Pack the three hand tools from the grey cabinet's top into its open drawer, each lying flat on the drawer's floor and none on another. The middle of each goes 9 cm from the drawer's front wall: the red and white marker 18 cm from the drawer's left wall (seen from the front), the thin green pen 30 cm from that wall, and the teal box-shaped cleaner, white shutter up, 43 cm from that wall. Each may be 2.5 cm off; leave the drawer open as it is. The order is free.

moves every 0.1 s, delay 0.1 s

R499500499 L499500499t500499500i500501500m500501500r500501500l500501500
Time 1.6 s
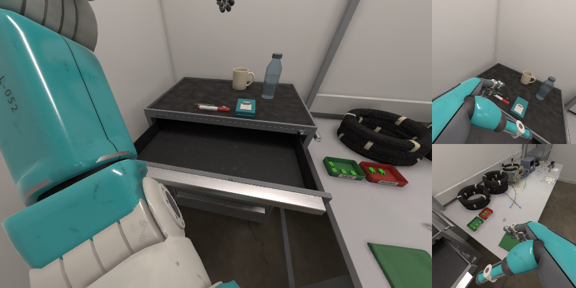C541 R584508259479566572594535496063t510492581i514569582m503570583r492570580l481569568e568513194 L512491334568552552565489425063t510508581i514431582m503430583r492430580l481431568e455497293

L497506504501502503500t500488501i500512501m500512500r500512500l500509504
L495516512502505508500t500487501i500513501
L493524519502508513500t500487500i500512500m500512500r500511500l500508503
R499499499 L492529523502509515500t500490500i500510500m500511500r500510500l501509501
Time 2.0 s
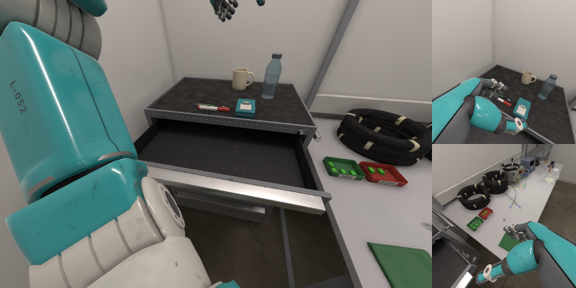C541 R584508259479566572594535496063t510492581i514569582m503570583r492570580l481569568e568513194 L511495337566557549562496422046t510497582i514442583m503441583r492440580l481439571e454499295

L491531524502510516500t500493500i500503500m500503500r500506500
L491531524503510516500t502473493i500514497m500510498r500506500l500506500
L491531524503510516500t501489498i500506499m500503499
L492531524503510516500t502476490i500515496m500509498
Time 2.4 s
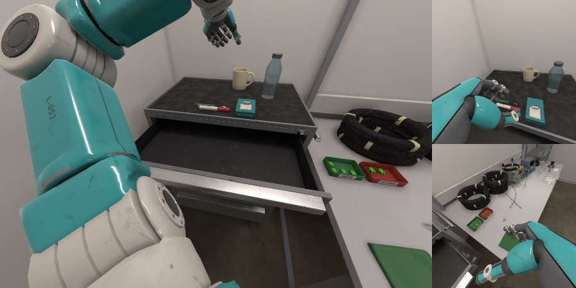C541 R584508259479566572594535496063t510492581i514569582m503570583r492570580l481569568e568513194 L507509348558570542549512414018t511479581i514453582m503450582r492448580l482447572e451509301

L492531524503510516500t499513503i500494501m500498501
L491531524503510516500
L491531524503510516500
L491531523503510516500
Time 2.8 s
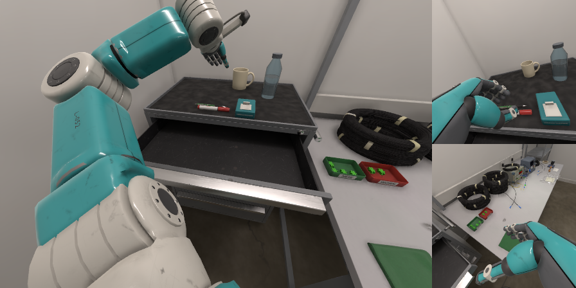C541 R584508259479566572594535496063t510492581i514569582m503570583r492570580l481569568e568513194 L504525361544582537528527408026t510486582i514450582m503450583r492450580l482448572e450523306

L491531523503509516500t500503500
L491531523503509516500
L491532523503510516500
L491531523503510516500
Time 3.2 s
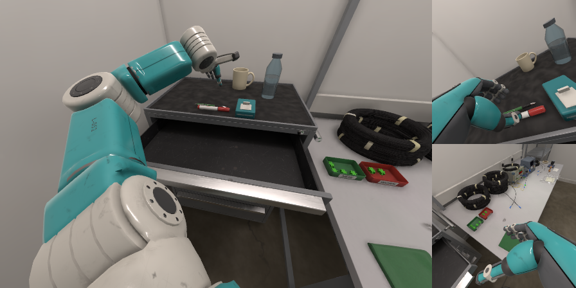C541 R584508259479566572594535496063t510492581i514569582m503570583r492570580l481569568e568513194 L501537370531588536510534407029t510488582i514449583m503449583r492450580l482448572e451527307

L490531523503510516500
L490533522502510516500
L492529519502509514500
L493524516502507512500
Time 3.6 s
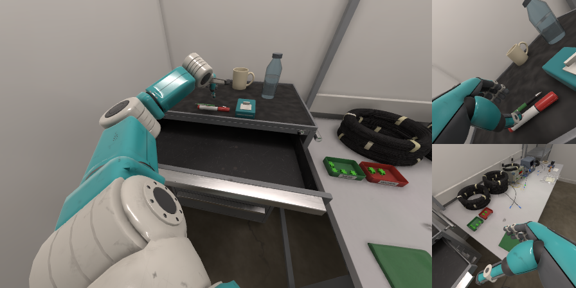C541 R584508259479566572594535496063t510492581i514569582m503570583r492570580l481569568e568513194 L497551381516592535488537408029t510489582i514449583m503449583r492450580l482448572e456539310

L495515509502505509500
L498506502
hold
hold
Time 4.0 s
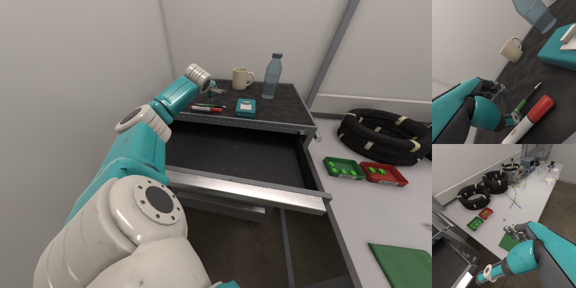C541 R584508259479566572594535496063t510492581i514569582m503570583r492570580l481569568e568513194 L495557385508593536479537410029t510489582i514449583m503449583r492450580l482448572e460543312

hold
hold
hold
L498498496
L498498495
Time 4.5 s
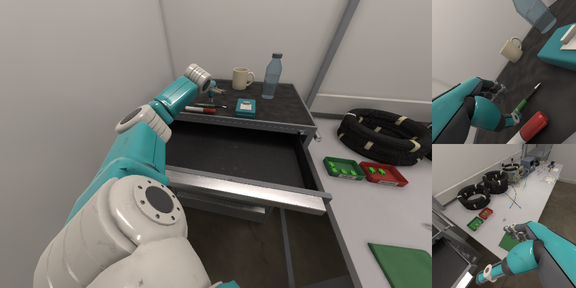C541 R584508259479566572594535496063t510492581i514569582m503570583r492570580l481569568e568513194 L495556385508593536479537410029t510489582i514449583m503449583r492450580l482448572e460543312

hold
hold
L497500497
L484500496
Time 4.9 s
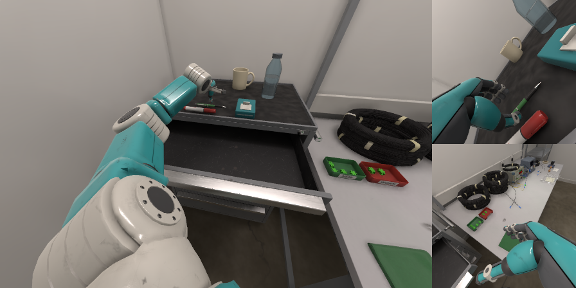C541 R584508259479566572594535496063t510492581i514569582m503570583r492570580l481569568e568513194 L495556385508593536479537410029t510489582i514449583m503449583r492450580l482448572e459543311

L474500494501501500500e475460492
L471499492e479446489
L471499491500501500500
L479499493
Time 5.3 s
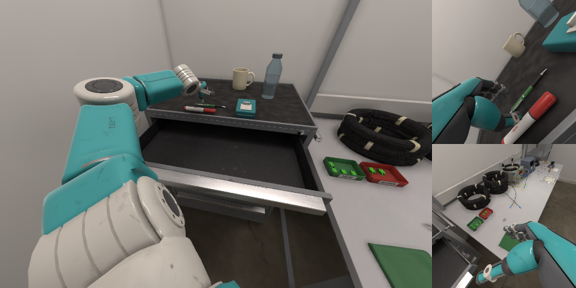C541 R584508259479566572594535496063t510492581i514569582m503570583r492570580l481569568e568513194 L484557383509593537478538410029t510489582i514449583m503449583r492450580l482448572e451525307

L491500496
hold
L499499498500500500500
hold
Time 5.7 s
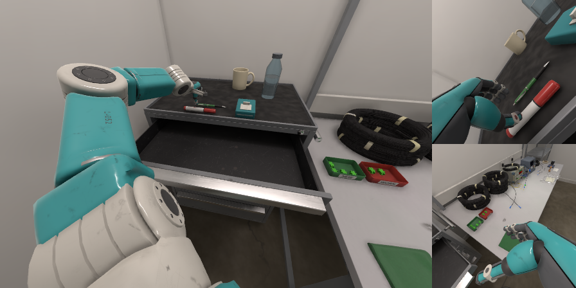C541 R585508259479566572594535496063t510492581i514569582m503570583r492570580l481569568e568513194 L482557383509593537478538410029t510489582i514449583m503449583r492450580l482448572e450523306

hold
L499510503
L500521508
L500524507
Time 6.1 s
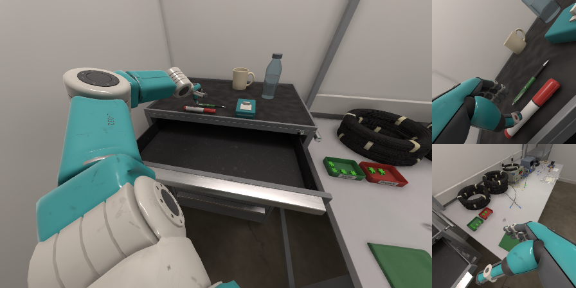C541 R585508259479566572594535496063t510492581i514569582m503570583r492570580l481569568e568513194 L482561385509593537478538410029t510489582i514449583m503449583r492450580l482448572e451528308

L499521503500499500500
L499516499
L499512497500500500500t500497500i500504500m500504500r500503500l500503500
L499507497t500493499i500502500m500502500
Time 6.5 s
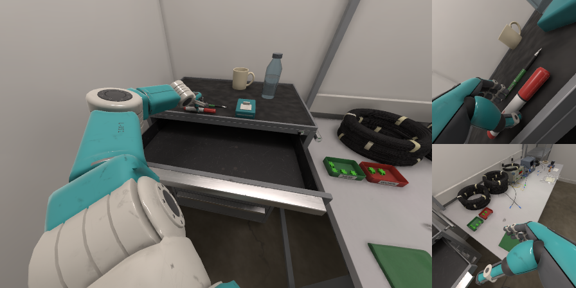C541 R584508259479566572594535496063t510492581i514569582m503570583r492570580l481569568e568513194 L482568386509593537478537410029t510489582i514449583m503449583r492450580l482448572e453533309

L499504497t500495500i500504500m500504500r500505500l500505500
L500504498t500496500i500504500m500505500r500505500l500505500
L500503499i500504500
Lt500499500i500502500m500501500r500502500
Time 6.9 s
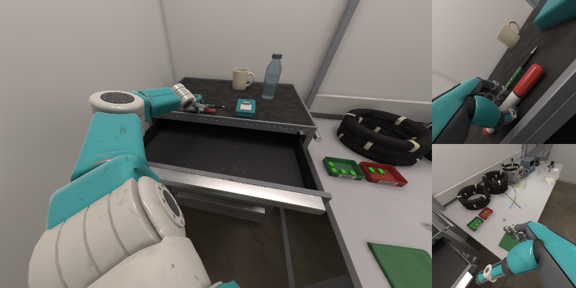C541 R585508259479566572594535496063t510492581i514569582m503570583r492570580l481569568e568513195 L482570387509593536478537410016t510480581i514454583m503455583r492455580l481454572e453534310

Lt501494498i500504499m500501499r500504500l500503500
R499500499 Lt502489496i500506498m500503498
Lt501490497r500503499
Li500506498m500504499r500504498l500502500
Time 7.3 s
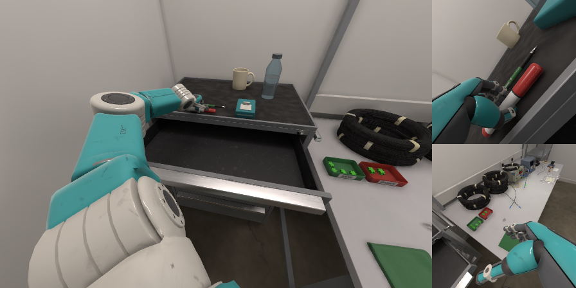C541 R585508259479566572594535496063t510492581i514569582m503570583r492570580l481569568e568513194 L482570387509593536478537410013t510478580i514456582m503455582r492456581l481457572e453535310

hold
L499496498
L499491498r501502499
L499485497t500489497i499507499r501501500
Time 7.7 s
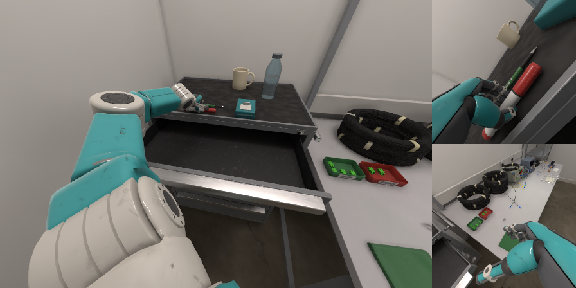C541 R585508259479566572594535496063t510492581i514569582m503570583r492570580l481569568e568513194 L482569386509593536478537410013t511479581i514456582m502456582r491458580l481459572e453535309

L499481496
L498478494
L498477493
L498479492
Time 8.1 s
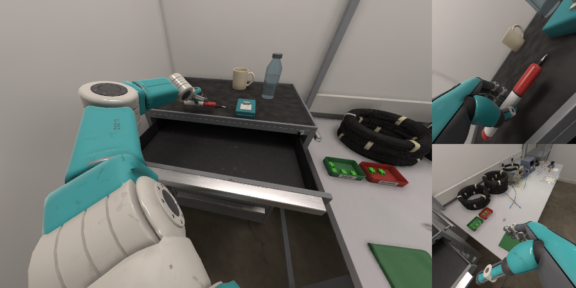C541 R584508259479566572594535496063t510492581i514569582m503570583r492570580l481569568e568513194 L482560385508593536478537410013t510478581i513456583m502456582r492457580l481459572e452528308

L498484492
L498491494
hold
L499499497
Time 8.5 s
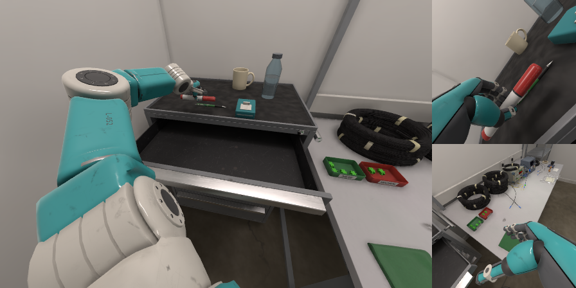C541 R584508259479566572594535496063t510492581i514569582m503570583r492570580l481569568e568513194 L481556384509593536478537410013t510478581i513456583m502456582r492457580l481459572e451525307

hold
Lt499488496i500508498l500501500
L499499496500499500500
L498499490500495500500
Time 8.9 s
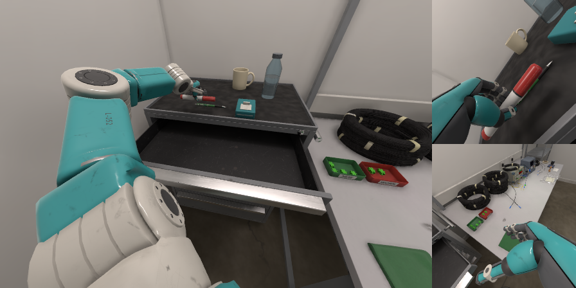C541 R584508259479566572594535496063t510492581i514569582m503570583r492570580l481569568e568513194 L481556384509593536478537410012t510478581i513456583m502456582r492457580l481459572e450525307

L496499484500490500500
L493500478500485500500
L492500475500483499500
L492499474500482499500
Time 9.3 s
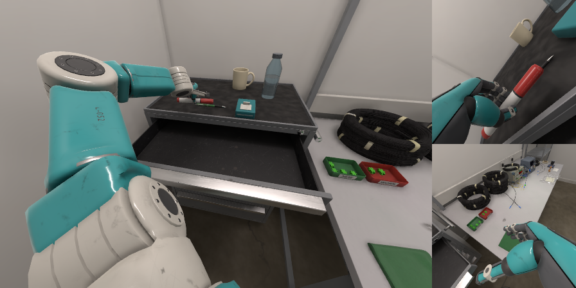C541 R584508259479566572594535496063t510492581i514569582m503570583r492570580l481569568e568513194 L479557376501593537496537407012t510479582i513456583m502456582r492457580l481460572e447518303

L492500474499482499500
L493500475499482499500
L493500475500481499500
L492500475500481500500
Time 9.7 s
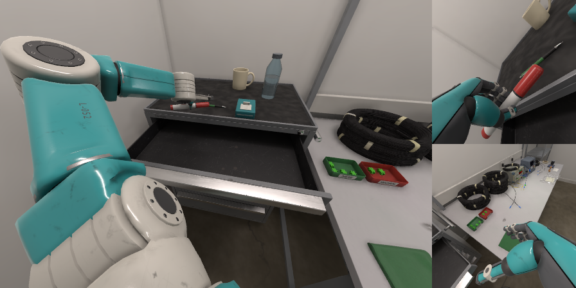C541 R584508259479566572594535496063t510492581i514569582m503570583r492570580l481569568e568513194 L476557367494593536519536409012t510479582i513456583m502456582r492457580l481460572e446515300

L492501475500482500500e502494498
L492504475499482500500
L493508476499482499500
L493514478499482499500
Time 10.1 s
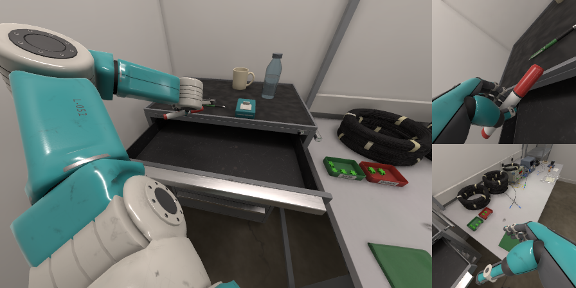C541 R584508259479566572594535496063t510492581i514569582m503570583r492570580l481569568e568513194 L472559356484593532546535419012t509479582i513456583m502456582r492457580l481460572e446513299

L493520479498482499500
L494528481498483499500
L495535483498484498500
L496539486497486498500
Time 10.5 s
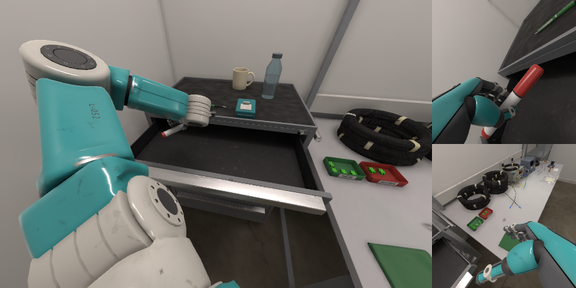C541 R584508259479566572594535496063t510492581i514569582m503570583r492570580l481569568e568513194 L470568349479594525564533430012t509479582i513456583m502456582r492457580l481460572e447517302

L496540488497487498500
L496539489498488498500
L497537491498490498500
L498530494499494499500
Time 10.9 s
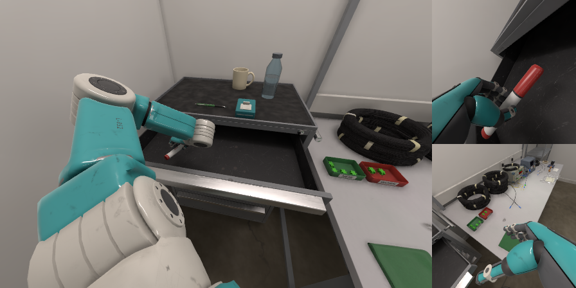C541 R584508259479566572594535496063t510492581i514569582m503570583r492570580l481569568e568513194 L468588344478596517578528443012t509479582i513456583m502456582r492457580l481460572e450530308

L498522496
L499517498500499500500
L500513498
L500507499
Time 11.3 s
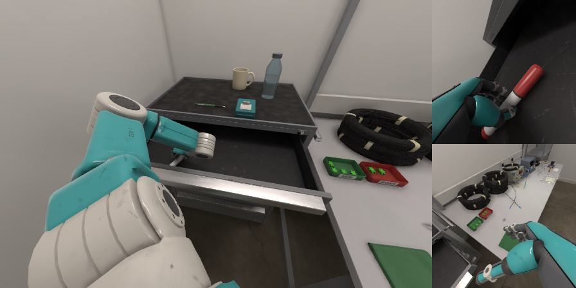C541 R584508259479566572594535496063t510492581i514569582m503570583r492570580l481569568e568513194 L468595343477596516579528446012t509479582i513456583m502456582r492457580l481460572e452536309

hold
hold
hold
hold
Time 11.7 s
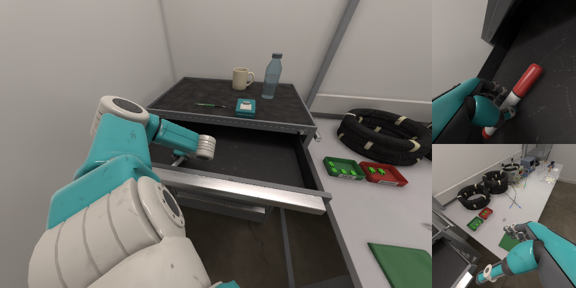C541 R584508259479566572594535496063t510492581i514569582m503570583r492570580l481569568e568513194 L468597343477596516579528445013t509479582i513456583m502456582r492457580l481460572e452537309

hold
Lt500494498i500504499m500501500r500501500
Lt501500500i500501500m500501500r500501500
Lt500502500i500498500m500498500r500498500l500498500
Lt500504500i500496500m500496500r500495500l500495500
Lt500508500i500492500m500492500r500492500l499491501
Lt500508500i500494500m500495500l499490500
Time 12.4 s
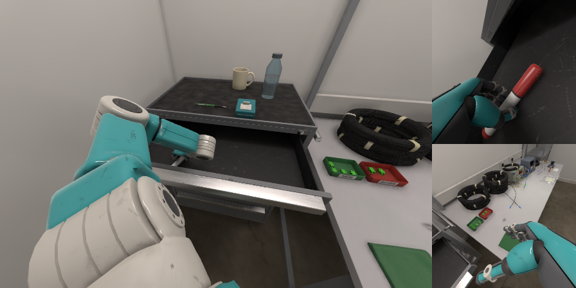C541 R584508259479566572594535496063t510492581i514569582m503570583r492570580l481569568e568513194 L468597343477596516579528445017t509481582i513454583m502454583r492455580l481458572e452537309

L499499498t500509501i500497500l501492500
Lt500509501
Lt500509501
Lt500509501
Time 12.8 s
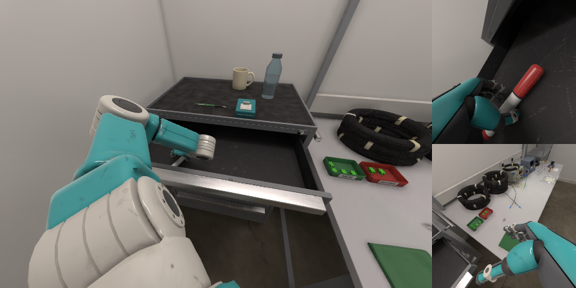C541 R584508259479566572594535496063t510492581i514569582m503570583r492570580l481569568e568513194 L468596343477596516579528445027t510486582i513449583m502449583r492448581l482447572e452537309

L500499499t500509500
L500496499t500510500
L499490499
L499482498t500502500
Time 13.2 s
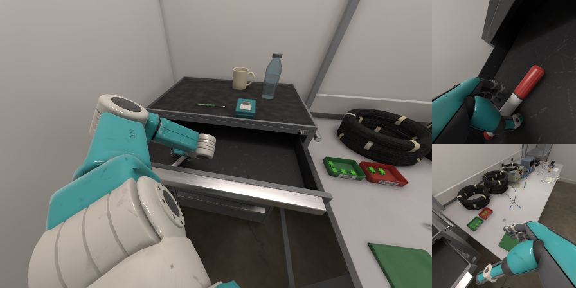C541 R584508259479566572594535496063t510492581i514569582m503570583r492570580l481569568e568513194 L468595343477596516579527445034t510493582i513449583m502449583r492448581l482447572e452537309

L499476498t500496500
L500472498t500494500
L500476499
L499487499
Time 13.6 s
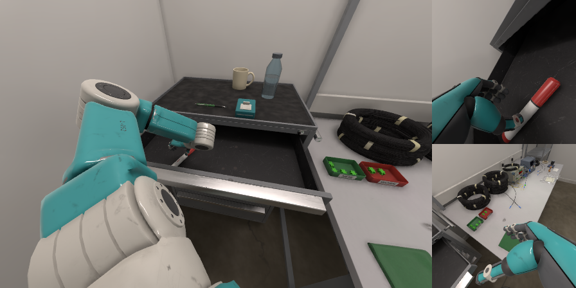C541 R584508259479566572594535496063t510492581i514569582m503570583r492570580l481569568e568513194 L468585343477596516579528445032t510491582i513449583m502449583r492448581l482447572e450530308

hold
hold
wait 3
L500500499
hold
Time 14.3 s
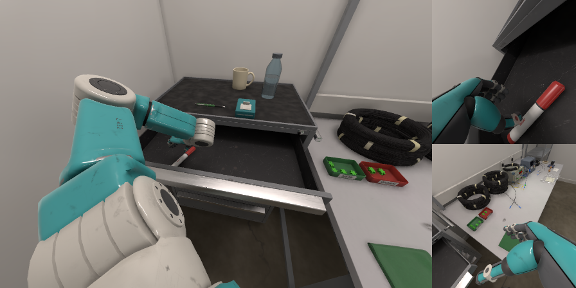C541 R584508259479566572594535496063t510492581i514569582m503570583r492570580l481569568e568513194 L468584343477596516579528445030t510489582i513449583m502449583r492448581l482447572e450528307

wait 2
Lt502499500i501498500
Lt516491500i502485499m500491502r499497500
Lt531476492i505469492m500472500r498485500l497494499
Lt532462481i507463484m501457490r496472496l492483494
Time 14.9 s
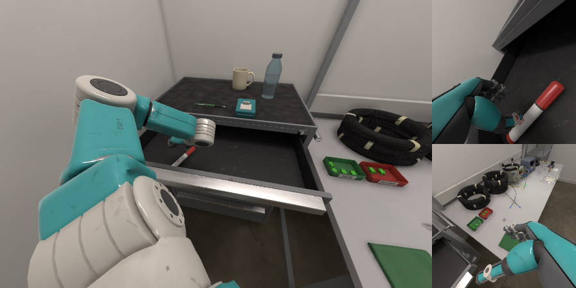C541 R584508259479566572594535496063t510492581i514569582m503570583r492570580l481569568e568513194 L468584344477596516579528445032t514488582i514445583m502448583r492448581l482447572e450528307

Lt519460476i507471481m501461485r494462485l488477488
Lt506472481i505483484m501473482r495469482l489480486
Lt500485489m501487488r497481485l493487488
Lt499496497l496493492
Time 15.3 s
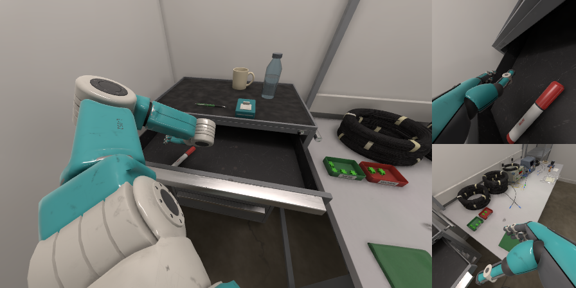C541 R584508259479566572594535496063t510492581i514569582m503570583r492570580l481569568e568513194 L468584344477596516579528445032t546445559i522406564m503399569r486407567l470423560e450528307

Lt499499499
hold
L501494501500504500500i498509510m500508508r501507508l502506506
L504485505501509500500
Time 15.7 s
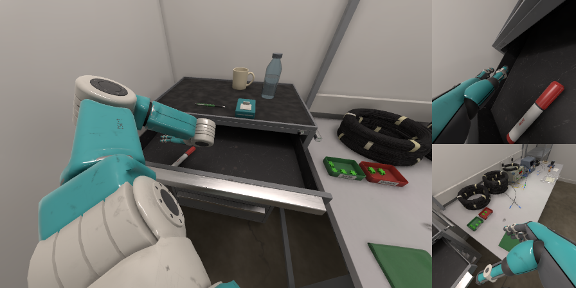C541 R584508259479566572594535496063t510492581i514569582m503570583r492570580l481569568e568513194 L468584344477596516579528445032t545442557i523404561m504397565r485403562l467419554e450528307

L506477508501514500500i499509509m500509509l502506506
L507472511501517501500i500504503m500505505r500506505l501504504
L508470512502519501500i500504503m500505505r501507505l501505504
L509471512502519500500i499504503m500505503r501507505
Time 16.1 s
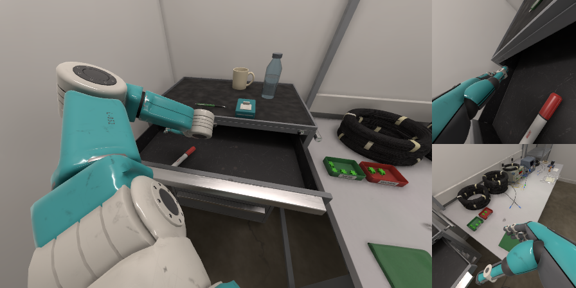C541 R584508259479566572594535496063t510492581i514569582m503570583r492570580l481569568e568513194 L471575348480596520567529432023t545443557i521414572m504406574r486410570l469425562e449522305

L509473513501519500500r500504502l501503502
L509476514502519501500i499500500m500500499r500500499l500501500
L510480517502518501500i500501500m500501501r500501500l500501501
L511485519502518500500
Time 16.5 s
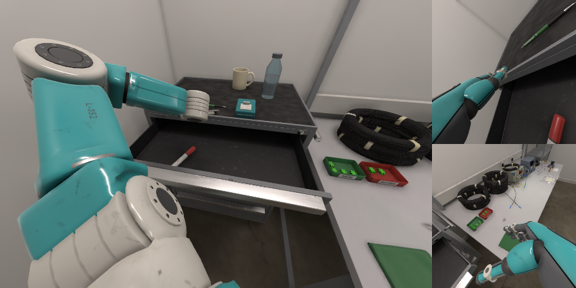C541 R584508259479566572594535496063t510492581i514569582m503570583r492570580l481569568e568513194 L476563355487595528542531415019t545443557i520417574m504410577r487416574l470430565e447515301

L512490521501519500500r500501501
L513494524501519500500
L514499526502519500500
L515503528502519501500
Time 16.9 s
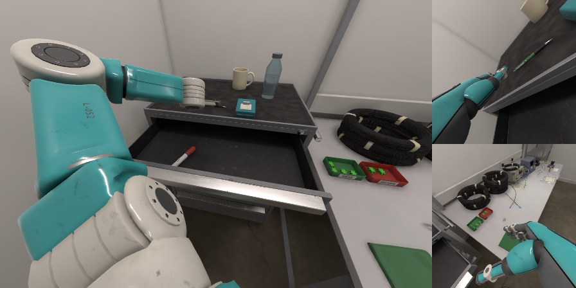C541 R584508259479566572594535496063t510492581i514569582m503570583r492570580l481569568e568513194 L482560366495595532517533407018t545443557i521418574m504412579r487417575l470430565e447518303

L516504529502519501500
L516504529502519500500
L514504526502517500500
L510504522502514501500
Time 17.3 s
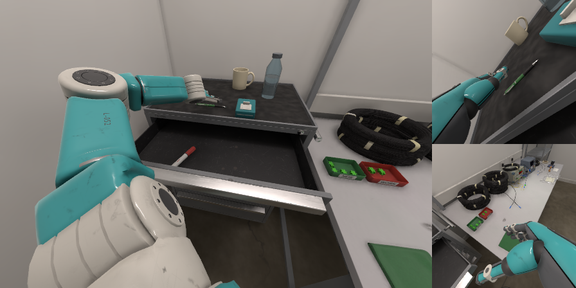C541 R584508259479566572594535496063t510492581i514569582m503570583r492570580l481569568e568513194 L489562379504594535491535407018t545443557i521418574m504412579r487417575l470430565e452530308

L506503514501510501500
hold
hold
L499499497
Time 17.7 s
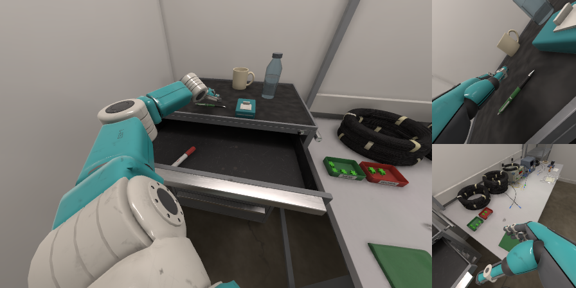C541 R584508259479566572594535496063t510492581i514569582m503570583r492570580l481569568e568513194 L492563384508593535480535409018t545443557i521418574m504412579r487417575l470430565e455539310

hold
hold
L498511502
L499521506500500499500
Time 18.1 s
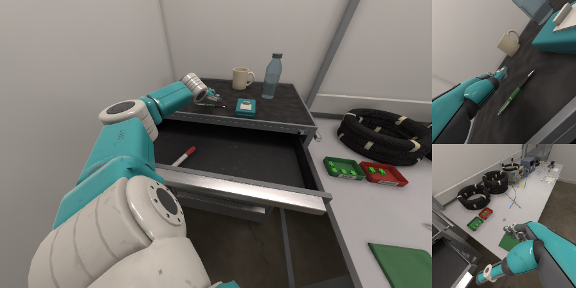C541 R584508259479566572594535496063t510492581i514569582m503570583r492570580l481569568e568513194 L492563385507593535480536409018t545443557i521418574m504412579r487417575l470430565e456541310

L500523506
L500520502
L499517499
L498513497
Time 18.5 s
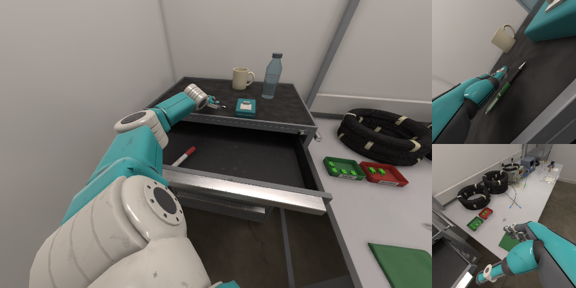C541 R584508259479566572594535496063t510492581i514569582m503570583r492570580l481569568e568513194 L492573387508593535480536409018t545443557i521418574m504412579r487417575l470430565e460546311

L496507492
L496501487
L495498484i500501501
L496498484r500501501
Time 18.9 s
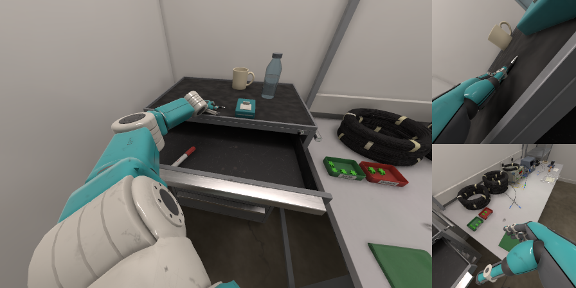C541 R584508259479566572594535496063t510492581i514569582m503570583r492570580l481569568e568513194 L491576385508593535480536409018t545443557i521417573m504412579r487416574l470430565e457545310

L497497484
L498497485499500500500i500501501e500465500
L499488490498500500500e505470501
L499476498498500500500e507475500
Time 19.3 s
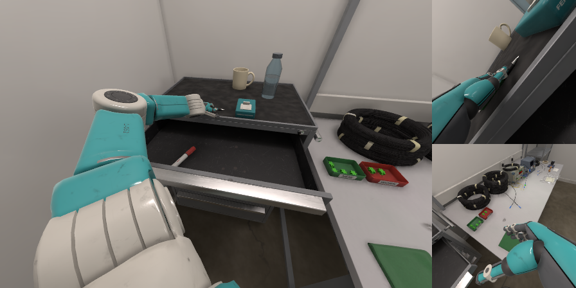C541 R584508259479566572594535496063t510492581i514569582m503570583r492570580l481569568e568513194 L490575380508594535480535409018t545443557i521417574m504412579r487417575l470430565e454532309

L498467507495499501500e513479502
L498466512491499503500e521484505
L499474510490500503500
L501485506491501501500
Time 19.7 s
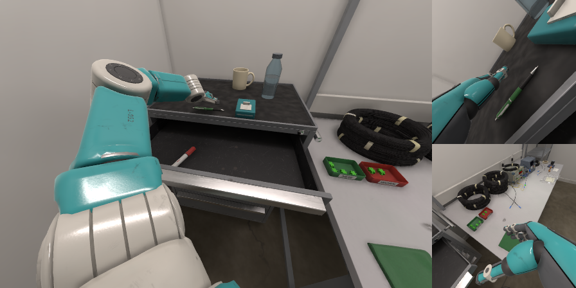C541 R584508259479566572594535496063t510492581i514569582m503570583r492570580l481569568e568513194 L489564383505596527480528406018t545443557i521418575m504412579r487417575l470430565e459523310

L501493502
L500497498498501499500
hold
L499499497500500500500
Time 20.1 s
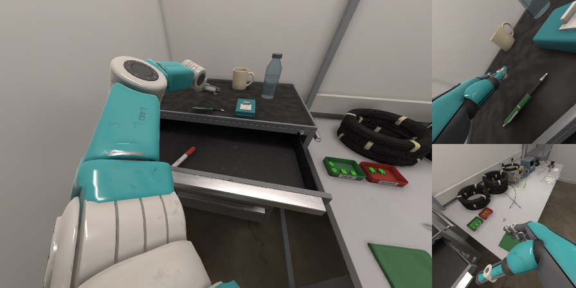C541 R584508259479566572594535496063t510492581i514569582m503570583r492570580l481569568e568513194 L490560385505598518479519404018t545443557i521418575m504412579r487417575l470430565e463523312

hold
hold
hold
hold
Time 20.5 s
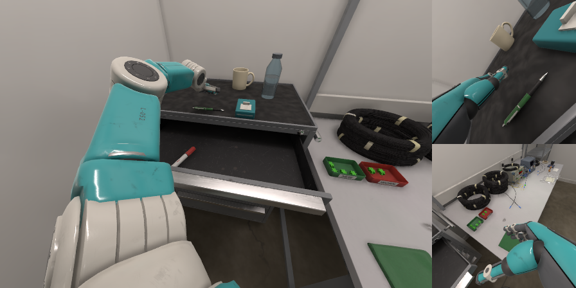C541 R584508259479566572594535496063t510492581i514569582m503570583r492570580l481569568e568513194 L490560385504598518479519404018t545443557i521418575m504412579r487417575l470430565e464523312

L498499496
L498499495
hold
hold
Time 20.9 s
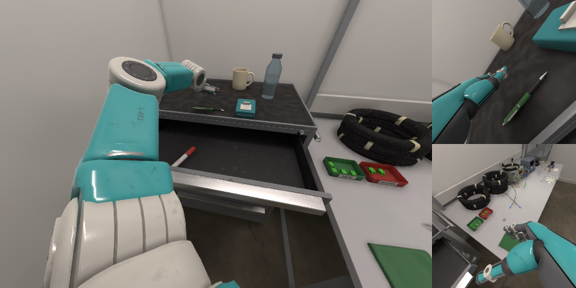C541 R584508259479566572594535496063t510492581i514569582m503570583r492570580l481569568e568513194 L490560385505598518479519404018t545443557i521418575m504412579r487417575l470430565e463523312

hold
Lt501501501i499500500m500501501
L499498497t504515509i496503502m499514505r501506503l500501500
Lt497536520i493508504m499543501r503529505l504514504
Lt477553523i491511505m500555481r506552488l511535498
Lt464552514i493510504m501543467r506548469l515541481
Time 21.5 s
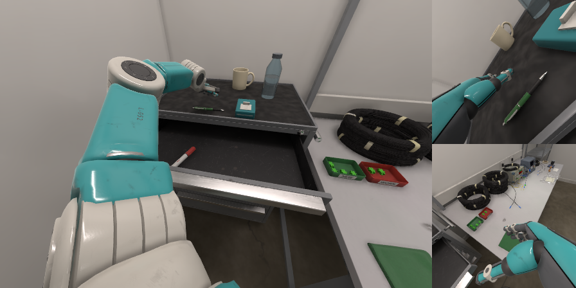C541 R584508259479566572594535496063t510492581i514569582m503570583r492570580l481569568e568513194 L490560385504598518479519404021t548455566i517421576m503428584r488426579l471433567e463523312

Lt469535504i496506502m501520469r504527464l510529472
Ll507511478
Lt493507498m500501495r500500493l503501490
Lr500500498l501500496
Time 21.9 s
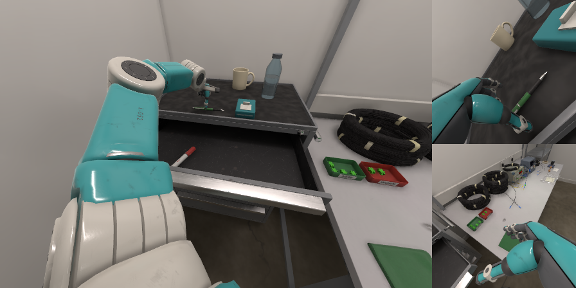C541 R584508259479566572594535496063t510492581i514569582m503570583r492570580l481569568e568513194 L490560385504598518479519404045t513506581i510430580m504472550r494473545l486474543e463523312

L500500498501500500500t498496497i500508495r500500499l500500497
L500502499t498489492i500512493
L500503500502499500500i500511493
L500503500t499491494i500509496
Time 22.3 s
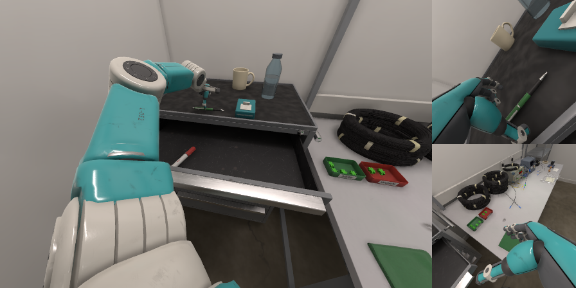C541 R584508259479566572594535496063t510492581i514569582m503570583r492570580l481569568e568513194 L490561385504598519479520404037t511502578i510438577m504472549r494473544l486474540e464523312

L500503500502500499500t500489498i500509499
L499502500502500499500t501489499i501511500
L499502500502499500500t500496499i500502499m500500499
L500503500502499500500t501496499i501504499m500500498r500500498l500500498
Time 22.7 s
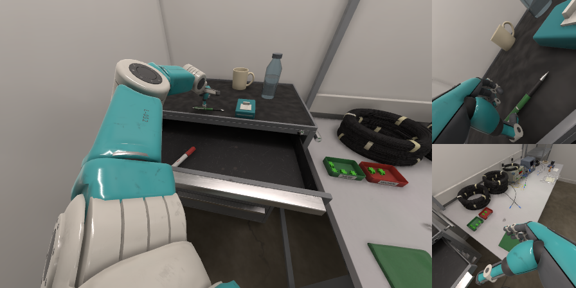C541 R584508259479566572594535496063t510492581i514569582m503570583r492570580l481569568e568513194 L490563387505597522480522405019t510490573i510450573m504472549r494473544l486474540e465524312

L500503500502500500500t501496500i501503500m501500500r500500499l501500500
L500502500502500500500t500501500i501505499
L500502500502499499500t500498499i501508498m500500499r500500499l500500499
L500503500502499499500t500499500i499500500m500499500r500500501l500500501
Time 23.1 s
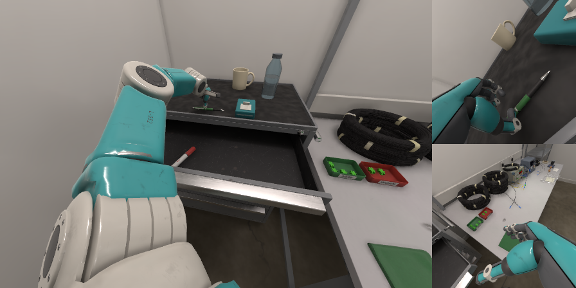C541 R584508259479566572594535496063t510492581i514569582m503570583r492570580l481569568e568513194 L490564388505597524480525405012t511485572i511455573m504472549r494473543l486474539e466525313

L500504500502500500500t500496499i500502500m500500499r500500501l500499500
L500505500502500500500t500498501i499497502m500500501l500500501
L500507500502500500500
L500509499502499500500
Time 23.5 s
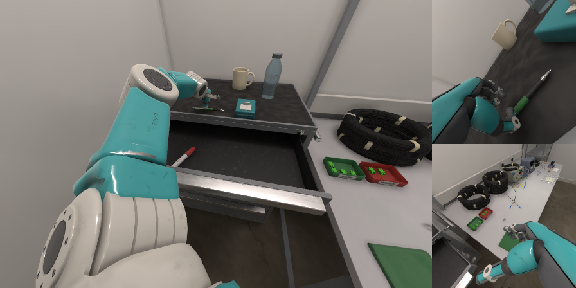C541 R584508259479566572594535496063t510492581i514569582m503570583r492570580l481569568e568513194 L490566390505596527481528406009t511483571i511457572m504471548r494473543l486474539e468526313

L500511498i500499500
L500513498
L500510497
hold
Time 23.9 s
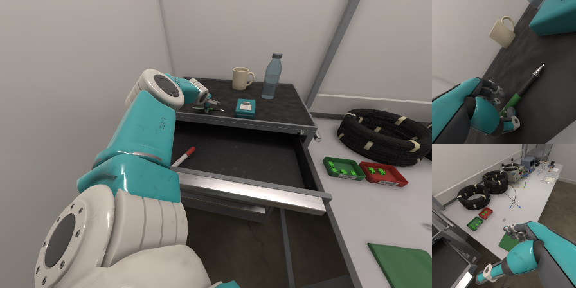C541 R584508259479566572594535496063t510492581i514569582m503570583r492570580l481569568e568513194 L491572390505596529482529406010t511483572i511455573m504471549r494473544l486474540e470529314

hold
L499501498t501497501i500505500
hold
Li501505500
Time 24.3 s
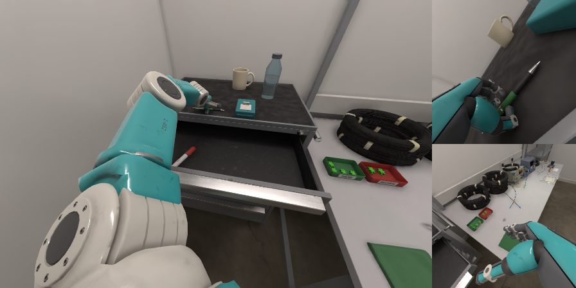C541 R584508259479566572594535496063t510492581i514569582m503570583r492570580l481569568e568513194 L491573390505596529482529406007t510481572i511456573m504471549r494473544l486474540e470529315

Lt501497500i501505500
Li501505500
Li501505500
Lt501500500i500502499
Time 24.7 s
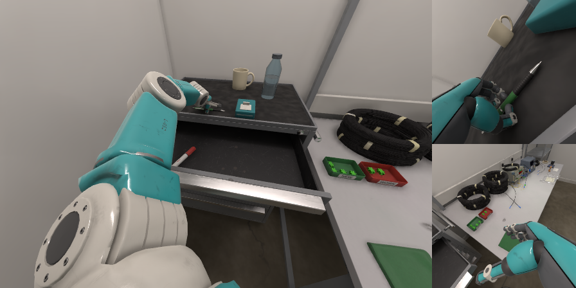C541 R585508259479566572594535496063t510492581i514569582m503570583r492570580l481569568e568513194 L491573390505596528482529406002t511479572i512462574m504471549r494473544l486474540e470529315

Lt501497498i500505496m500500499r500500499l500500499
L499500499t501496498m500500498r500500498l501500498
L499498499t501495498i501506497
L499495498i501505498m500500498r500500498
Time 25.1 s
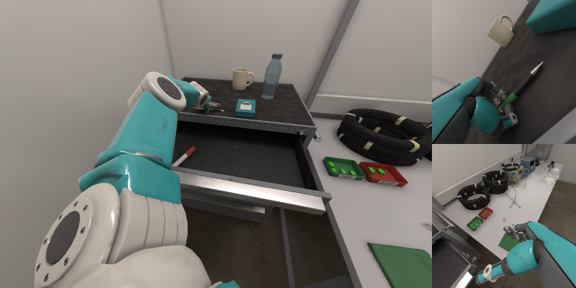C541 R584508259479566572594535496063t510492581i514569582m503570583r492570580l481569568e568513194 L491573391505596528482529406002t511479571i512463572m504471547r494474542l486474538e470529314

L499491498t501494498m500500498r500500498l500500498
L499488497m500500498
L499483496m500500498r500500498
L499479494
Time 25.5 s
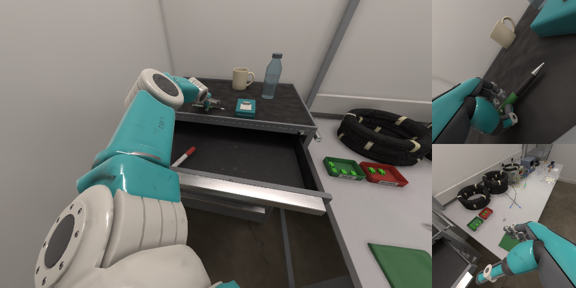C541 R584508259479566572594535496063t510492581i514569582m503570583r492570580l481569568e568513194 L491569390505596529482529406002t511479572i512463573m504471545r494474540l486474536e469528314

L499477492
L498478491m500500498r500499499l500499499
L498485493
hold
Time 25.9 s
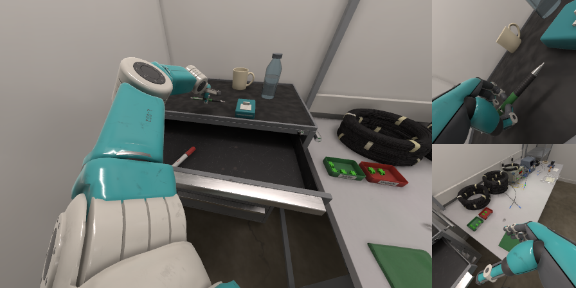C541 R584508259479566572594535496063t510492581i514569582m503570583r492570580l481569568e568513194 L490561389505596529482529406002t511479572i512463573m504471544r494473539l486474535e466523312

hold
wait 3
L500498497
hold
hold
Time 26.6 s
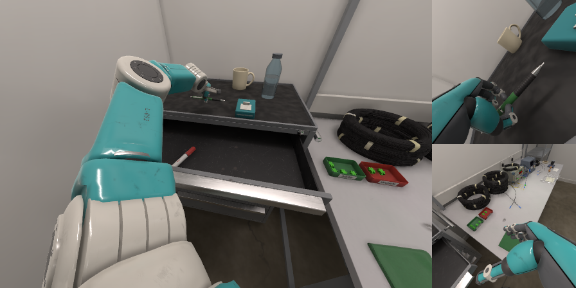C541 R584508259479566572594535496063t510492581i514569582m503570583r492570580l481569568e568513194 L490560389505596529482529406002t511479572i512463573m504471543r494473539l486473535e465523312

hold
L502499486500495500500e501485496
L503500475500489499500
L501499467500484499500
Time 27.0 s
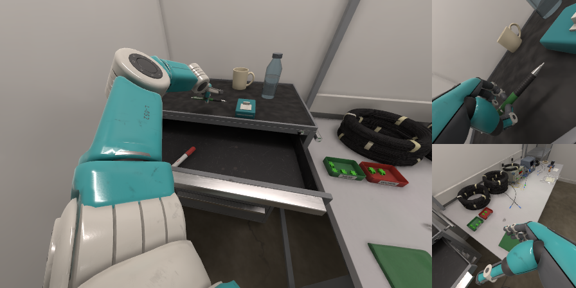C541 R584508259479566572594535496063t510492581i514569582m503570583r492570580l481569568e568513193 L491560384503596529489529405002t511479572i512463573m504471543r494473539l486473535e465517310

L501499463500481499500
L502500463500480499500
L503500463501480499500
L503500463501480499500
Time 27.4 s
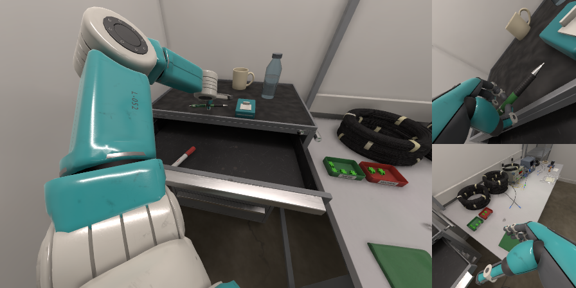C541 R584508259479566572594535496063t510492581i514569582m503570583r492570580l481569568e568513194 L492560371497596529513529405002t511479572i512463573m504471543r494473539l486473535e463510307

L504500463500480499500e512487495
L504501464499481499500e515489497
L503504465499481499500e515493499
L503509467498481498500e515498502
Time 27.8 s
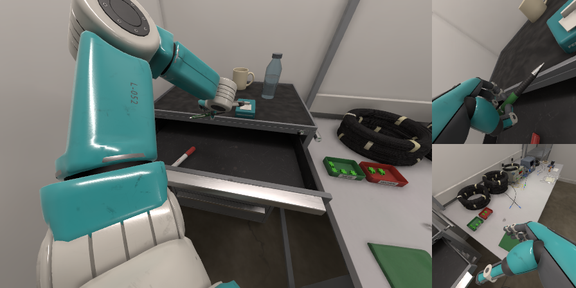C541 R584508259479566572594535496063t510492581i514569582m503570583r492570580l481569568e568513194 L494561356490596527540529413002t511479572i512463573m504471543r494473539l486473535e467504304

L503515469497481497500e517503505
L502524472496481496500
L502532476494482495500
L502538481493484495500
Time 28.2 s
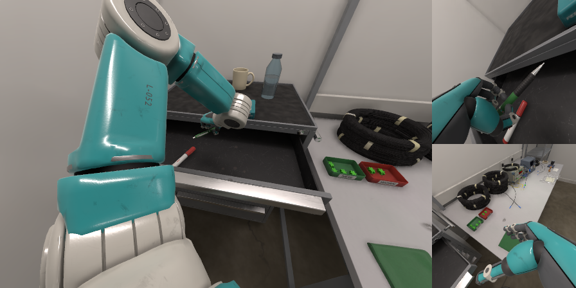C541 R584508259479566572594535496063t510492581i514569582m503570583r492570580l481569568e568513194 L495569344487597519564523426002t511479572i512463573m504471543r494473539l486473535e472505306

L501541485492486494500
L500542488493488494500
L500540489494489494500
L500533492496493496500
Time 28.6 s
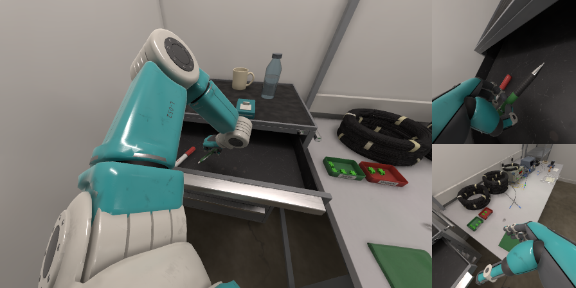C541 R584508259479566572594535496063t510492581i514569582m503570583r492570580l481569568e568513194 L496589337494600506580508440002t511479572i512463573m504471543r494473539l486473535e479517312

L500525495497496498500
L500519498
L500514499
L499508499
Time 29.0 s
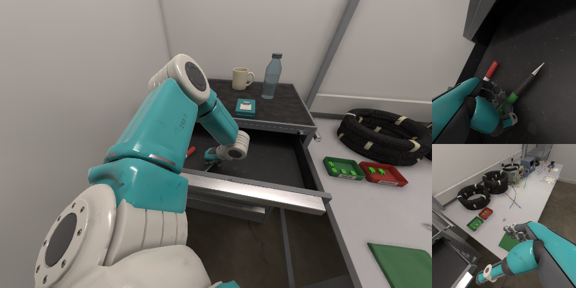C541 R584508259479566572594535496063t510492581i514569582m503570583r492570580l481569568e568513194 L496599337495600503582505443002t511479572i512463573m504471543r494473539l486473535e482523314

hold
L499499498
hold
Lt501495498i500504498
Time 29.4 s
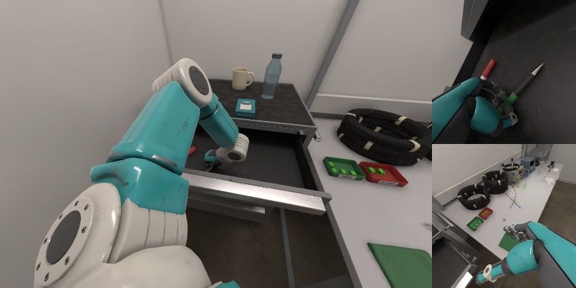C541 R584508259479566572594535496063t510492581i514569582m503570583r492570580l481569568e568513194 L496600336495600503582505443002t511479572i512463573m504471543r494473539l486473535e483524314

Lt500498500i500501500
Lt500501500i500499500
Lt500504500i500497500
Lt500506500i500495499
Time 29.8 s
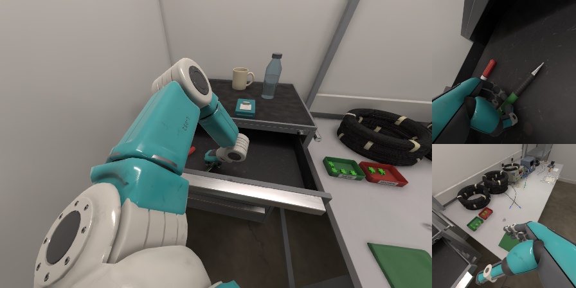C541 R584508259479566572594535496063t510492581i514569582m503570583r492570580l481569568e568513194 L496600336495600503582505443004t511480572i512462573m504471543r494473539l486473535e483524314

Lt500506500i499492499m500500503r500500501l500501501
Lt500501500i499494500m500500504r500500502l500501503
Li499497500m500500504r500500503l500500502
Lm500500504l500500501
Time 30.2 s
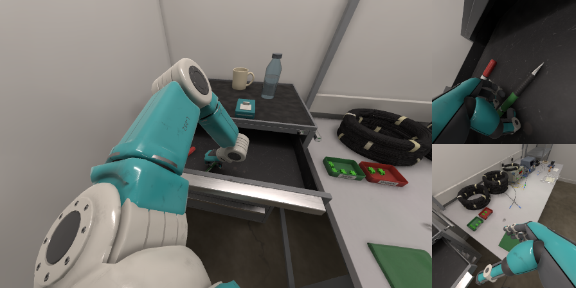C541 R584508259479566572594535496063t510492581i514569582m503570583r492570580l481569568e568513194 L496600336495600503582505443011t511484572i511455573m504471546r494473540l486474537e483524314

L499496499r500500502l500500501
L499491499l500501502
L499485499r500501502l500500502
L500479498
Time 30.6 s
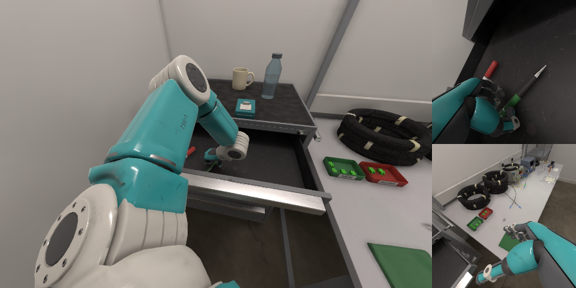C541 R584508259479566572594535496063t510492581i514569582m503570583r492570580l481569568e568513194 L496597337495600503582505443010t511483572i511455573m504472549r494473542l486475539e482523313

L499474498e494484495
L499472499
L499481499
hold
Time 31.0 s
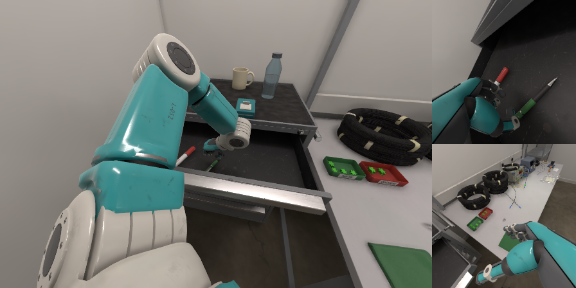C541 R584508259479566572594535496063t510492581i514569582m503570583r492570580l481569568e568513194 L496586337495600503582505443010t511483572i511455573m504472549r494474544l486474539e477515311

hold
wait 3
L499499500
hold
hold
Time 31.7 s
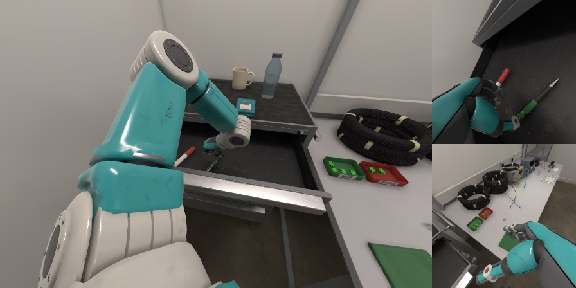C541 R584508259479566572594535496063t510492581i514569582m503570583r492570580l481569568e568513194 L496586337495600503582505443010t511483572i511455573m504472549r494474544l486474539e477515311

hold
Lt500501501i500498501m500500501
Lt500508507i499488505m499497509r499500504l500500501
Lt500522509i500473504m498481524r499494520l500500511
Lt500534502i502465498m498456525r497467532l498487526
Lt499534492i504470493m499446513r499448524l495458525
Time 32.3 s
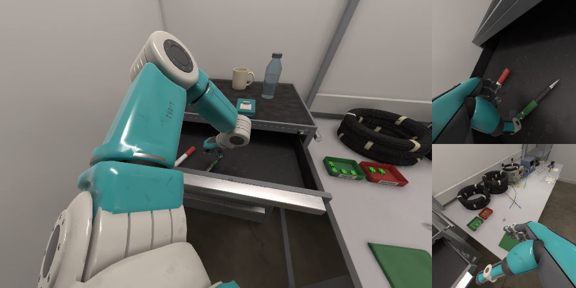C541 R584508259479566572594535496063t510492581i514569582m503570583r492570580l481569568e568513194 L496586337495600503582505443025t511491578i510443578m503469559r493474549l486475542e477515311

Li503482492m500460500r499448507l493444505
Lm500477494l494456491
Lt500505495r500485494l499479486
Lm500496498r500492496l500493493
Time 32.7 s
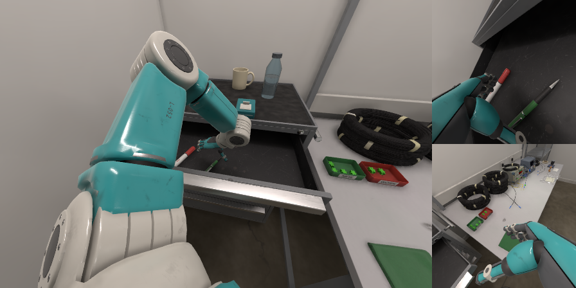C541 R584508259479566572594535496063t510492581i514569582m503570583r492570580l481569568e568513194 L496586337495600503582505443063t510523572i514413570m502416573r492420573l479423561e477515311

L498492499503500498500t500496503i500505504m500506504r500503503l502503503
L496480501507499496500m500506504r500505504l501503504
L494469502511498494500l502504505
L493462503513497493500t500497502i500504503m500505503r500504503l501502502
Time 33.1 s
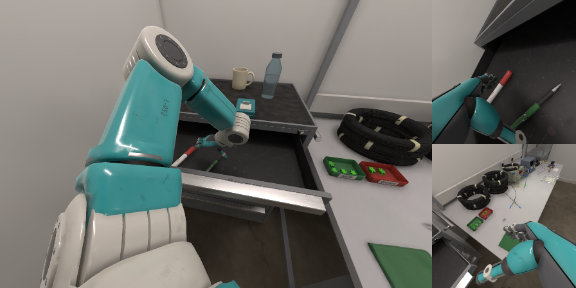C541 R584508259479566572594535496063t510492581i514569582m503570583r492570580l481569568e568513194 L495581338499600509583506444063t510521573i514417573m502417575r492418573l481422560e472511309

L492459503514497492500i500504503
L492458503514497492500t500498501i500504503m500503502
L493458503514497492500t500493504i500505502m500503501
L493458504514498492500t500501500i500501501m500500501e484483482
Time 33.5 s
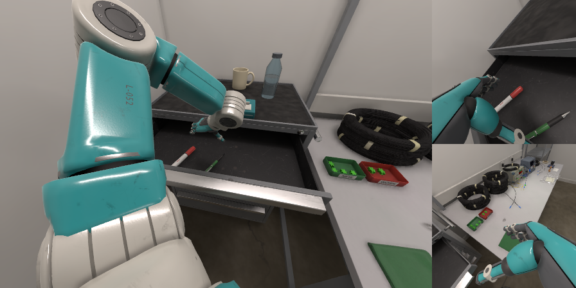C541 R584508259479566572594535496063t510492581i514569582m503570583r492570580l481569568e568513194 L493566340509596527586507449063t510519574i513421576m502421577r492421575l481423562e464506305

L493461503514498492500t500499501e485487484
L494467502512498493500t501486505i500508503m500505501e485496489
L495478501508498496500t500501500i501500500m501500500e489502495
L498489501t500501500m500499500
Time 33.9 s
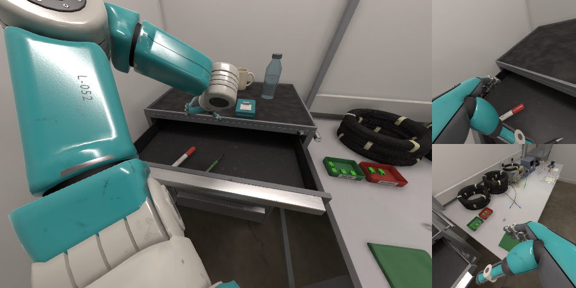C541 R584508259479566572594535496063t510492581i514569582m503570583r492570580l481569568e568513194 L490549343519587546588506453063t510511579i513426579m502424579r492421576l482423562e455501297

Li500495498m500497499
hold
L499500498
L498499498501500499500
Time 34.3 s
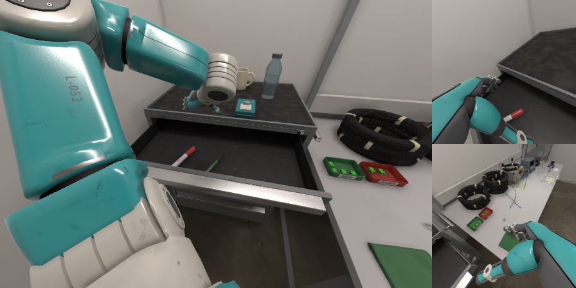C541 R584508259479566572594535496063t510492581i514569582m503570583r492570580l481569568e568513194 L490547343519586548588506454063t510516577i514422577m503422578r492421576l482423562e455501297

L499498502501500498500
L499497508502500496500e496509506
L499496514504500494500e492516509
L497495521506499492500e491522511
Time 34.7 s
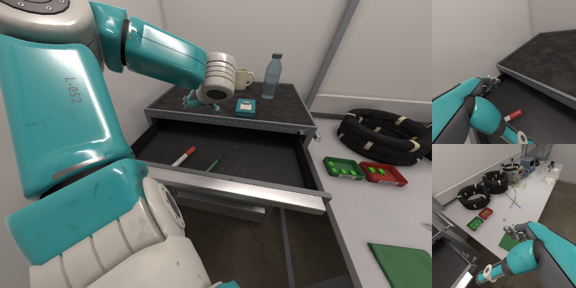C541 R584508259479566572594535496063t510492581i514569582m503570583r492570580l481569568e568513194 L490547345521584549589504454063t510516577i514422577m503422578r492421576l482423562e454503298

L496496526507498490500e491527512
L495498530507498489500e492534514
L494501532507497489500e495540516
L495505532507495490500e503544518
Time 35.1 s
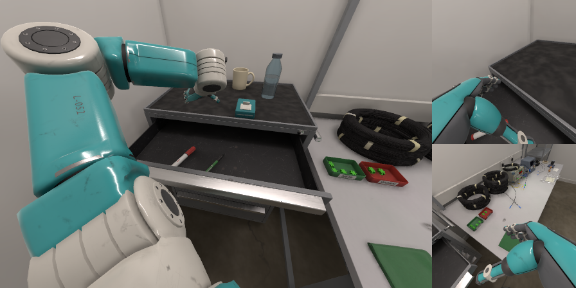C541 R584508259479566572594535496063t510492581i514569582m503570583r492570580l481569568e568513194 L489545358533575558590495456063t510516577i514422577m503422578r492421576l482423562e449518304

L499510531506495491500e510547518
L504515529505495493500
L512518525504495496500e528544516
L519520519502496499500e535540513
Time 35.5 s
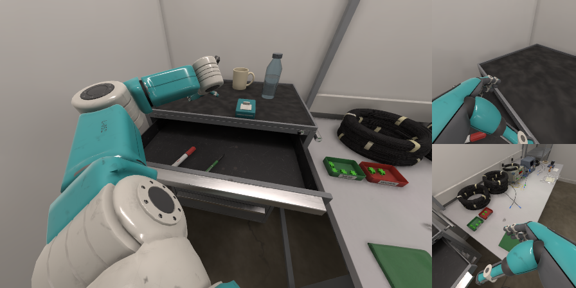C541 R584508259479566572594535496063t510492581i514569582m503570583r492570580l481569568e568513194 L490549371537566565591487461063t510516577i514422577m503422578r492421576l482423562e453532309

L529518513501498501500
L535515508500500503500
L540510503500501505500
L542504498501502506500
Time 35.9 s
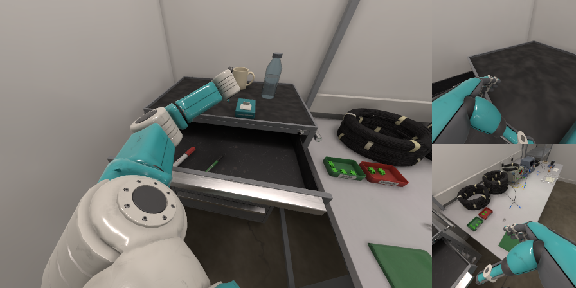C541 R584508259479566572594535496063t510492581i514569582m503570583r492570580l481569568e568513194 L503558378533566567593489464063t510516577i514422577m503422578r492421576l482423562e473548314

L541498494502503506500e546506498
L537494492502503506500e542503495
L531493491502503506500e535500494
L524493491502502505500
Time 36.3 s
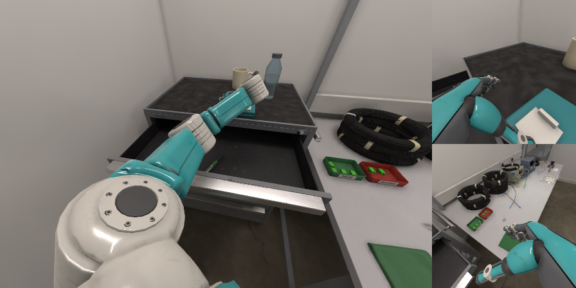C541 R584508259479566572594535496063t510492581i514569582m503570583r492570580l481569568e568513194 L518558377530568567592498461063t510516577i514422577m503422578r492421576l482423562e486549313

L516494492501502503500
L507496495
L501498497
hold
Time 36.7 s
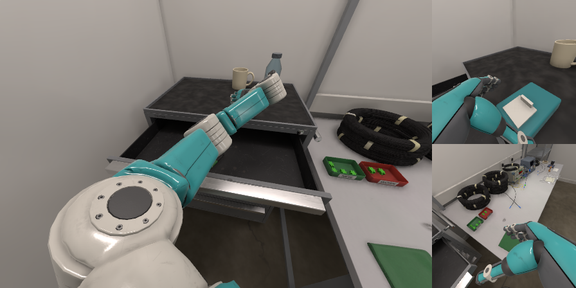C541 R584508259479566572594535496063t510492581i514569582m503570583r492570580l481569568e568513194 L526555375529568567591503458063t510516577i514422577m503422578r492421576l482423562e493548311

hold
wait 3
L498499497
hold
hold
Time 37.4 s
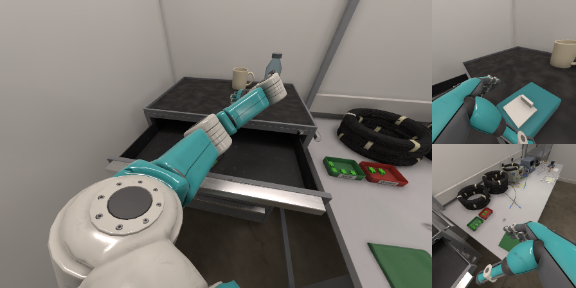C541 R584508259479566572594535496063t510492581i514569582m503570583r492570580l481569568e568513194 L526555374528568567591503458063t510516577i514422577m503422578r492421576l482423562e493548311

hold
L501510503501500501500
L503520507
L503521506
L501518502
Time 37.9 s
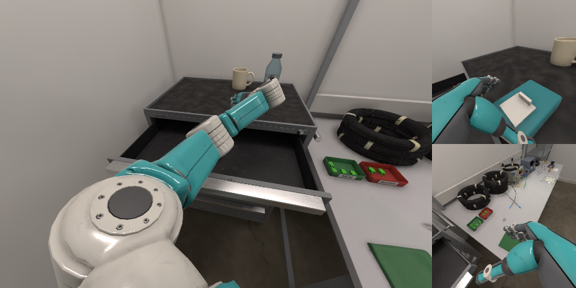C541 R584508259479566572594535496063t510492581i514569582m503570583r492570580l481569568e568513194 L527560376528568568591504459063t510516577i514422577m503422578r492421576l482423562e495549311

L500515499
L499512498
L498507497
Lt498500499
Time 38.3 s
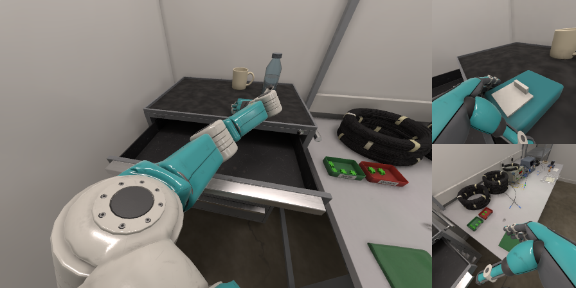C541 R584508259479566572594535496063t510492581i514569582m503570583r492570580l481569568e568513194 L528567378528568568591504459063t510516577i514422577m503422578r492421576l482423562e496551309

L498500498
Lt497499501i500506504m500505504r500507504l500505504
Lt497500500i500512506m500511505r500512505l500510507
Li500508504m500512504
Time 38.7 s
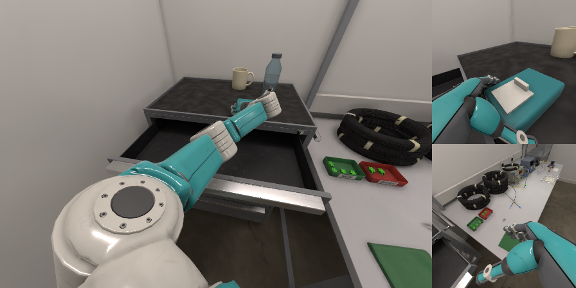C541 R584508259479566572594535496063t510492581i514569582m503570583r492570580l481569568e568513194 L527567378528568568591504459063t513517576i514422577m503422578r492422576l482424562e496551310

Lt498494502i500503500m500498498r500499500l500502502
Lt497488504i499503500m500497497r500497499
Lt497484505i499504501m500498498r500499500
Lt497488504i499506502m500501500r500502501l500501501
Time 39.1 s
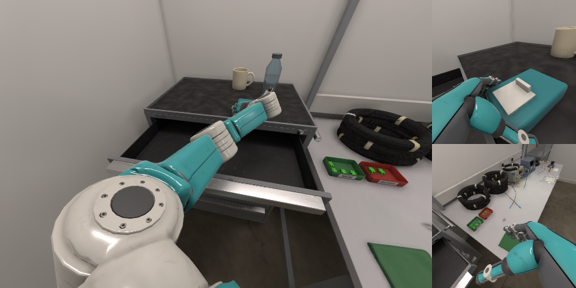C541 R584508259479566572594535496063t510492581i514569582m503570583r492570580l481569568e568513194 L528567378528568568591504459063t513514578i514425578m503425580r492427579l481430567e496551310

L495500499499503501500t496492502i499508503r500504501l501503502
L492500500497506502500
L488500501495510504500t495493502
L485499501493513506500r501502501
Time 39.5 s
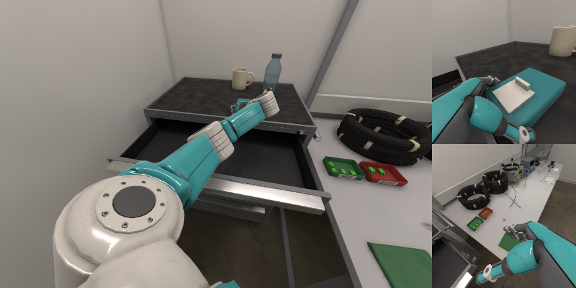C541 R584508259479566572594535496063t510492581i514569582m503570583r492570580l481569568e568513194 L526567378530570565589504455063t514510579i514424578m503425579r492428579l481430567e494552310

L484499503493515507500
L485499504494515507500
L486499505494515507500
L487499505494515507500
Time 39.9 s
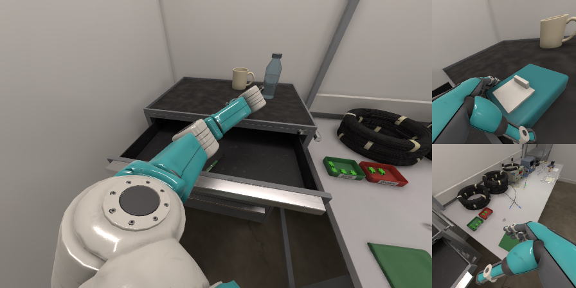C541 R584508259479566572594535496063t510492581i514569582m503570583r492570580l481569568e568513194 L521567379535578551577506437063t513511579i514424578m503425579r492428579l481432568e485552312

L487499505495515508500t494494502m500502501r501503501l501500500
L487499504496515508500
L487499504496515508500i500509503l500498499
L487500504496515509500
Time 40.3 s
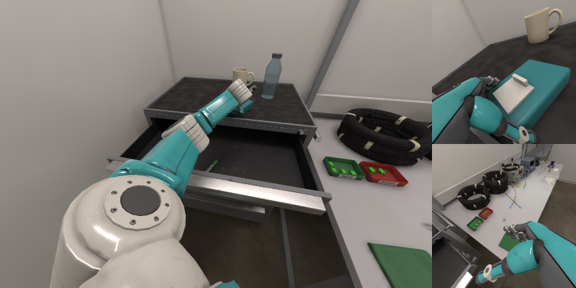C541 R584508259479566572594535496063t510492581i514569582m503570583r492570580l481569568e568513194 L516567382536586536561508421063t513512579i513424578m503426580r492428580l482432568e480550313

L487500503497515509500
L487500503498515509500t496492502i500508503r500501500
L488500503498515509500
L488500502499515509500
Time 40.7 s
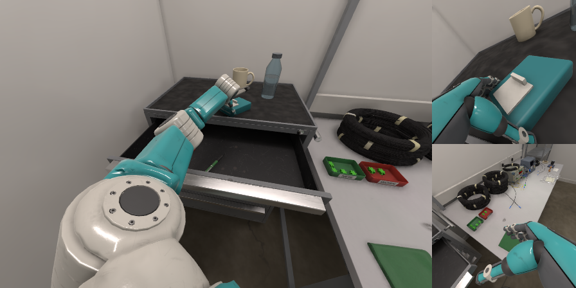C541 R584508259479566572594535496063t510492581i514569582m503570583r492570580l481569568e568513194 L511568384532592524540510409063t512513579i514425578m503426580r492429580l482430567e477547314

L488500502500515510500
L488500501500515510500
L489500501500516510500t497494501i499510503
L489500501501516510500
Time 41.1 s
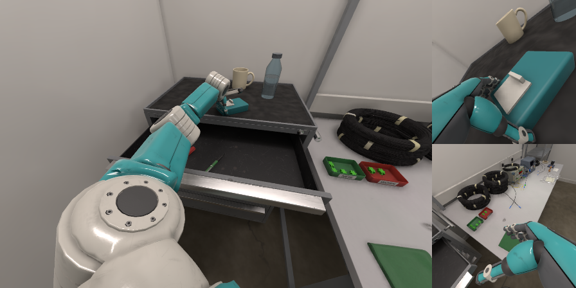C541 R584508259479566572594535496063t510492581i514569582m503570583r492570580l481569568e568513194 L506568385523596516518512402063t512511579i514424578m503426580r492429580l482430567e475545314

L489501500501515510500
L489501499502515509500
L489501499503515509500
L489501499503516509500
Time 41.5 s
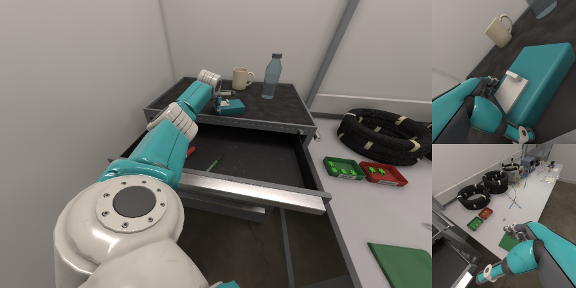C541 R584508259479566572594535496063t510492581i514569582m503570583r492570580l481569568e568513194 L501568386513598513493514401063t513510580i513424578m503426580r492429580l482430567e474544315

L489501499503516509500i500511504
L490501499504515509500
L492501499504512507500
L494501499503509505500
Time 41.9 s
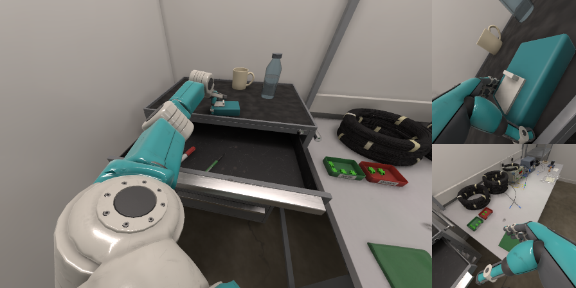C541 R584508259479566572594535496063t510492581i514569582m503570583r492570580l481569568e568513194 L497568387504599515469515406063t513510580i513424578m503426580r492429580l482430567e472543315

L497501499502505503500t496496501i501512504m500502500r500502501
Lt498497501i500509503m500501500
Lt499499500i500503501r500501500
Lt500500499i500499499m500498499r500498499l500499499
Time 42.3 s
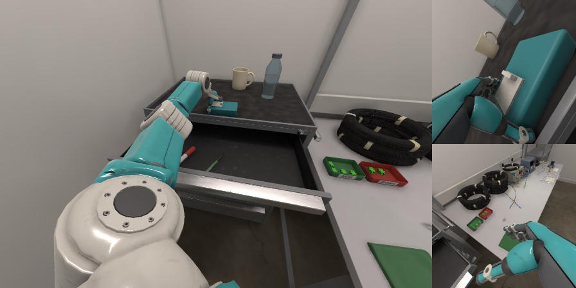C541 R584508259479566572594535496063t510492581i514569582m503570583r492570580l481569568e568513194 L495568387500599517461516409063t513511579i513424578m503427580r492429580l482430567e472542315

Lt498502499i500497498m500496498r500496498l500497498
hold
Lm500498499
L501499497
L505494496500496502500
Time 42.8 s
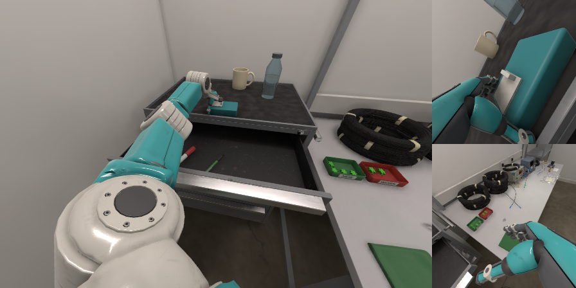C541 R584508259479566572594535496063t510492581i514569582m503570583r492570580l481569568e568513194 L495568387500598517461516409063t512512579i513421576m503423578r492426578l482428565e472543314

L510489496501492504500t500501500
L514490496501488506500t500502499i500501501r500496498l500497497
L517494496501486507500t500503499m500499500
L515496496501488506500r500497498
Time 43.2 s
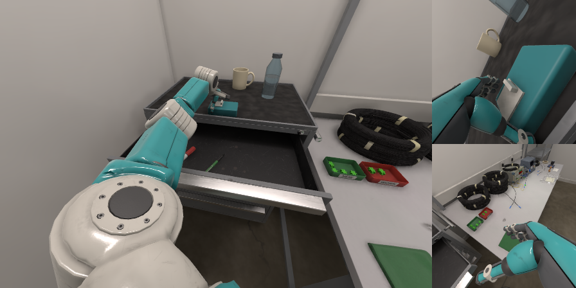C541 R584508259479566572594535496063t510492581i514569582m503570583r492570580l481569568e568513194 L499565387493598518470515406063t511513578i513421576m503423578r492425578l482427565e475542315

L511497496501491504500t499502499i501501500l499497498
L505498497501495502500r500499499
L501499497
Ll500499499
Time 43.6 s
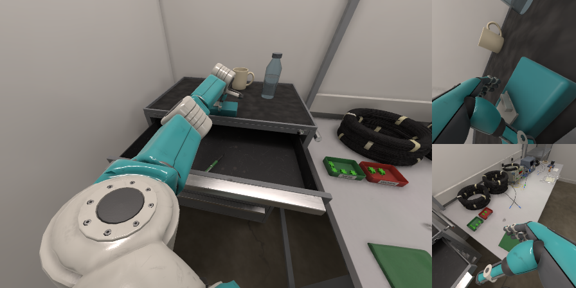C541 R584508259479566572594535496063t510492581i514569582m503570583r492570580l481569568e568513194 L504564386484597517482514403063t510516577i514422577m503422578r492422576l481424563e482540315

hold
hold
hold
L499499496
L500499495
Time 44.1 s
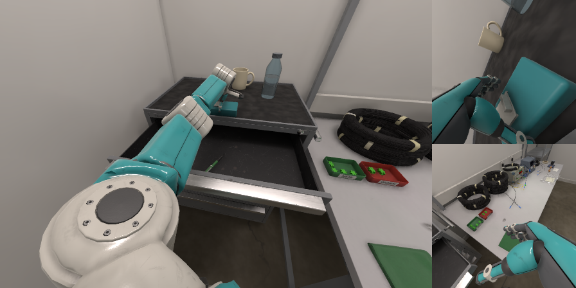C541 R584508259479566572594535496063t510492581i514569582m503570583r492570580l481569568e568513194 L504564386484597517482514403063t510516577i514422577m503422578r492421575l482424562e483540315

hold
hold
hold
L501503497500501500500
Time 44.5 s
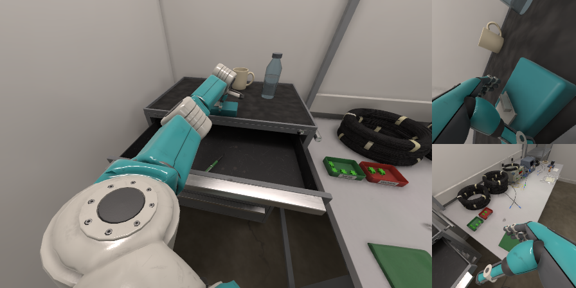C541 R584508259479566572594535496063t510492581i514569582m503570583r492570580l481569568e568513194 L504564386484597517482514403063t510516577i514422577m503422578r492421575l482424562e482541315

L503507496500502500500
L504509496500503500500
L504508496500503500500
hold
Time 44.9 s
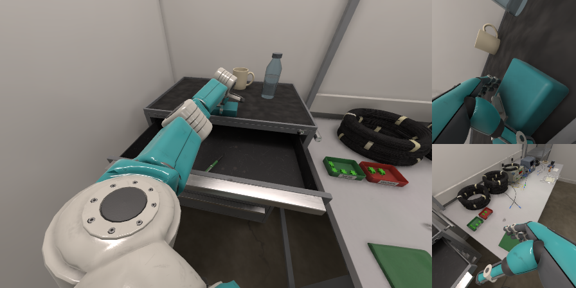C541 R584508259479566572594535496063t510492581i514569582m503570583r492570580l481569568e568513194 L506568386484597518478514403063t510516577i514422577m503422578r492421575l482424562e483542314

L500501497
hold
Lt500491504i500509505m500512504r500512505l500514509
Lt500488505i500510506
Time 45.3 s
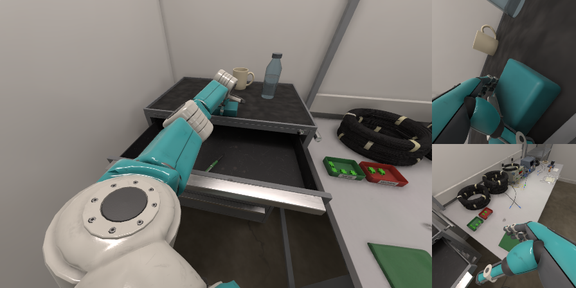C541 R584508259479566572594535496063t510492581i514569582m503570583r492570580l481569568e568513194 L506568386484597517478514403063t510516577i514422577m503422578r492421575l482424562e483542314

Li500505503m500511503r500511504l500510506
Lt501495502i500503501m500498499r500498499l500497498
Lt501492503i500507502m500498499r500498500
Lt501493502i500508502
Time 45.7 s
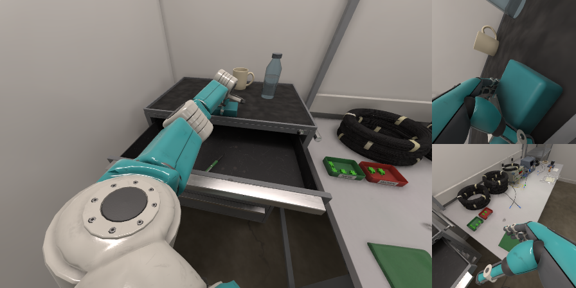C541 R584508259479566572594535496063t510492581i514569582m503570583r492570580l481569568e568513194 L506568386485597518478514404063t509514578i514422578m503427581r492427578l482435570e483542315

L499501497499500501500t501496501m500501500
Lr500502501
L499501498
Lt500497501m500503501r500503501
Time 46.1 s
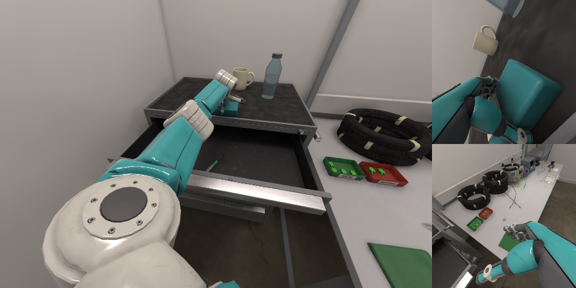C541 R584508259479566572594535496063t510492581i514569582m503570583r492570580l481569568e568513194 L507568386484597517478514403063t510510579i514425578m503426580r492426579l482432568e483542315

Lt499496502i500507503m500504501r500503501
Lt499495502
L498500498t500493502i501508503m500504501
L498498498t500490503i501509503
L499496497t500489503i501510503m500504501
L499492497
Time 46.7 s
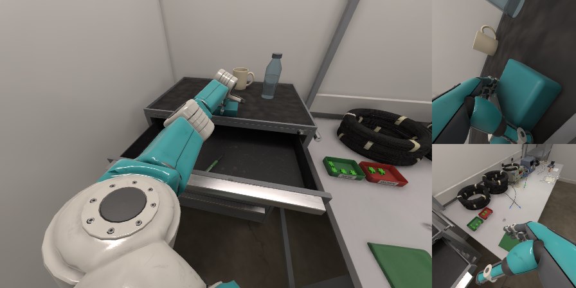C541 R584508259479566572594535496063t510492581i514569582m503570583r492570580l481569568e568513194 L506568386484597517478513403063t510511580i514425579m503427581r492427579l482432568e483542315

L498487496t499487503i500511503m500505501r500504501
L498482495t499485503m500506501
L498479493t499484503i500512504
L498479491
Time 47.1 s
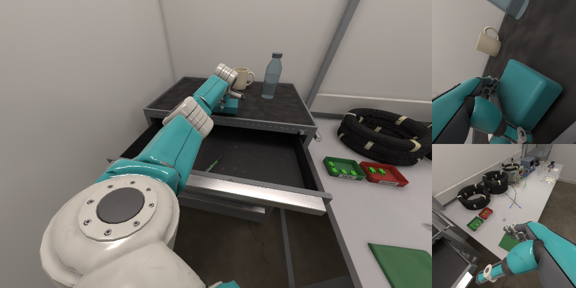C541 R584508259479566572594535496063t510492581i514569582m503570583r492570580l481569568e568513193 L506563385484597517478513403063t510510580i514426579m503427581r492427579l482431568e483540314

L498484491t499482503i500514504m500508501r500505501
L499491494t499481503i500516504
hold
Lt500479503i500517504m500510501
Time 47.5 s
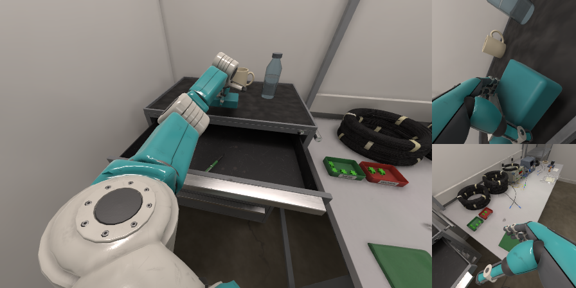C541 R584508259479566572594535496063t510492581i514569582m503570583r492570580l481569568e568513194 L506557384484597517478513403063t510509580i514425579m503427581r492427579l482431568e481539315

L499499497t500477502i499518504
L502499489
L509499474e483508500
L515499460t498478502i500520504m500511501r501506502
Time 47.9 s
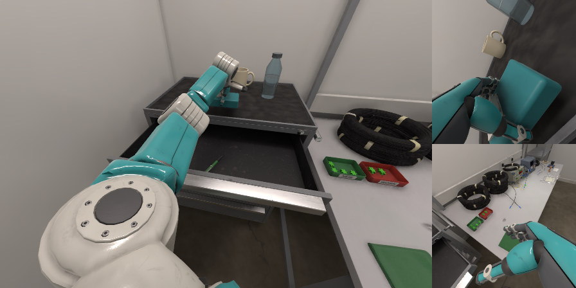C541 R584508259479566572594535496063t510492581i514569582m503570583r492570580l481569568e568513193 L506557382484597517478513403063t511508581i514425579m502427581r491427579l482431568e480540315

L519499450500501500500
L521499446
L522499446t496479501m501512501r500508502
L521503448
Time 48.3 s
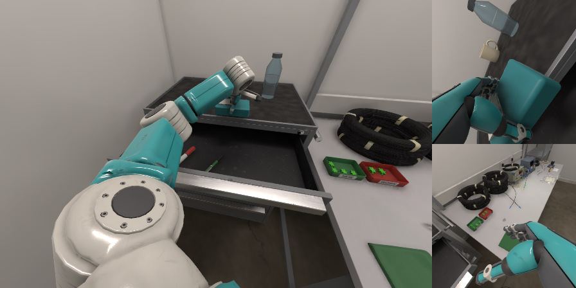C541 R584508259479566572594535496063t510492581i514569582m503570583r492570580l481569568e568513194 L514557364484597518477514404063t511508581i514425579m502427581r492427579l482431568e471543314

L520509450
L518518455500501499500
L516528463
L513536471
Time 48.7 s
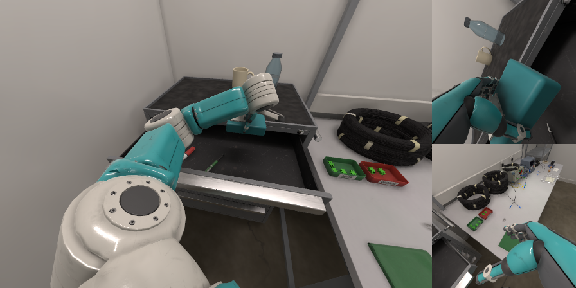C541 R584508259479566572594535496063t510492581i514569582m503570583r492570580l481569568e568513194 L523563342484597518476514404063t510508581i514425579m503427581r491427579l482431568e473548313

L509539479
L507541483e505515495
L506541485500501500500t496479501i501521504r501509502
L504536489
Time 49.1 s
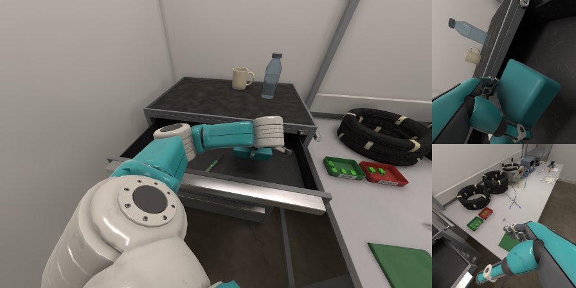C541 R584508259479566572594535496063t510492581i514569582m503570583r492570580l481569568e568513194 L528581333485597518476514404063t510508581i514425578m503427581r491427579l482431568e475556311

L502528493
L501520497
L500516498
L499511499
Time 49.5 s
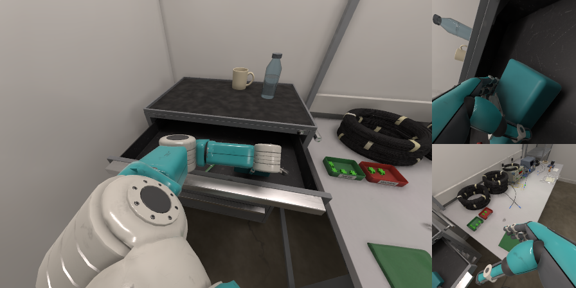C541 R584508259479566572594535496063t510492581i514569582m503570583r492570580l481569568e568513194 L529593331485597518475514404063t510508581i515425578m503427581r492427579l482431568e475560309

L499504499
hold
hold
L499501499t498485502i500516504m500510501r500508502
Lt499495501i500505502m500503501r500503501
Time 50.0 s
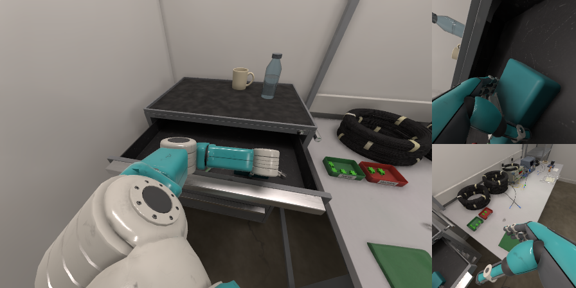C541 R584508259479566572594535496063t510492581i514569582m503570583r492570580l481569568e568513194 L529595331485597518475514404063t509508581i515424578m503426581r492426579l482431568e476560309

Lt500501500i500499500m500499500r500499499
Lt500503499i500497498m500497498r500497498l500497498
Lt500504499i500496497m500495497r500495497l500495497
Lt501510495i500491493m500491493r500493495l500492494
Lt500510493i500490492m500493495
Lt499507495i499496497m500499499r500499499l500495496
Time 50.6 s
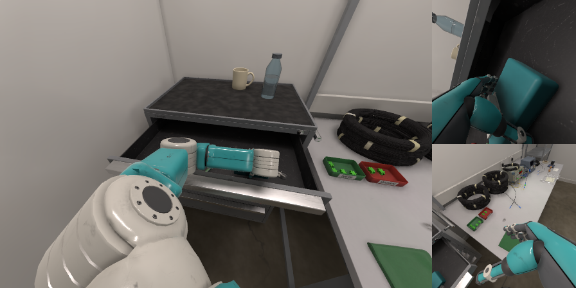C541 R584508259479566572594535496063t510492581i514569582m503570583r492570580l481569568e568513194 L529595331485597518475514404063t509514579i515418574m503420577r492421575l482427565e476560309

Lt499500499i499503502
Lt501497501i500508506m499503502
Lt501497502
Li500504503
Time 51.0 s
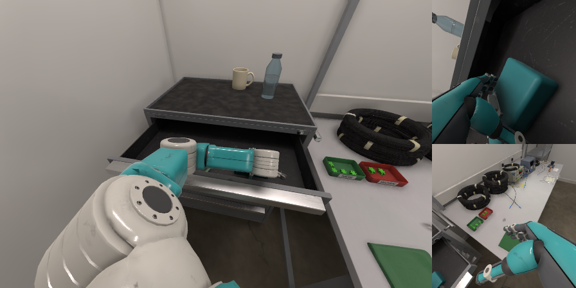C541 R584508259479566572594535496063t510492581i514569582m503570583r492570580l481569568e568513194 L529595331485597518475514404063t509519575i514418574m503419576r492420574l481422561e475560309

hold
hold
hold
L499496499
L499490499
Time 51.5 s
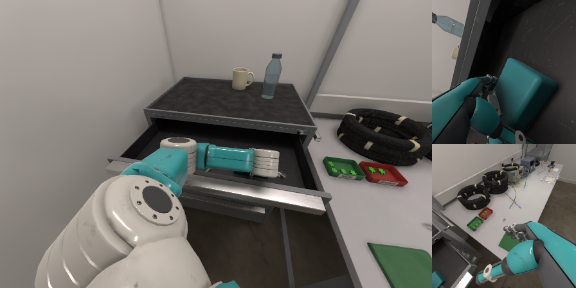C541 R584508259479566572594535496063t510492581i514569582m503570583r492570580l481569568e568513194 L529595331485597518475514404063t510518576i514420576m502420577r492420574l481422561e475560309

L499478499
L498466499
L494457500503501499500
L488453501506501499500
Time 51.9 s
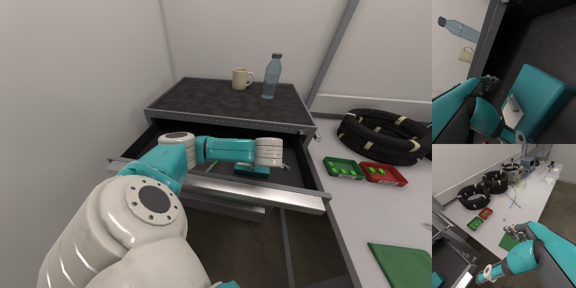C541 R584508259479566572594535496063t510492581i514569582m503570583r492570580l481569568e568513194 L528584332485597519475514404063t510518576i514421576m502420577r492420574l481422561e475558311

L480451502510502498500
L475452502513503497500
L476459502513502497500
L481468502510501498500
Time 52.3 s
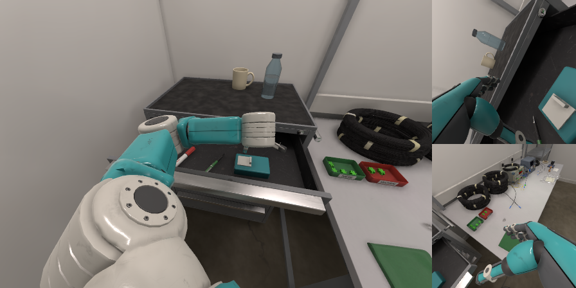C541 R584508259479566572594535496063t510492581i514569582m503570583r492570580l481569568e568513194 L519562333490593536473532409063t510518576i514421576m502420577r492420574l481422561e466546313

L490482501505501499500
hold
L499499499
hold
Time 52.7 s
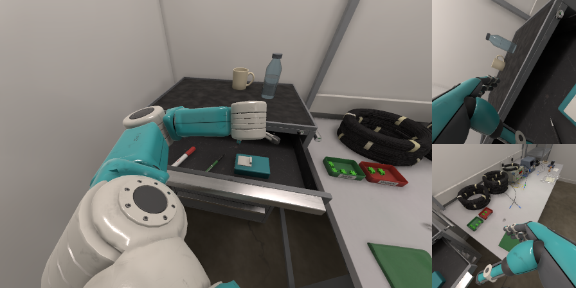C541 R584508259479566572594535496063t510492581i514569582m503570583r492570580l481569568e568513194 L517558334491591540472536411063t510518576i514421576m502420577r492420574l481422561e463544313

L499499498501500500500
hold
hold
hold
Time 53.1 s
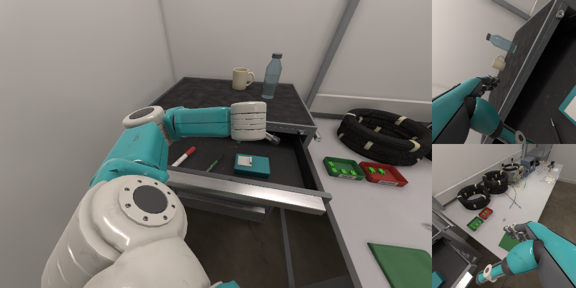C541 R584508259479566572594535496063t510492581i514569582m503570583r492570580l481569568e568513194 L517558334491591541472537411063t510518576i514421576m502420577r492420574l481422561e463544313

hold
hold
hold
hold
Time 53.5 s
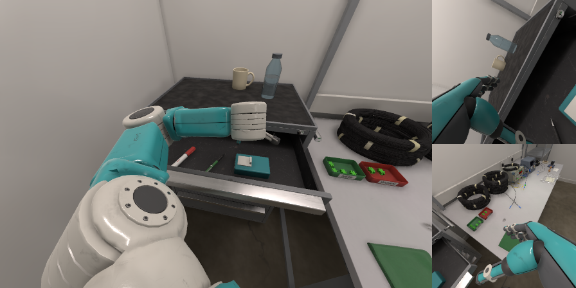C541 R584508259479566572594535496063t510492581i514569582m503570583r492570580l481569568e568513194 L517558334491591541472537411063t510518576i514421576m502420577r492420574l481422561e463544313

hold
hold
hold
hold
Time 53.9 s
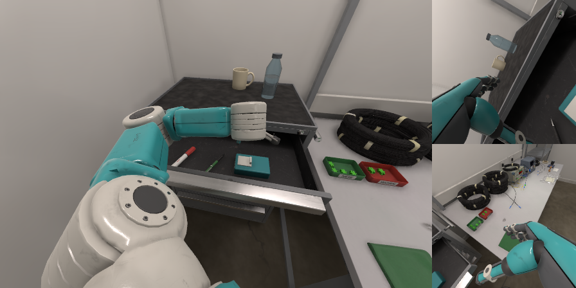C541 R584508259479566572594535496063t510492581i514569582m503570583r492570580l481569568e568513194 L517558334491591541472537411063t510518576i514421576m502420577r492420574l481422561e463544313

done
